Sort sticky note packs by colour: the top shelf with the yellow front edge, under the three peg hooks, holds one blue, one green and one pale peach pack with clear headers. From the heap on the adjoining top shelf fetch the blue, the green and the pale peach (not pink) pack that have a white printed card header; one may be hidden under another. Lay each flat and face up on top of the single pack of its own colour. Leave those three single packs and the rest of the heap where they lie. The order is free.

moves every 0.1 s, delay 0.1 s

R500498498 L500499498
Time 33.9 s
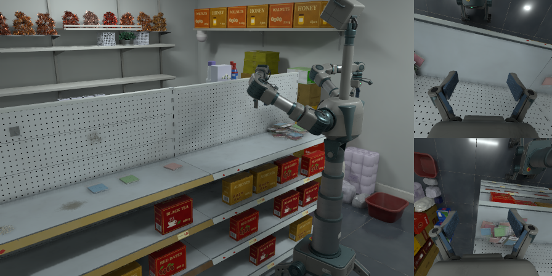C517 R756614863500600500436500424096e681566838 L580610777500600500436500424096e566570699

B500497499
B499491498
B498481496
B496471494
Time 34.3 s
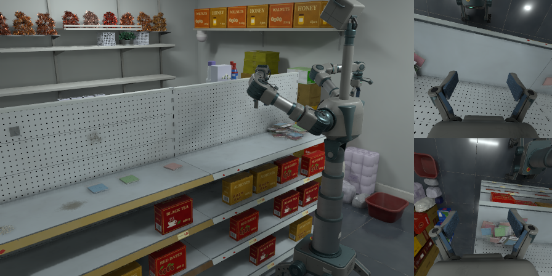C517 R758612864501600501435501424096e685566841 L582610778501600501435501424096e568570703

B495462493
B495455491
B494448489
B493442488
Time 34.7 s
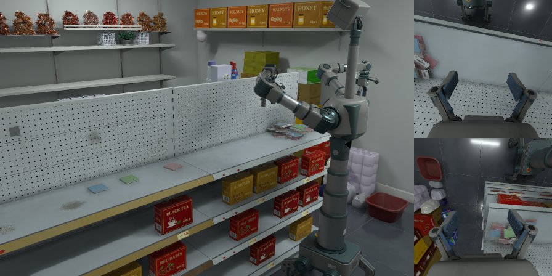C517 R777613876500600500433500426096e704566855 L599610795500600501433501426096e583570721

B492439487
B491436486
B491434486
B492433486
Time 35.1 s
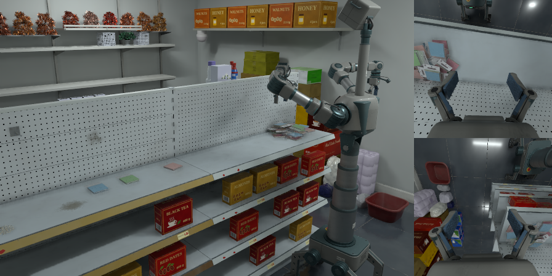C517 R801613889500600500430500428096e723566868 L620610815500600500430500428096e598570737

B492434486
B491434486
B492438487
B493442488
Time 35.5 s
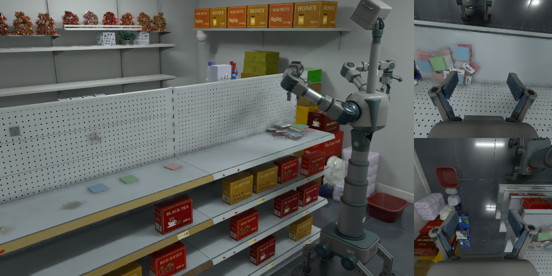C517 R834614905500600500427500432096e757566889 L649610840500600500427500432096e626570764

B493448489
B494456490
B496464492
B497472494
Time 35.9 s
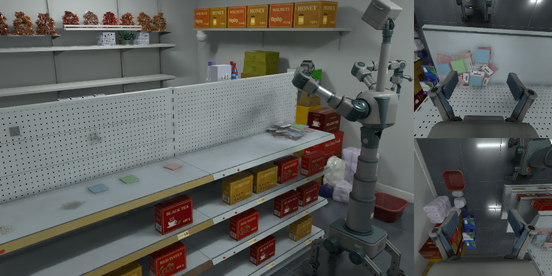C517 R855614915500600500425499434096e776566900 L669610855499600500425500434096e641570779

B497480496
L497499496 B498489498
hold
hold
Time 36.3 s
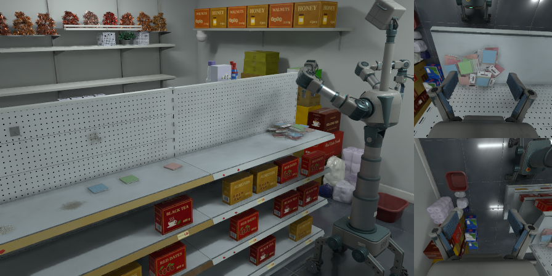C517 R860614917500600500424500434096e781566902 L673610858500600500425500434096e646571782

hold
hold
hold
hold
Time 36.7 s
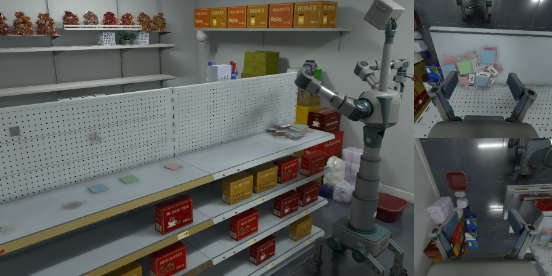C517 R858613916500600500424500434096e781566903 L672610857500600501425501434096e646570783

hold
hold
hold
hold
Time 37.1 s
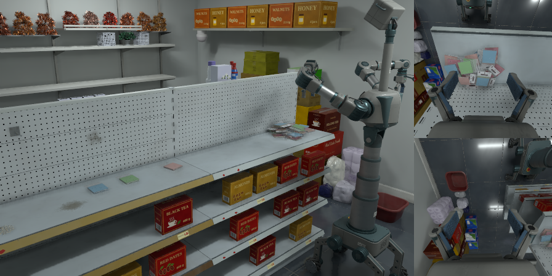C517 R860614917500600500424500434096e782566903 L673610858500600500425500434096e647570784

Re499492494
Re501477484
Re504467476
R500498498e507465472
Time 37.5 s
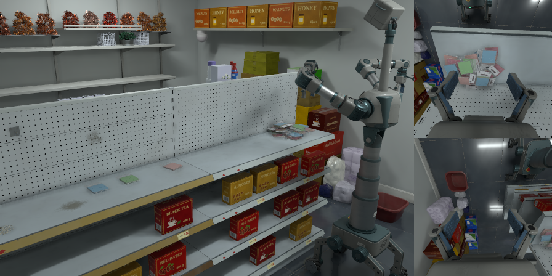C517 R860614916500600500424500435096e783557897 L673610858500600500425500434096e647570784

Re510467471
Re513470471
Re515473471
R499499499e518475472
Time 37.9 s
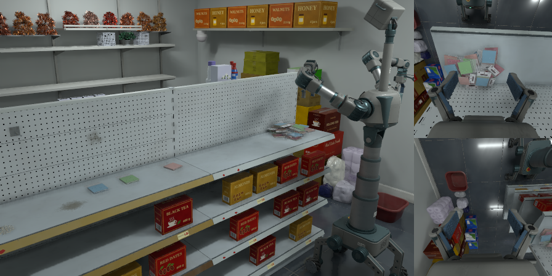C517 R860613916500600500424500435096e787546887 L673610858500600500425500434096e647570784

Re520477472
R497499499e515484477 L499501500
R487501501e496496491 L494507505500501500500
R474505504e479504500 L487515512500502499500
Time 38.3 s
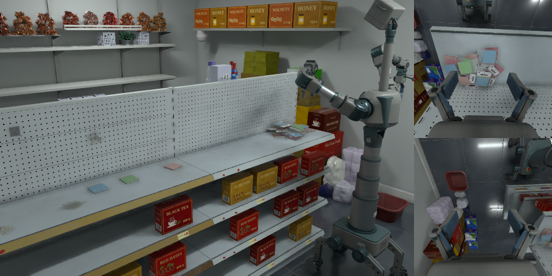C517 R858614917500600500424500435096e794536875 L672611859500600500424500435096e646571785

R459509508500501499500e467507500 L480525520501503499500
R449511510501502499500e461509497 L475532525501503499500
R447512509e461511496 L473533526501503499500
R448512508501502500500e463513496 L474533525502504499500
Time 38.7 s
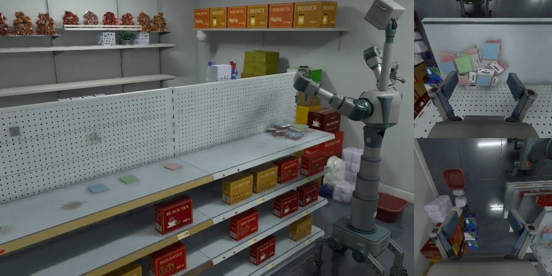C517 R837620921502600501423502436096e778540873 L662625870502600500421502438096e645579791

R449513509e464514495 L475533525502504499500
R449513510500502500500e465515494 L475534526502504500500
R449513510 L475534527502504500500
R449512510501501501500 L476532526502503499500
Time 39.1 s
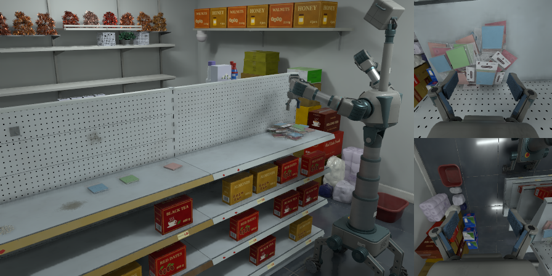C517 R815626925503600501421503438096e762546869 L650640882504600502418504443096e646588801

R448512509501502501500 L477530524502503499500
R448512509501502500500e471519490 L480526520502503500500
R449513510501501500500e477516490 L485519515
R449513510501501501500e488507490 L491512509501501501500
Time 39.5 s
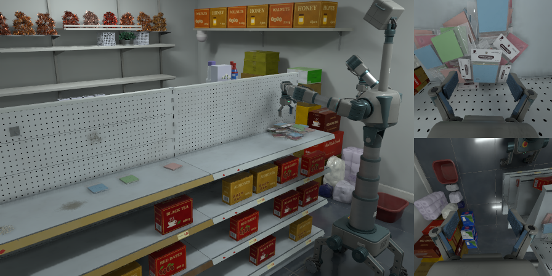C517 R792633930504600502420504440096e749554864 L641652891505600502416506446096e650597810

R448513510501502501500e497499492 L497504503
R449511510501502500500e501496496 L500499499
R448511511e502498500
R448512511501501501500e501502505
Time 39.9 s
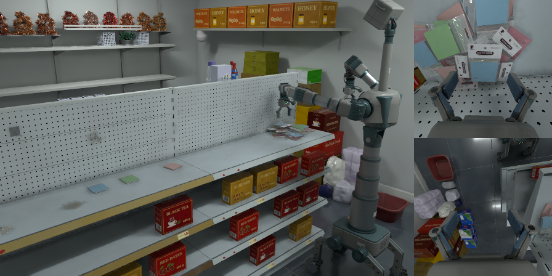C517 R772638934505600502419505442096e748554861 L640653892505600503415505447096e651598811

R448512511501502501500e495509507
R449512511501502500500e492512509
R449513511e492515512
R449512511501501501500e491518513
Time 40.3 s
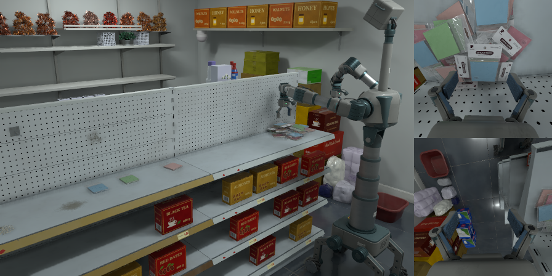C517 R746646939506600502417507444096e745558864 L640653892504600503415505447096e651598811

R448512511502502501500e489523514
R449512511502502500500e487527514
R452512511501502500500e485533514
R458510510e484536512
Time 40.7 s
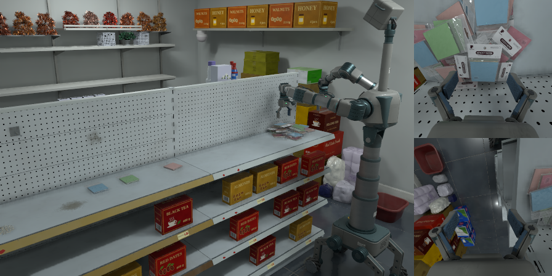C517 R723652943507600503416508447096e739569868 L640653892504600503415505447096e651598811

R469507507501501501500e488530510
R481503504
R493500502
hold
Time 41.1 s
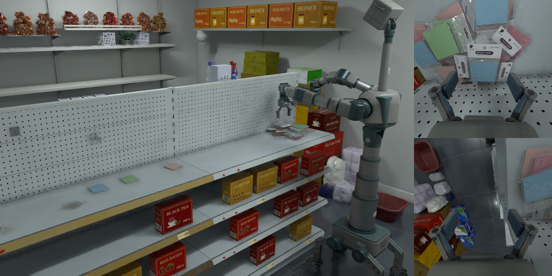C517 R713655945507600504415508448096e736577870 L640653892505600503415505447096e650598810

R502498500
hold
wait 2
R502497499 L503498499
R503497499 L503497499
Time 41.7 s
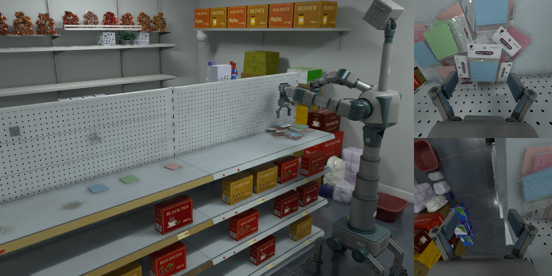C517 R713654945507600504415508448096e736577870 L640653892505600503415505447096e650598810

L503497499
hold
hold
hold
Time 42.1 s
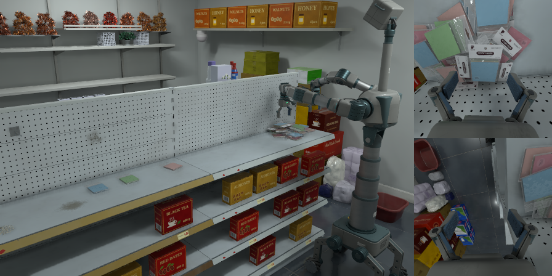C517 R714654945507600504415508448096e736576870 L641653892505600503415505447096e651598810

L498507504
L494515509
L492523511
L493526511500499501500
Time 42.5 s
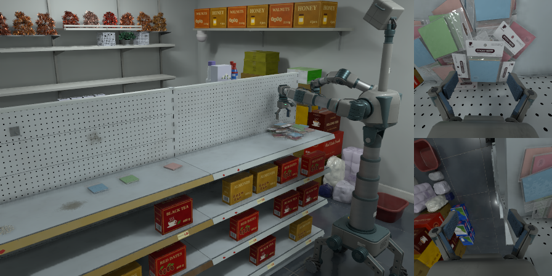C517 R714654945507600504415508448096e736576870 L638659895505600503415506447096e654602815

L497523507
R502498499 L501517502
L502512499
L501507498
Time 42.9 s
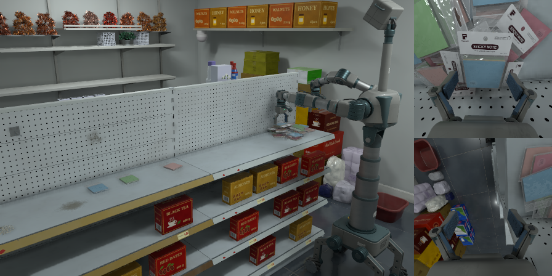C517 R714654945507600504415508448096e736576870 L637668897504600502416505446096e656607818

L501502498500500500500
hold
hold
L502499498500500500478
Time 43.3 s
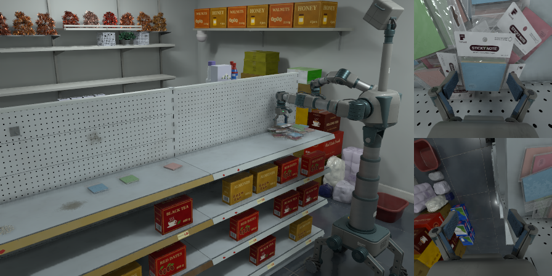C517 R714654945507600504415508448096e736576870 L637669897504600502416505446096e656608819

hold
hold
hold
hold
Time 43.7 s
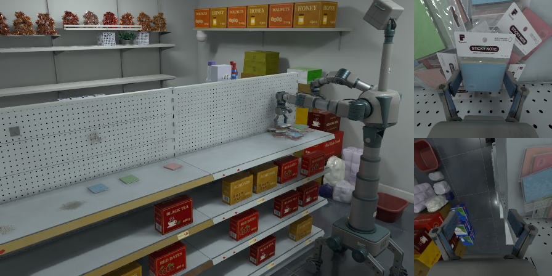C517 R714654945507600504415508448096e736576870 L637670897504600502416505446083e656608819

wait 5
L501498498
hold
hold
L502498498
hold
L502496498
L502489497
L504481496
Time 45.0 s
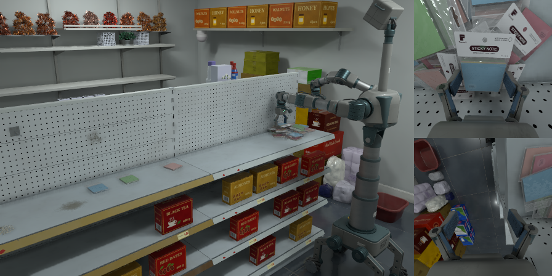C517 R714654945507600504415508448096e736576870 L637669897504600502416505446083e656608818

L510478495500500501500
L518479495501499502500
L532484496502496502500
L544489496502495503500
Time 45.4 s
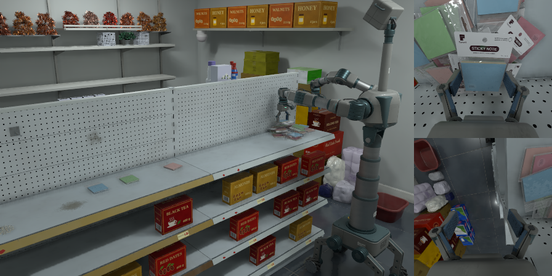C517 R714654945507600504415508448096e736576870 L642661896502600504417504445083e652601814

L549493496502495504500e501486498
L550494497502495504500
L547494497502495503500
L542494497502495502500
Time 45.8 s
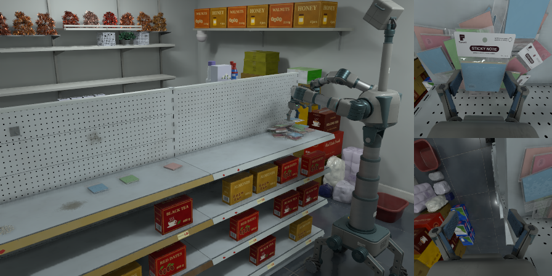C517 R714654945507600504415508448096e736576870 L663658895495600507421501439083e653595813

L532496498502496502500
L521497498
L511498498500499500500
hold
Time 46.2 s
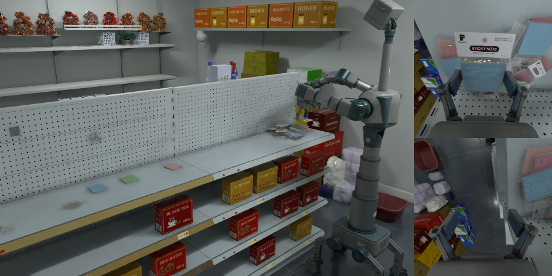C517 R714654945507600504415508448096e736576870 L675657895492599509424500435083e655592814

hold
hold
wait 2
L500498499
L500498500
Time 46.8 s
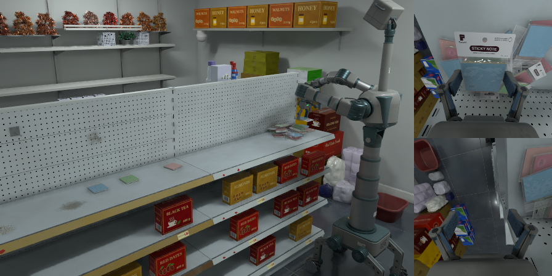C517 R714654945507600504415508448096e736576870 L675657895492599509424500435083e655592814

hold
hold
hold
B500502500
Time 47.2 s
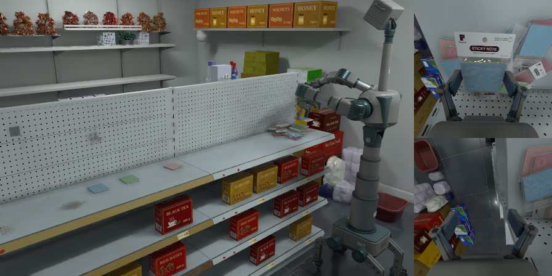C517 R714654945507600504415508448096e736576870 L675657895492599509424500435083e655592815

B501509500
B502520500
B502531500
B503541500
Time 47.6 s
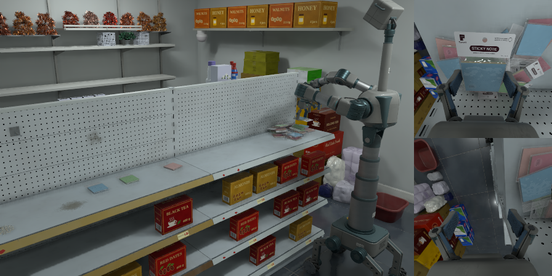C517 R711655944506600503415507448096e733576868 L672657893492599508424499435083e652592812

B504550501
B505557501
B505561500
B505563500
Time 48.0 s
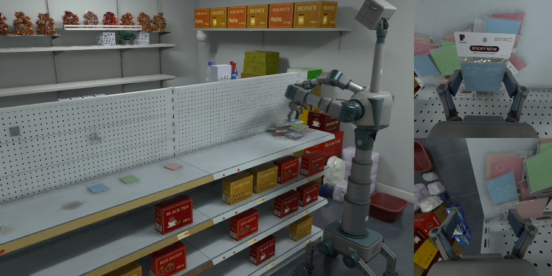C517 R687654926507600504415508447096e709576850 L648657876493599509425500434083e628592794

B505565501
B505564501
B505564501
B505560501
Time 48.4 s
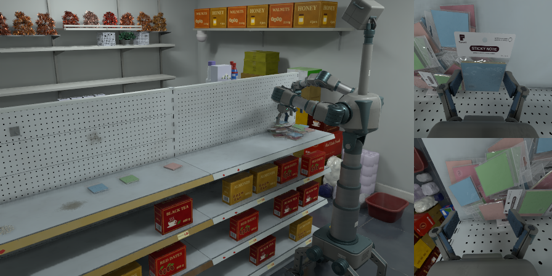C517 R664654909507600504415508447096e687576834 L625657859493599509425500434083e606592778

B505556501
B504549500
B503541500
B502531501
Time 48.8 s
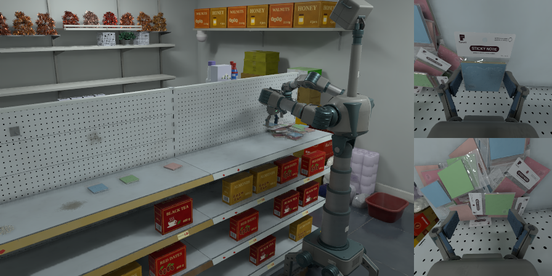C517 R647654897507600504415508447096e672576824 L608657846493599509425501434083e592592768

B502521501
B501510500
hold
hold
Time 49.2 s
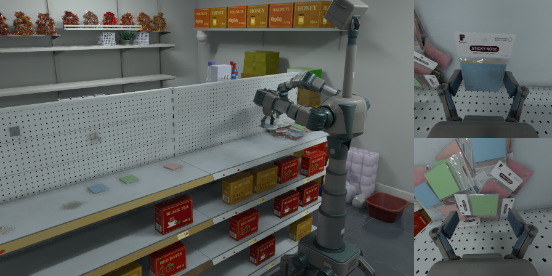C517 R640654892507600504416508447096e665576819 L602657842493599509425501434083e584592763

L503498500500500501500
hold
hold
R497499497 L498498496 B500500500
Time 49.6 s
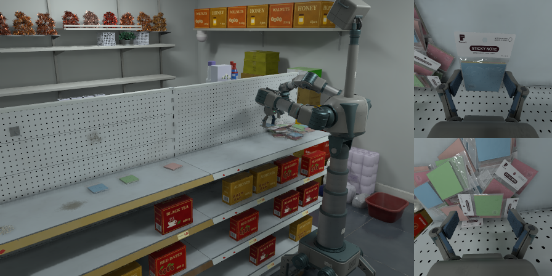C517 R642654894506600504415507447096e664576818 L604657843492599509425500434083e584592762

R496507501500500500500e498513508
R495516505499501501500e497522513 L501499499
R495524507498501502500e497528515
R495527507499500502500e496530515
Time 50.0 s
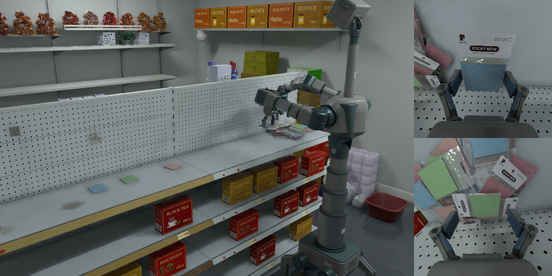C517 R639661895505600502415506448096e663583821 L603657842492599509425500434083e584592762

R497524505e498524511
R500517501e499516508
R502511498500500501500
R502506498
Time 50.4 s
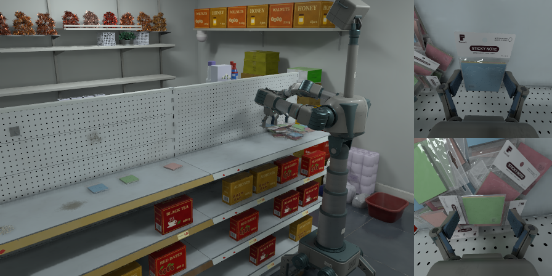C517 R638670897504600502415504447096e662590824 L603657843492599509425500434083e584592762

R502503499 L501498499
R501500499
hold
R501498499500500500473
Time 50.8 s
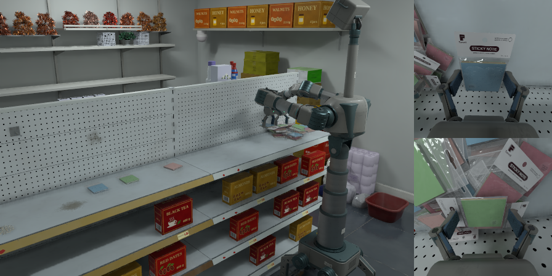C517 R639671897504600502415504447096e662590824 L604657843492599509425500434083e584592762

hold
hold
hold
hold
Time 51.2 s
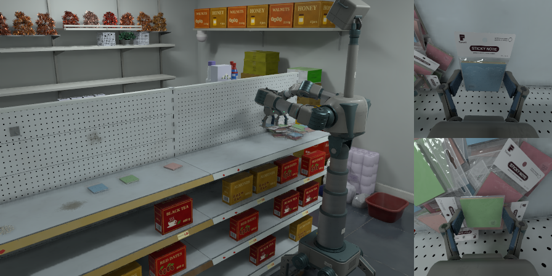C517 R639671897504600502415504447078e662590824 L604657843492599509425500434083e584592762

hold
hold
hold
R500499497
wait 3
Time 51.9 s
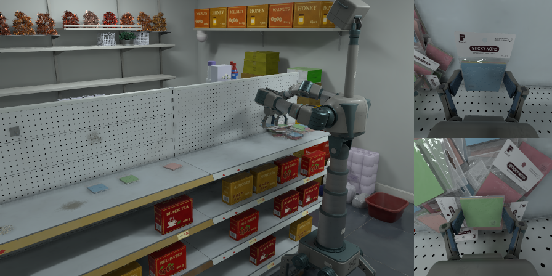C517 R638671897504600502415504447078e662590824 L604657843492599509425500434083e584592762

R501491498
R502483496
R505478494501499500500
R508478492502498501500e503481494
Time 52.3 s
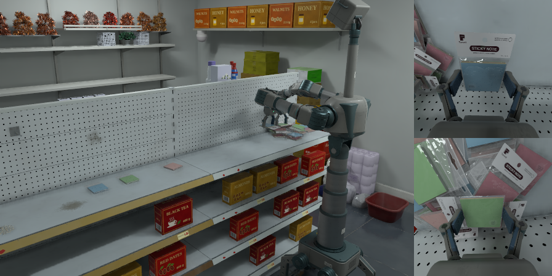C517 R639667896504600502415504447078e662587821 L603657843492599509425500434083e584592762

R514482487503495503500e510465492
R515488487503494504500e510469493
R508494492502496502500e505487497
R502498497
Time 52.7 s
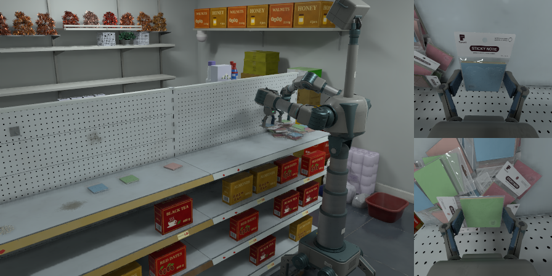C517 R644661892499600506419503442078e665574817 L604657843492599509425500434083e584592762

hold
hold
hold
B500502500
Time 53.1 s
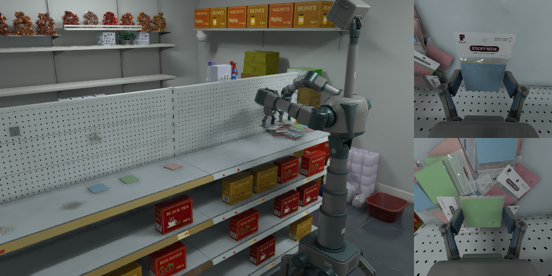C517 R644661892500600506419504441078e665574817 L603657843492599509425500434083e584592762

B500506500
B500512500
R498498497 B500517500
B500521500
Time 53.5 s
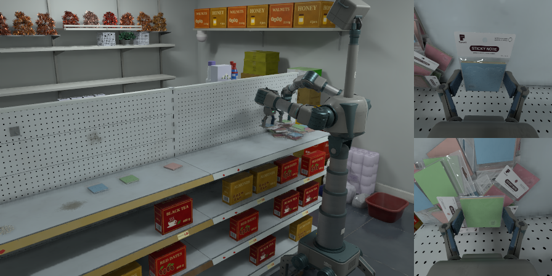C517 R642661890499600506419503442078e661574814 L602657841492599509425499434083e580592759

B500525499
B500529499
B501533500
B501537500
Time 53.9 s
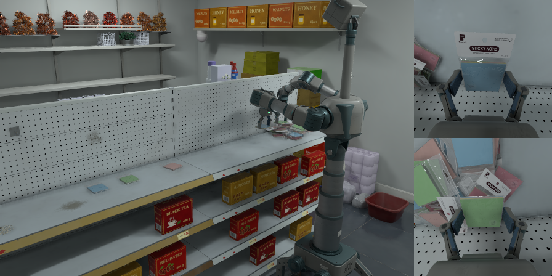C517 R633661882500600506419504442078e652574805 L592657833492599509425500434083e570592750

B500541499
B500545499
L500498497 B500549500
B500552500
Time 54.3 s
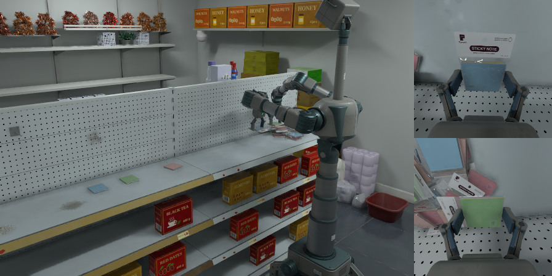C517 R619661870500600506419503442078e637574793 L579657821492599509425500434083e556592738

B500555500
B501558499
B501560499
B500564499
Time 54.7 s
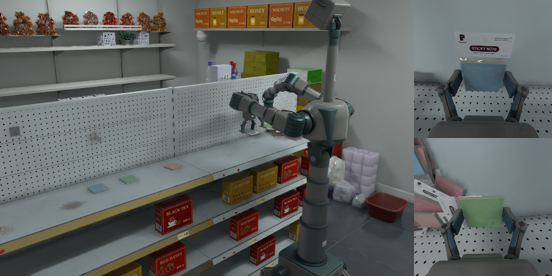C517 R600661854500600506419504442078e618574776 L559657805492599509425500434083e536592722

B500566500
B500568500
B500569499
B501571499
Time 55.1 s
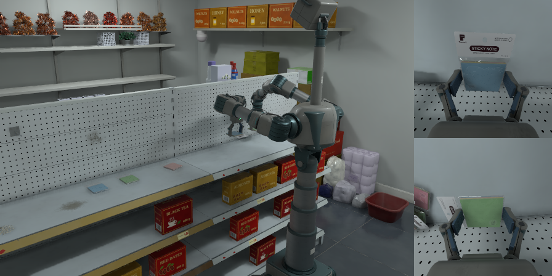C517 R581661838500600506419503442078e601574762 L540657789492599509424500434083e520592708

B501572499
B500573499
B500574499
B501574500
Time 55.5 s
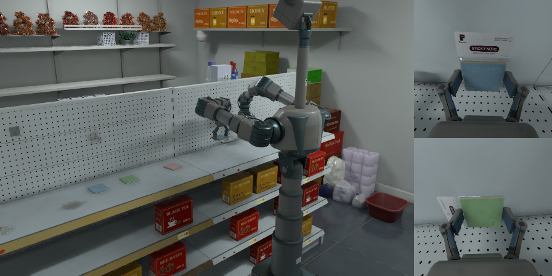C517 R554661815500600506418504442078e571574737 L513657766492599509424500435083e490592682

B501575500
B500575499
B500574499
B500572499
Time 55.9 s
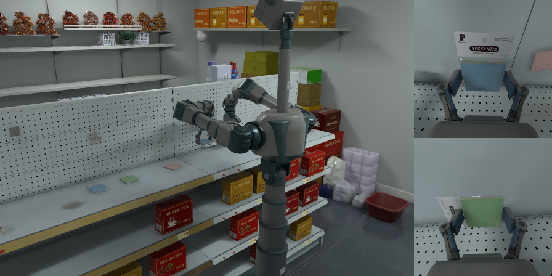C517 R529661793500600506418504442078e546574716 L488657745492599509424500435083e464592661

B501571499
B501571500
B500569500
B500567499
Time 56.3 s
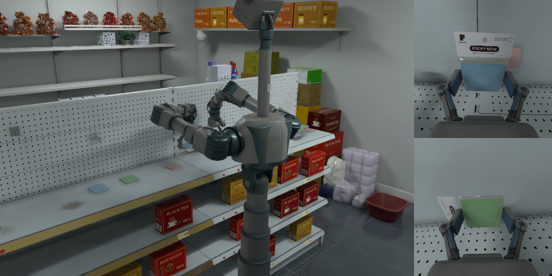C517 R505661773500600506418504443078e522574696 L464657725492599509424500435083e441592642

B501565499
B501562499
B500559500
B500557500
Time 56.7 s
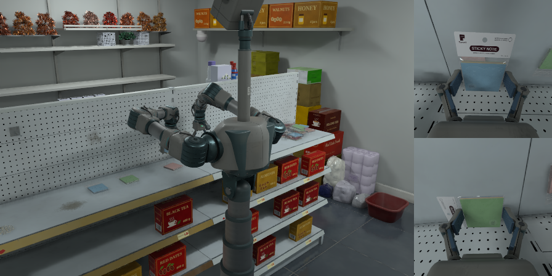C517 R483661755500600507418504443078e501574678 L442657707492599509424500435083e419592624

B500554499
B500550499
B500546500
B500542500
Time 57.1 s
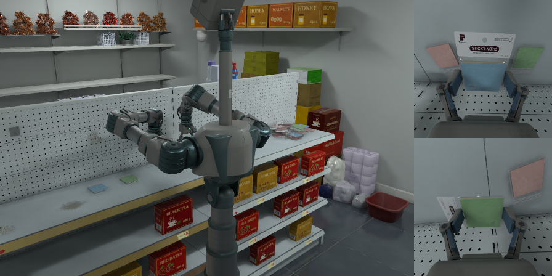C517 R465661740500600507418504443078e484574664 L424657692492599509424500435083e402592610

B500539500
B501536499
B501532499
B500527500
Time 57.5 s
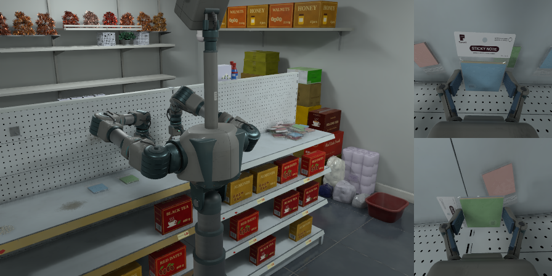C517 R453661730500600507418504443078e472574654 L412657682492599509424500435083e390592601

B500522500
B500518500
B500513500
B500508500
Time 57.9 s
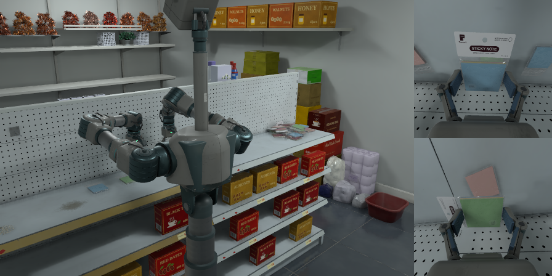C517 R446661724500600507418504443078e466574649 L405657675492599509424500435083e384592595

B500504500
hold
hold
hold
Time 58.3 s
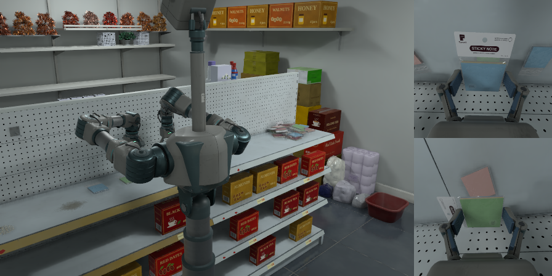C517 R445661723500600506418504443078e465574648 L404657675492599509424500435083e383592595

hold
hold
L493501493
L485505486
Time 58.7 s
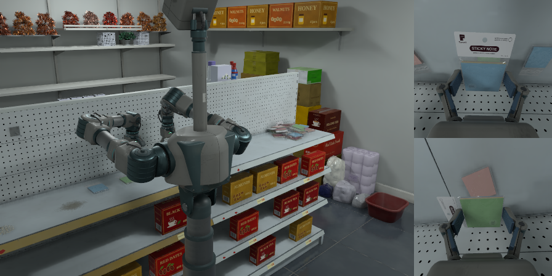C517 R445661723500600506418504443078e465574648 L404657675492599509424500435083e382592593

L475509478
L467511473
L464512470500499499500
L464513470
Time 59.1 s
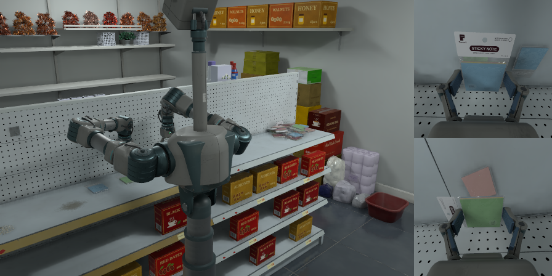C517 R445661723500600506418503443078e465574648 L392662665492599510424500435083e372595582

L464513470
L465513470e485506472
L465513471
L468513474
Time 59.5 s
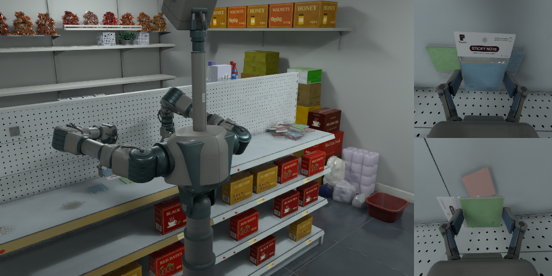C517 R445661723500600506418504443078e465574648 L375668652493599510424501435083e365598568

L478517481500499500500
L488519490
L496518496
L501515499
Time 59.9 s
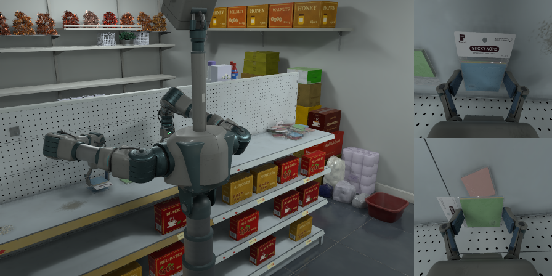C517 R445661723500600507418504443078e465574648 L367676645493599509425501434083e363602562

L503511500
L502507500500500501513
L502502500
hold
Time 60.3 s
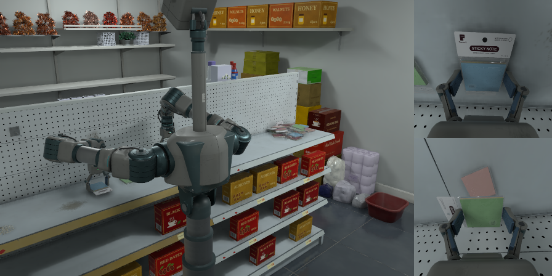C517 R445661723500600506418504443078e465574648 L366682644493599509425500434086e363605563

hold
hold
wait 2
L501489500
L503479499
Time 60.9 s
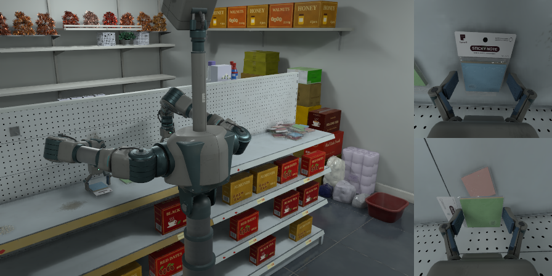C517 R445661723500600506418504443078e465574648 L367682644492599509425500434096e363605563

L510470493
L518467485
L526468479e499483487
L531471476e499483485
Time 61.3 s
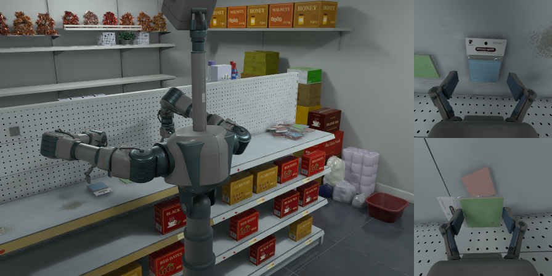C517 R445661723500600506418504443078e465574648 L372669641492599510425501434096e362599559

L530474476e500485487
L528477479
R502499500 L521484484
L515489489
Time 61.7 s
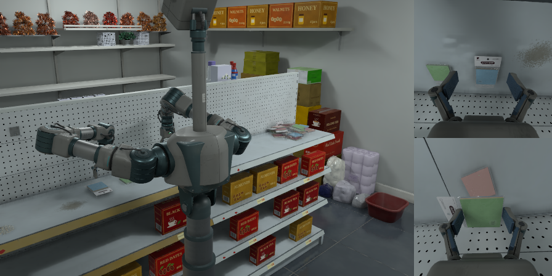C517 R445661723500600506418504443078e465574648 L384658631492599510425501434096e362592551

L508494494
hold
L502498500
hold
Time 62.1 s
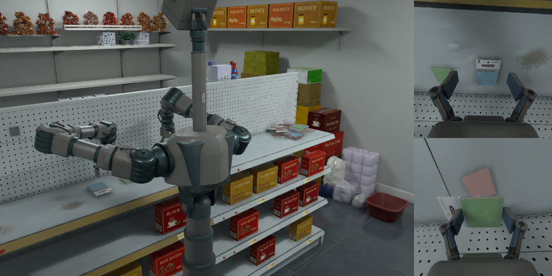C517 R445661723500600506418504443078e465574648 L386657629493599509425501434096e362591551

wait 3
L502499501
hold
hold
L502498499
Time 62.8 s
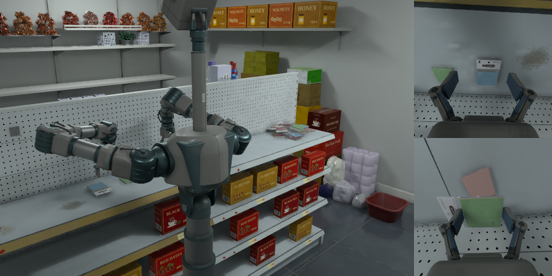C517 R445661723500600506418504443078e465574648 L386657630493599509425501434096e362591551

hold
B500502500
B499510500
B499520500
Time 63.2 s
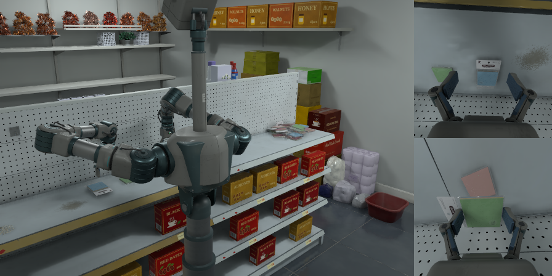C517 R444661723500600506418503443078e464574647 L386657629492599509425500434096e361591550

B498532501
B498542501
B497550501
B497556501
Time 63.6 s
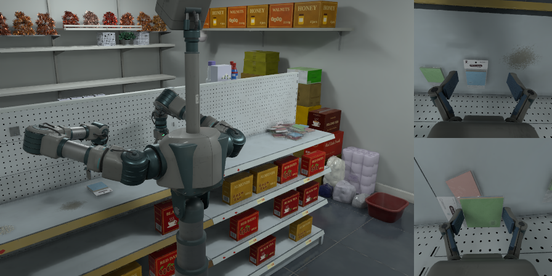C517 R432661711500600506418503443078e450574634 L374657617492599509425500434096e348591536

B496561502
B496564502
B496564501
B496564501
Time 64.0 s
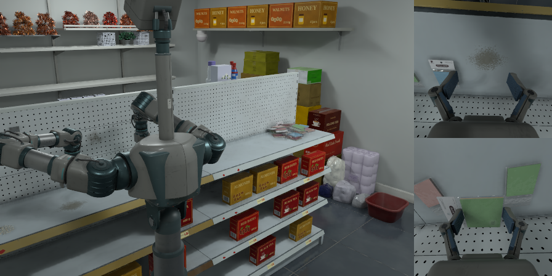C517 R409661690500600507418504442078e430574615 L352657596493599509425501434096e328591517

B496562502
B497559502
B497554501
B497547501
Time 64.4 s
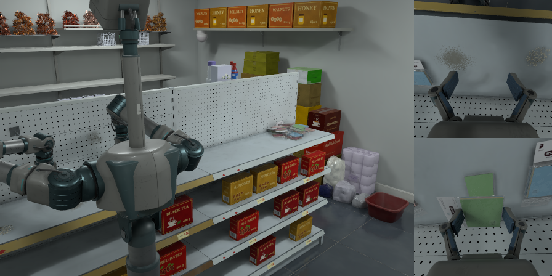C517 R389661671500600507419504442078e411574597 L332657577493599510425501433096e309591499

B498538501
B499529501
B499519501
hold
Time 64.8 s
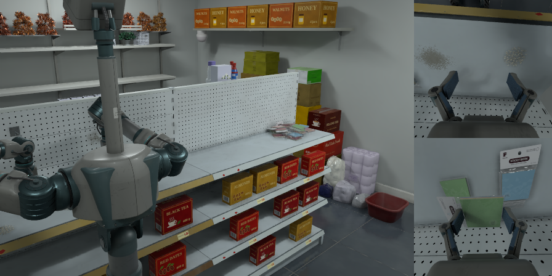C517 R379661662500600507419504442078e402574589 L322657568493599510426501433096e300591491

hold
hold
hold
hold
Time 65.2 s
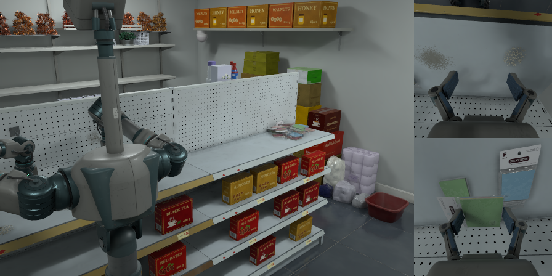C517 R381661664499600506419503442078e402574589 L324657569492599509426500433096e300591491

hold
hold
hold
hold
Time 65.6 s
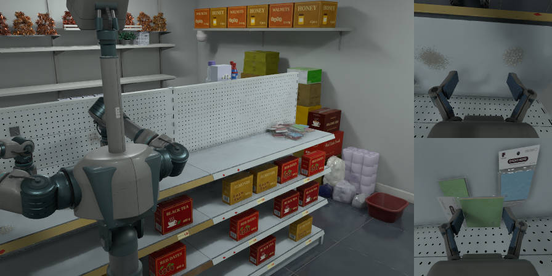C517 R379661662500600507419504442078e401574588 L323657568493599509426501433096e299591489

hold
R512504505500499501500 B500500500
R523509510500498501500
R534515515501496501500
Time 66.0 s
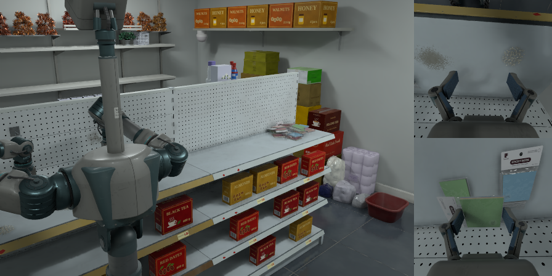C517 R384663664499600506420503440078e402574590 L323657568493599509426501433096e299591489

R540519518502495501500
R535521515501496501500e508510521
R525522511e503515516
R514522505501499500500
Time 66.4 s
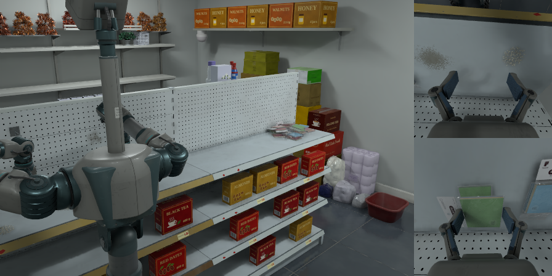C517 R397671671497600507423503436078e406575597 L323657568492599509426501433096e299591489

R505520501
R501515499
R500509499500500500518
R501503499
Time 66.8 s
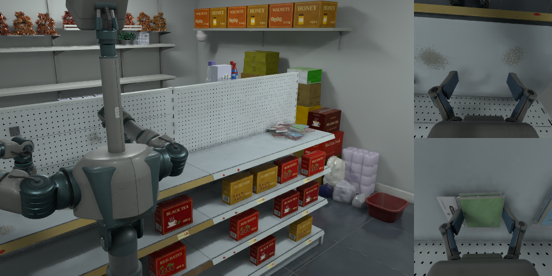C517 R399680672497600508424503436078e405580600 L323657568493599509426501433096e299591489

hold
hold
hold
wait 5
R502490500
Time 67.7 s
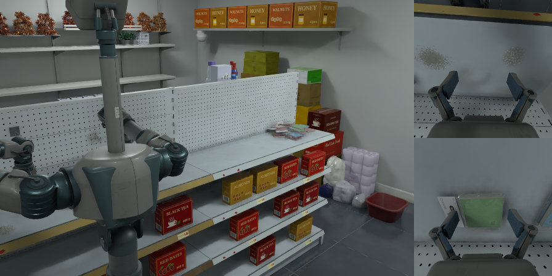C517 R399680672497600508424503436096e405581601 L323657568493599509426501433096e299591489

R501480501
R498469504499503499500
R495462507498505498500
R492461510497507498500
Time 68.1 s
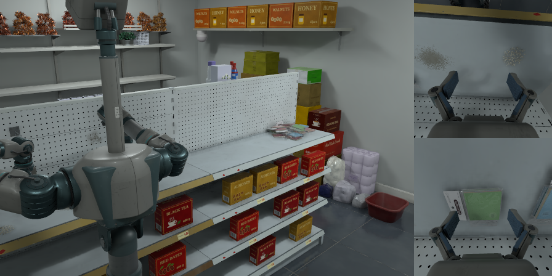C517 R398671673499600507422503438096e405578599 L323657568492599509426501433096e299591489

R491466512496508498500e501510508
R494476510497506498500
R496485507498504499500
R499492503
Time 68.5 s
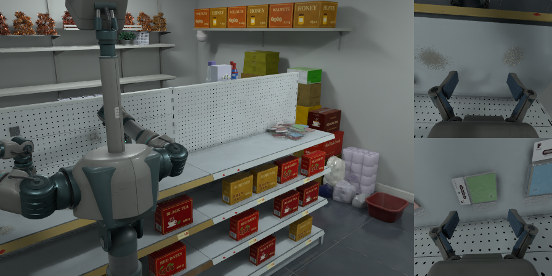C517 R394658677502600502416503445096e406580601 L323657568493599509426501433096e299591489

hold
hold
hold
R501498500
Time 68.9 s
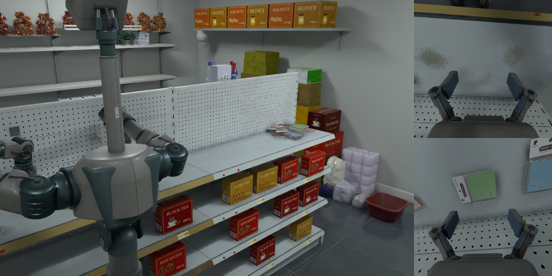C517 R394657678502600502416503446096e406580601 L323657568492599509426501433096e299591489

B500498500
B500495500
B500490500
L503498501 B500486500
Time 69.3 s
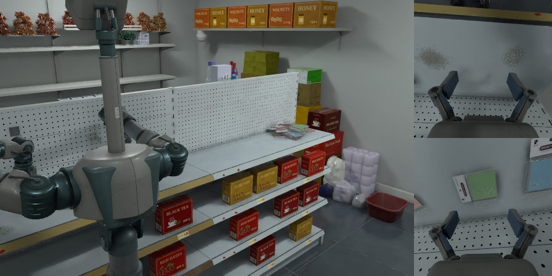C517 R394657679503600502416503446096e408580602 L324657569493599510426501433096e301591491

B500482500
B500479500
B500476500
B500472500
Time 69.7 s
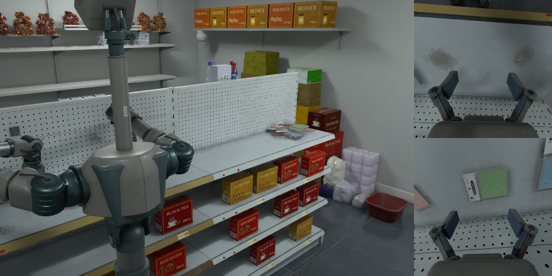C517 R402657685502600502416503446096e415580609 L331657575493599509426501433096e308591497

B501468500
B501465500
B500462500
B500458499
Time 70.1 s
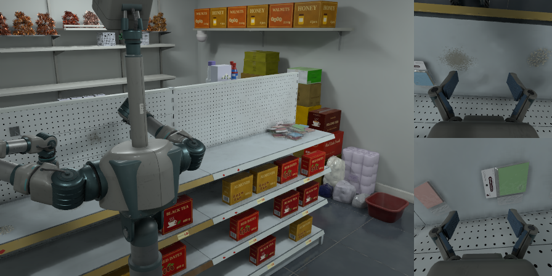C517 R413657695502600502416503446096e426580619 L342657585493599509426501433096e319591507

B500455499
B501452500
B501449500
B500446500
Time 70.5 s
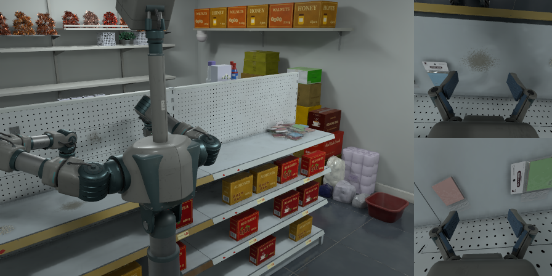C517 R429657709502600502416503446096e442580633 L358657599493599509426501433096e335591521

B500443500
B501440500
B501439499
B500436499
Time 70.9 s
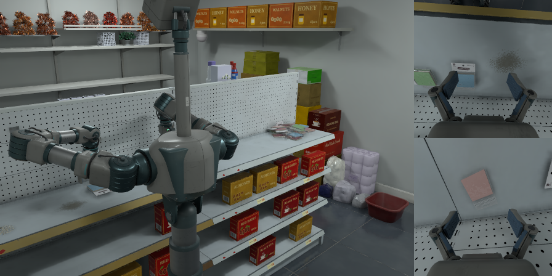C517 R449657726502600502416503447096e462580650 L378657616493599509426501433096e355591538

B500434500
R502499499 B501432500
B501431500
B500430499
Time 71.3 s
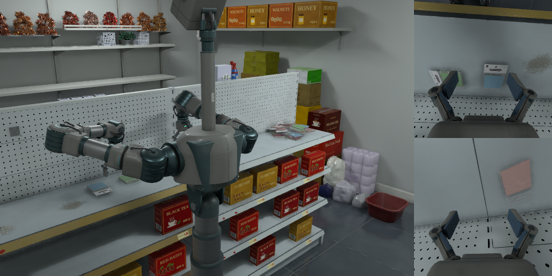C517 R469657743502600502415503447096e478580664 L397657633493599509425501433096e371591553

B500429499
B501428500
B501426500
B500426500
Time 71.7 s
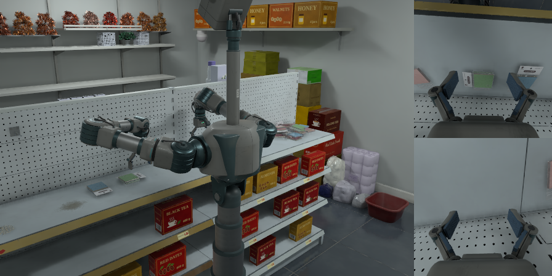C517 R496657767502600502415503447096e508580690 L425657657493599509425501433096e401591579

B500425499
B501425499
B501425500
B501424500
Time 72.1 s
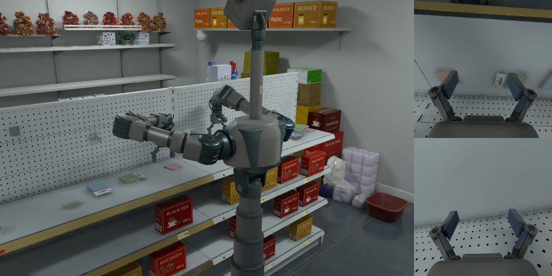C517 R521657789502600502415503447096e534580712 L450657679493599509425501434096e426591600

B500425500
B500426499
B501427499
B501428500
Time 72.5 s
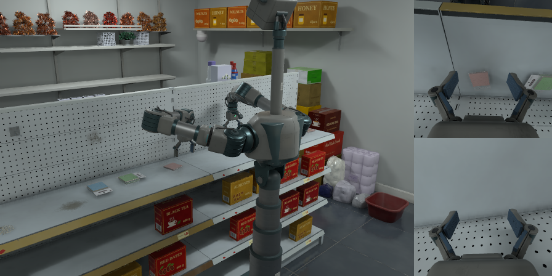C517 R547657810502600502415503447096e559580733 L475657701492599509425501434096e451591622

B501429500
B500430499
B500432500
B501433500
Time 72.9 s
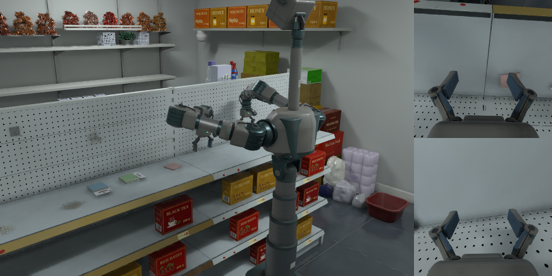C517 R570657831502600502415503447096e582580753 L498657721493599509425501434096e474591642

B501435500
B500437499
B500438499
B501441500
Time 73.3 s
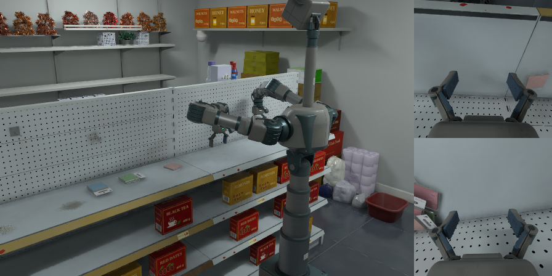C517 R592657849502600502415503447096e604580772 L520657740493599509425501434096e496591661

B501444500
B500447500
B500449500
B501453500
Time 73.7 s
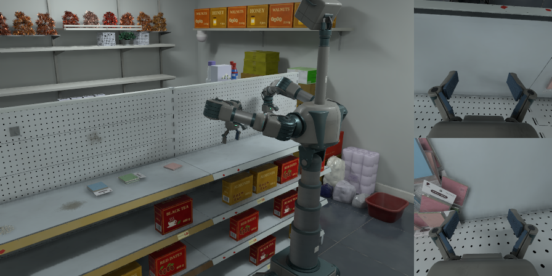C517 R610657865502600502415503447096e622580787 L538657755492599509425500434096e514591676

B501456499
B500459499
B500461500
B500465500
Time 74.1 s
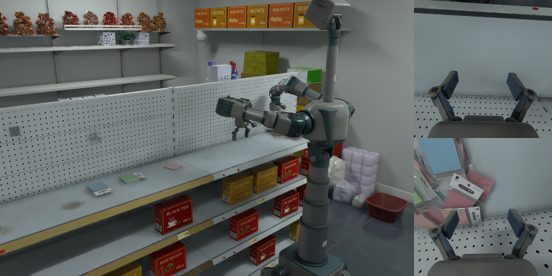C517 R624657877502600502415503447096e636580799 L552657768492599509425500434096e528591689

B500469500
B500472500
B500476500
B500480500
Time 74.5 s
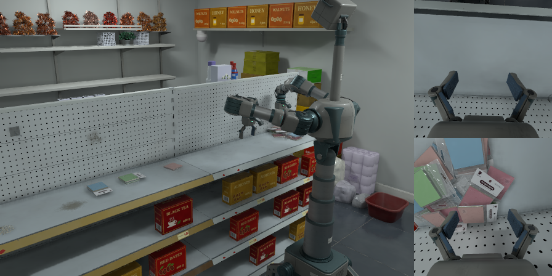C517 R634657885502600502415503447096e645580807 L562657776492599509425500434096e537591696

B501484500
B501487500
B500491500
B499495500
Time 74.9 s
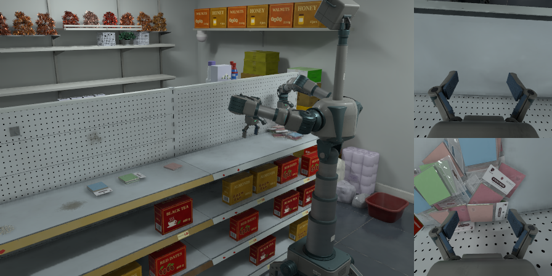C517 R638657889502600502415503447096e650580811 L566657780492599509425500434096e542591700

hold
hold
hold
hold
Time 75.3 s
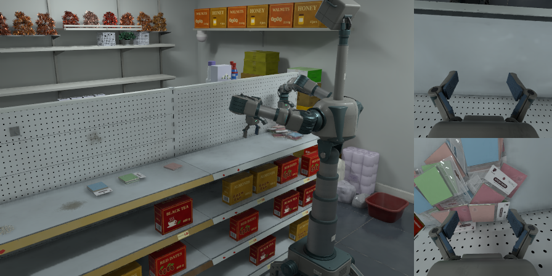C517 R639657889502600502415503447096e650580811 L567657779493599509425501434096e542591701

hold
hold
R500504505e500513508
R496510512500500501500e501523514
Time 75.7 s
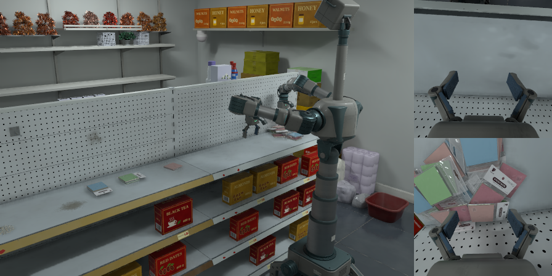C517 R638658890502600502415503447096e650581812 L566657779493599509425501434096e542591701

R493517520500499502500e506532523
R491521525e511538527
R493523521500500502500e512538526
R497521512e509529517
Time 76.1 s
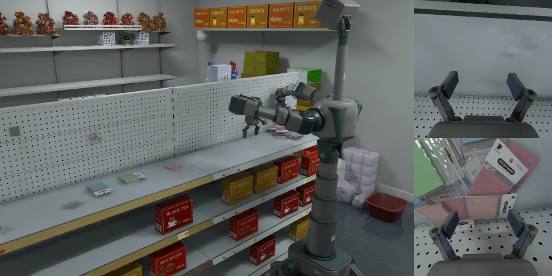C517 R634667899500600501415501447096e653595822 L566657780493599509425501434096e542591701

R500517505e505522510
R500512500e501517505
R501509499
R501507499
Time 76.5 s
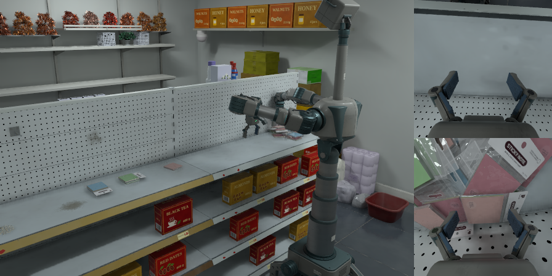C517 R633674900500600501415500447096e654602824 L566657779493599509425501434096e542591701

R501502499
hold
hold
R501498498500500500473
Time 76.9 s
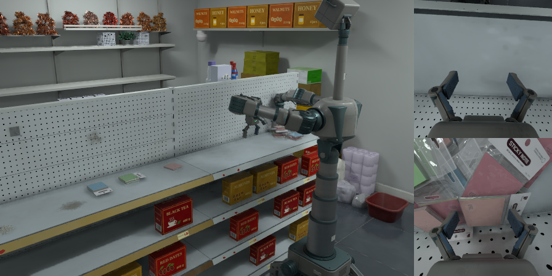C517 R633675901499600502415500447096e654602824 L566657779493599509425501434096e542591701

hold
hold
hold
hold
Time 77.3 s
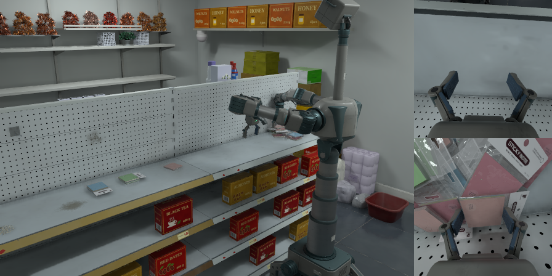C517 R633674901499600502415500447078e654602824 L566657779493599509425501434096e542591701

hold
R503491498
R503483497
R504478495501498501500
R505478494501496501500
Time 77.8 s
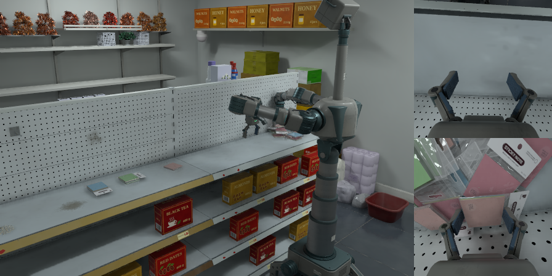C517 R634670900499600502416500446078e652598822 L566657780493599509425501434096e542591701

R506480493502492503500
R506485492503488504500
R507488492504486505500
R507488492504486505500
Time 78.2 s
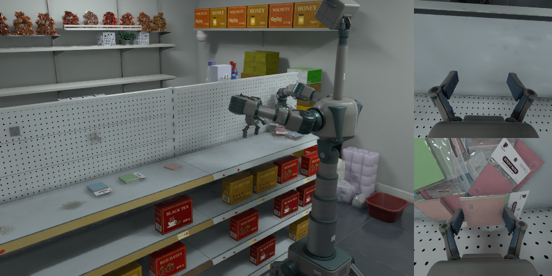C517 R636663897494600505424499435078e650589816 L566657779493599509425501434096e542591701

R507489492504487505500
R506490492504489504500
R505493494502492503500e504489499
R504495497501494502500
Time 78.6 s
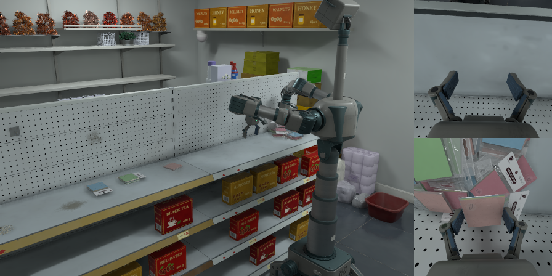C517 R638659894485598509438498422078e650582812 L566657779493599509425501434096e542591701

R503497498
hold
hold
hold
B500501500
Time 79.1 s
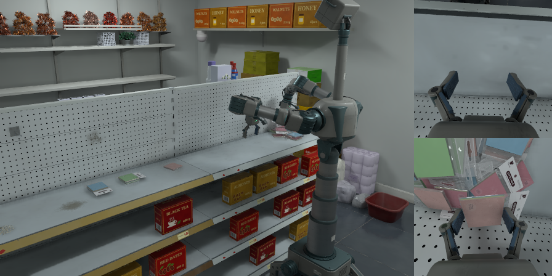C517 R639658894484598509441498420078e650581812 L566657779493599509425501434096e542591701

B500504500
B500509500
B500514500
B500519500
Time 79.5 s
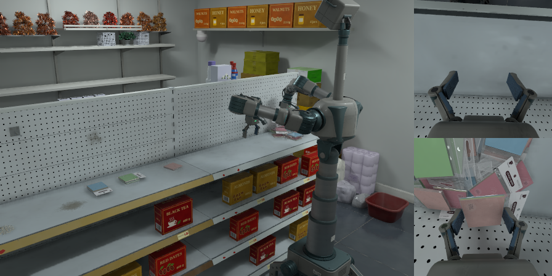C517 R638659893483598509441497420078e648581810 L565657779492599509425500434096e540591698

B500523500
B500527500
B500531500
B500535500
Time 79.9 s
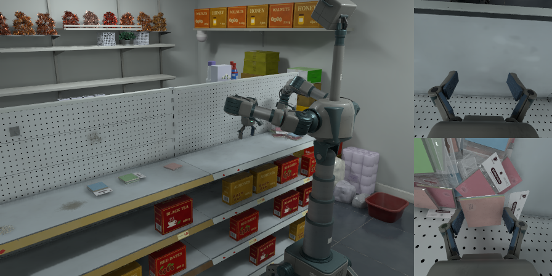C517 R629659886484598509441497420078e638581802 L557657771492599509425500434096e530591690

B499539500
B499543500
B500546500
B500550500
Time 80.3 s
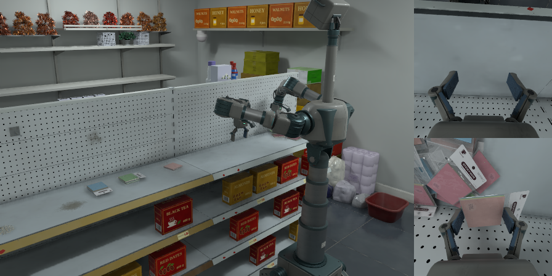C517 R616659874484598509441497420078e624581790 L543657760492599509425500434096e516591678

B500554500
B500557500
B500559500
B499563500
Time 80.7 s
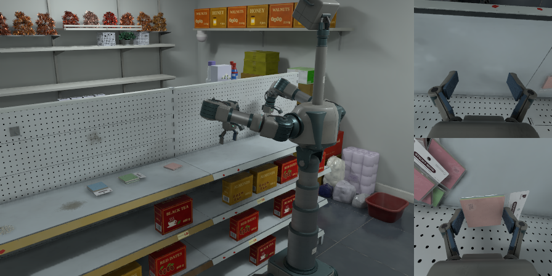C517 R597659859484598509441497420078e605581774 L525657744492599509425500434096e497591662

B499565500
B499567500
B500569500
B500571500
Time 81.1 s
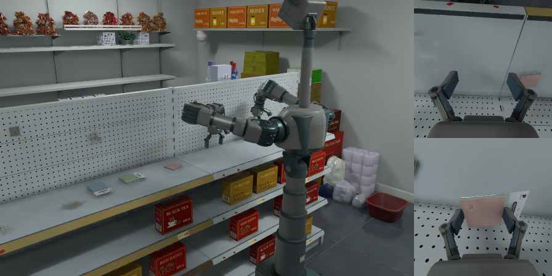C517 R575659839484598509441497420078e583581755 L503657725492599509425500434096e475591643

B500571501
B499572501
B499573500
B500574500
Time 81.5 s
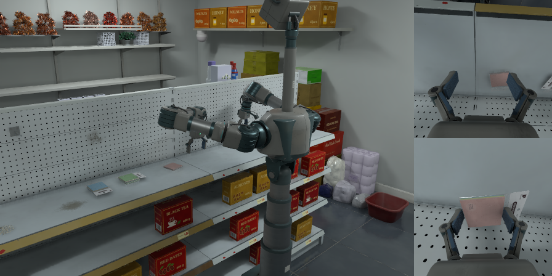C517 R550659819484598509441498419078e559581734 L478657704493599509425501434096e451591622

B500575500
B499574500
B499574500
B500573500
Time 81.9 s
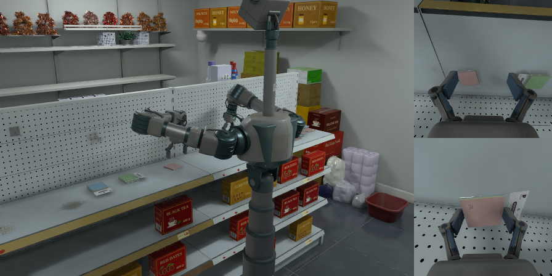C517 R528659800484598509441497420078e540581718 L456657686493599509425501434096e432591606

B500572500
B500571500
B499569500
B499568500
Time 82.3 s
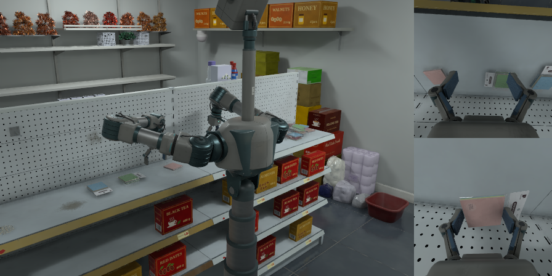C517 R501658777484598509441498419078e510581692 L429657662493599509425501434096e402591581

B500566500
B500565501
B500562501
B500558500
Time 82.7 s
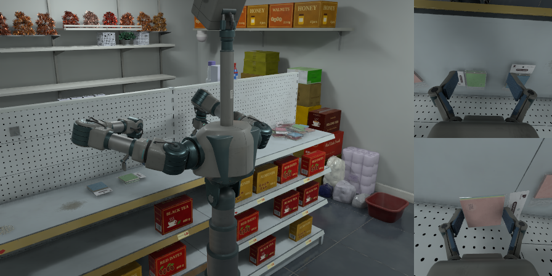C517 R478658757484598509441498419078e488581674 L407657643493599509425501434096e380591562

B500556500
B499552500
B499549500
B500546500
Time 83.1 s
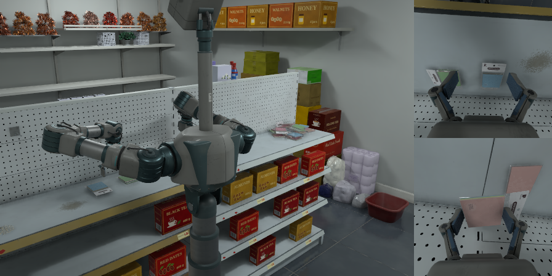C517 R460658742484598509441498419078e470581659 L388657627493599509425501434096e363591547

B500542500
B500538500
B500534500
B500530500
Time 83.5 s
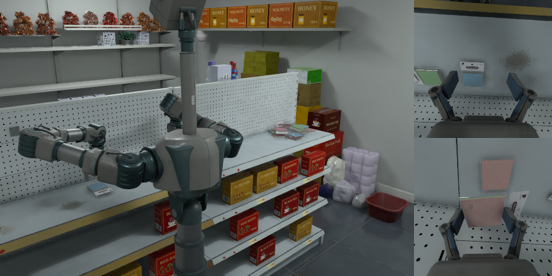C517 R446658730484598509441498419078e457581648 L374657615493599509425501434096e350591536

B499525500
B500521500
B500516500
B500512500
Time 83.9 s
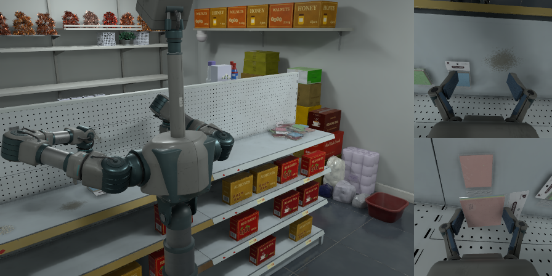C517 R438658723484598509441498419078e450581642 L366657608493599510425501434096e342591530

B500507500
hold
hold
hold
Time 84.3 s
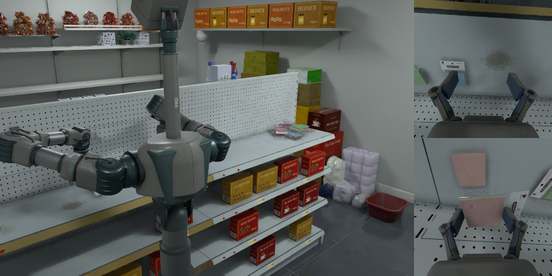C517 R436658722484598509441498419078e449581641 L364657607493599509425501434096e341591529

R510505498499500500500
R517513494498501499500
R527521492497502499500
R532526491497502499500
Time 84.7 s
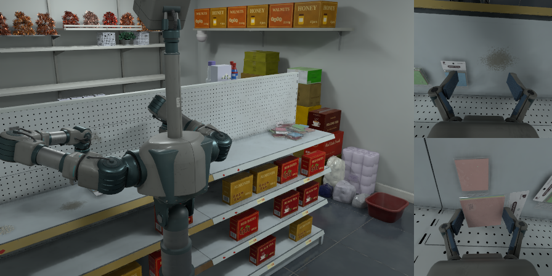C517 R442663721484599507440496420078e449582642 L365657607493599509425501434096e341591528

R527528493498501499500
R518527496499501499500
R508523498
R503518498
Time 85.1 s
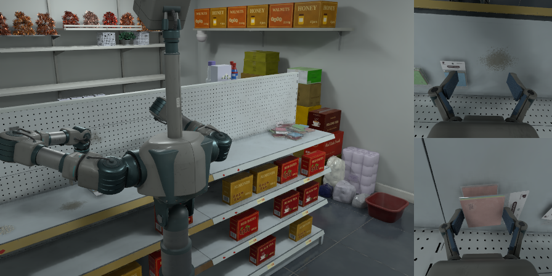C517 R451674719486599505439495421078e450585644 L365657607493599509425501434096e341591528

R501512499
R501507499500500500517
R501503499
R501500499
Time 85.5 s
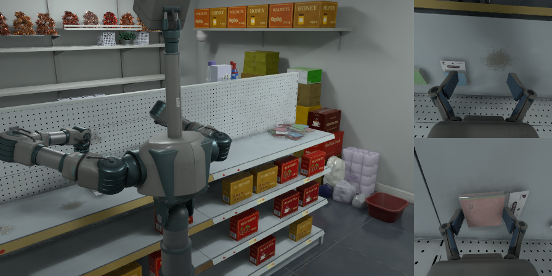C517 R452681718486599505438495421082e450589646 L365657607493599509425501434096e341591528

hold
hold
hold
R501488499
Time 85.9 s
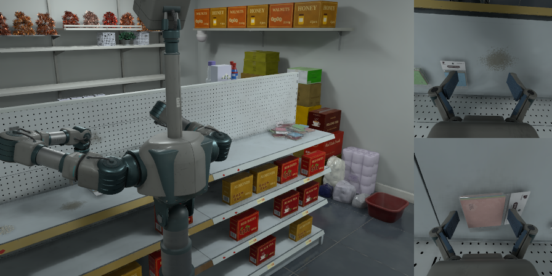C517 R452681718486599505438495421096e450589646 L365657607493599509425501434096e341591528

R503476498e503486497
R508467491
R515462483
R519462477
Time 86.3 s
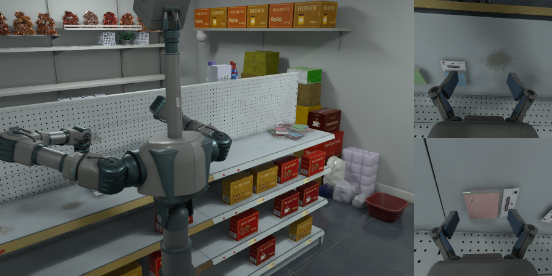C517 R455668715486599505438495421096e450579641 L365657607493599509425501434096e341591528

R519468476
R516476481
R511484488
R506492494
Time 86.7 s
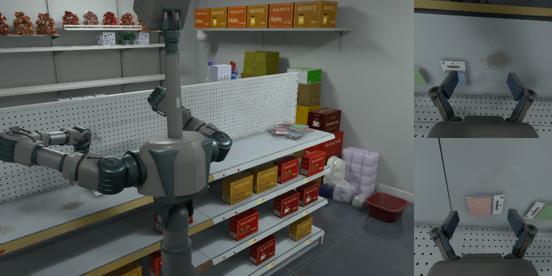C517 R461658707486599505438495421096e450570634 L365657607493599509425501434096e341591528

hold
hold
hold
hold
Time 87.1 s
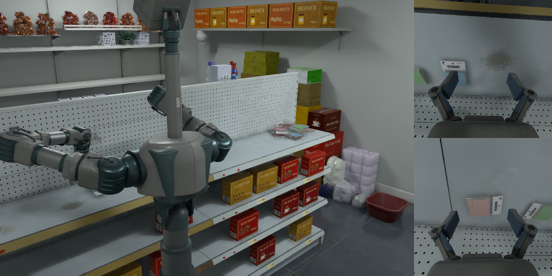C517 R462657707486599505438495421095e450570634 L365657607493599509425501434096e341591528

hold
hold
hold
hold
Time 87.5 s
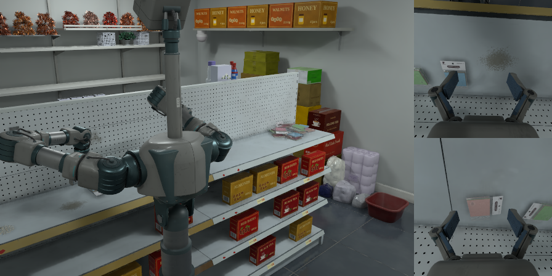C517 R462657707486599505438495421096e450570634 L365657607493599509425501434096e341591528

hold
hold
hold
hold
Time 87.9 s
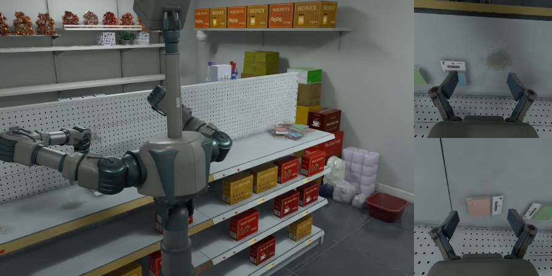C517 R462657707486599505438495421096e450570634 L365657607493599509425501434096e341591528

done
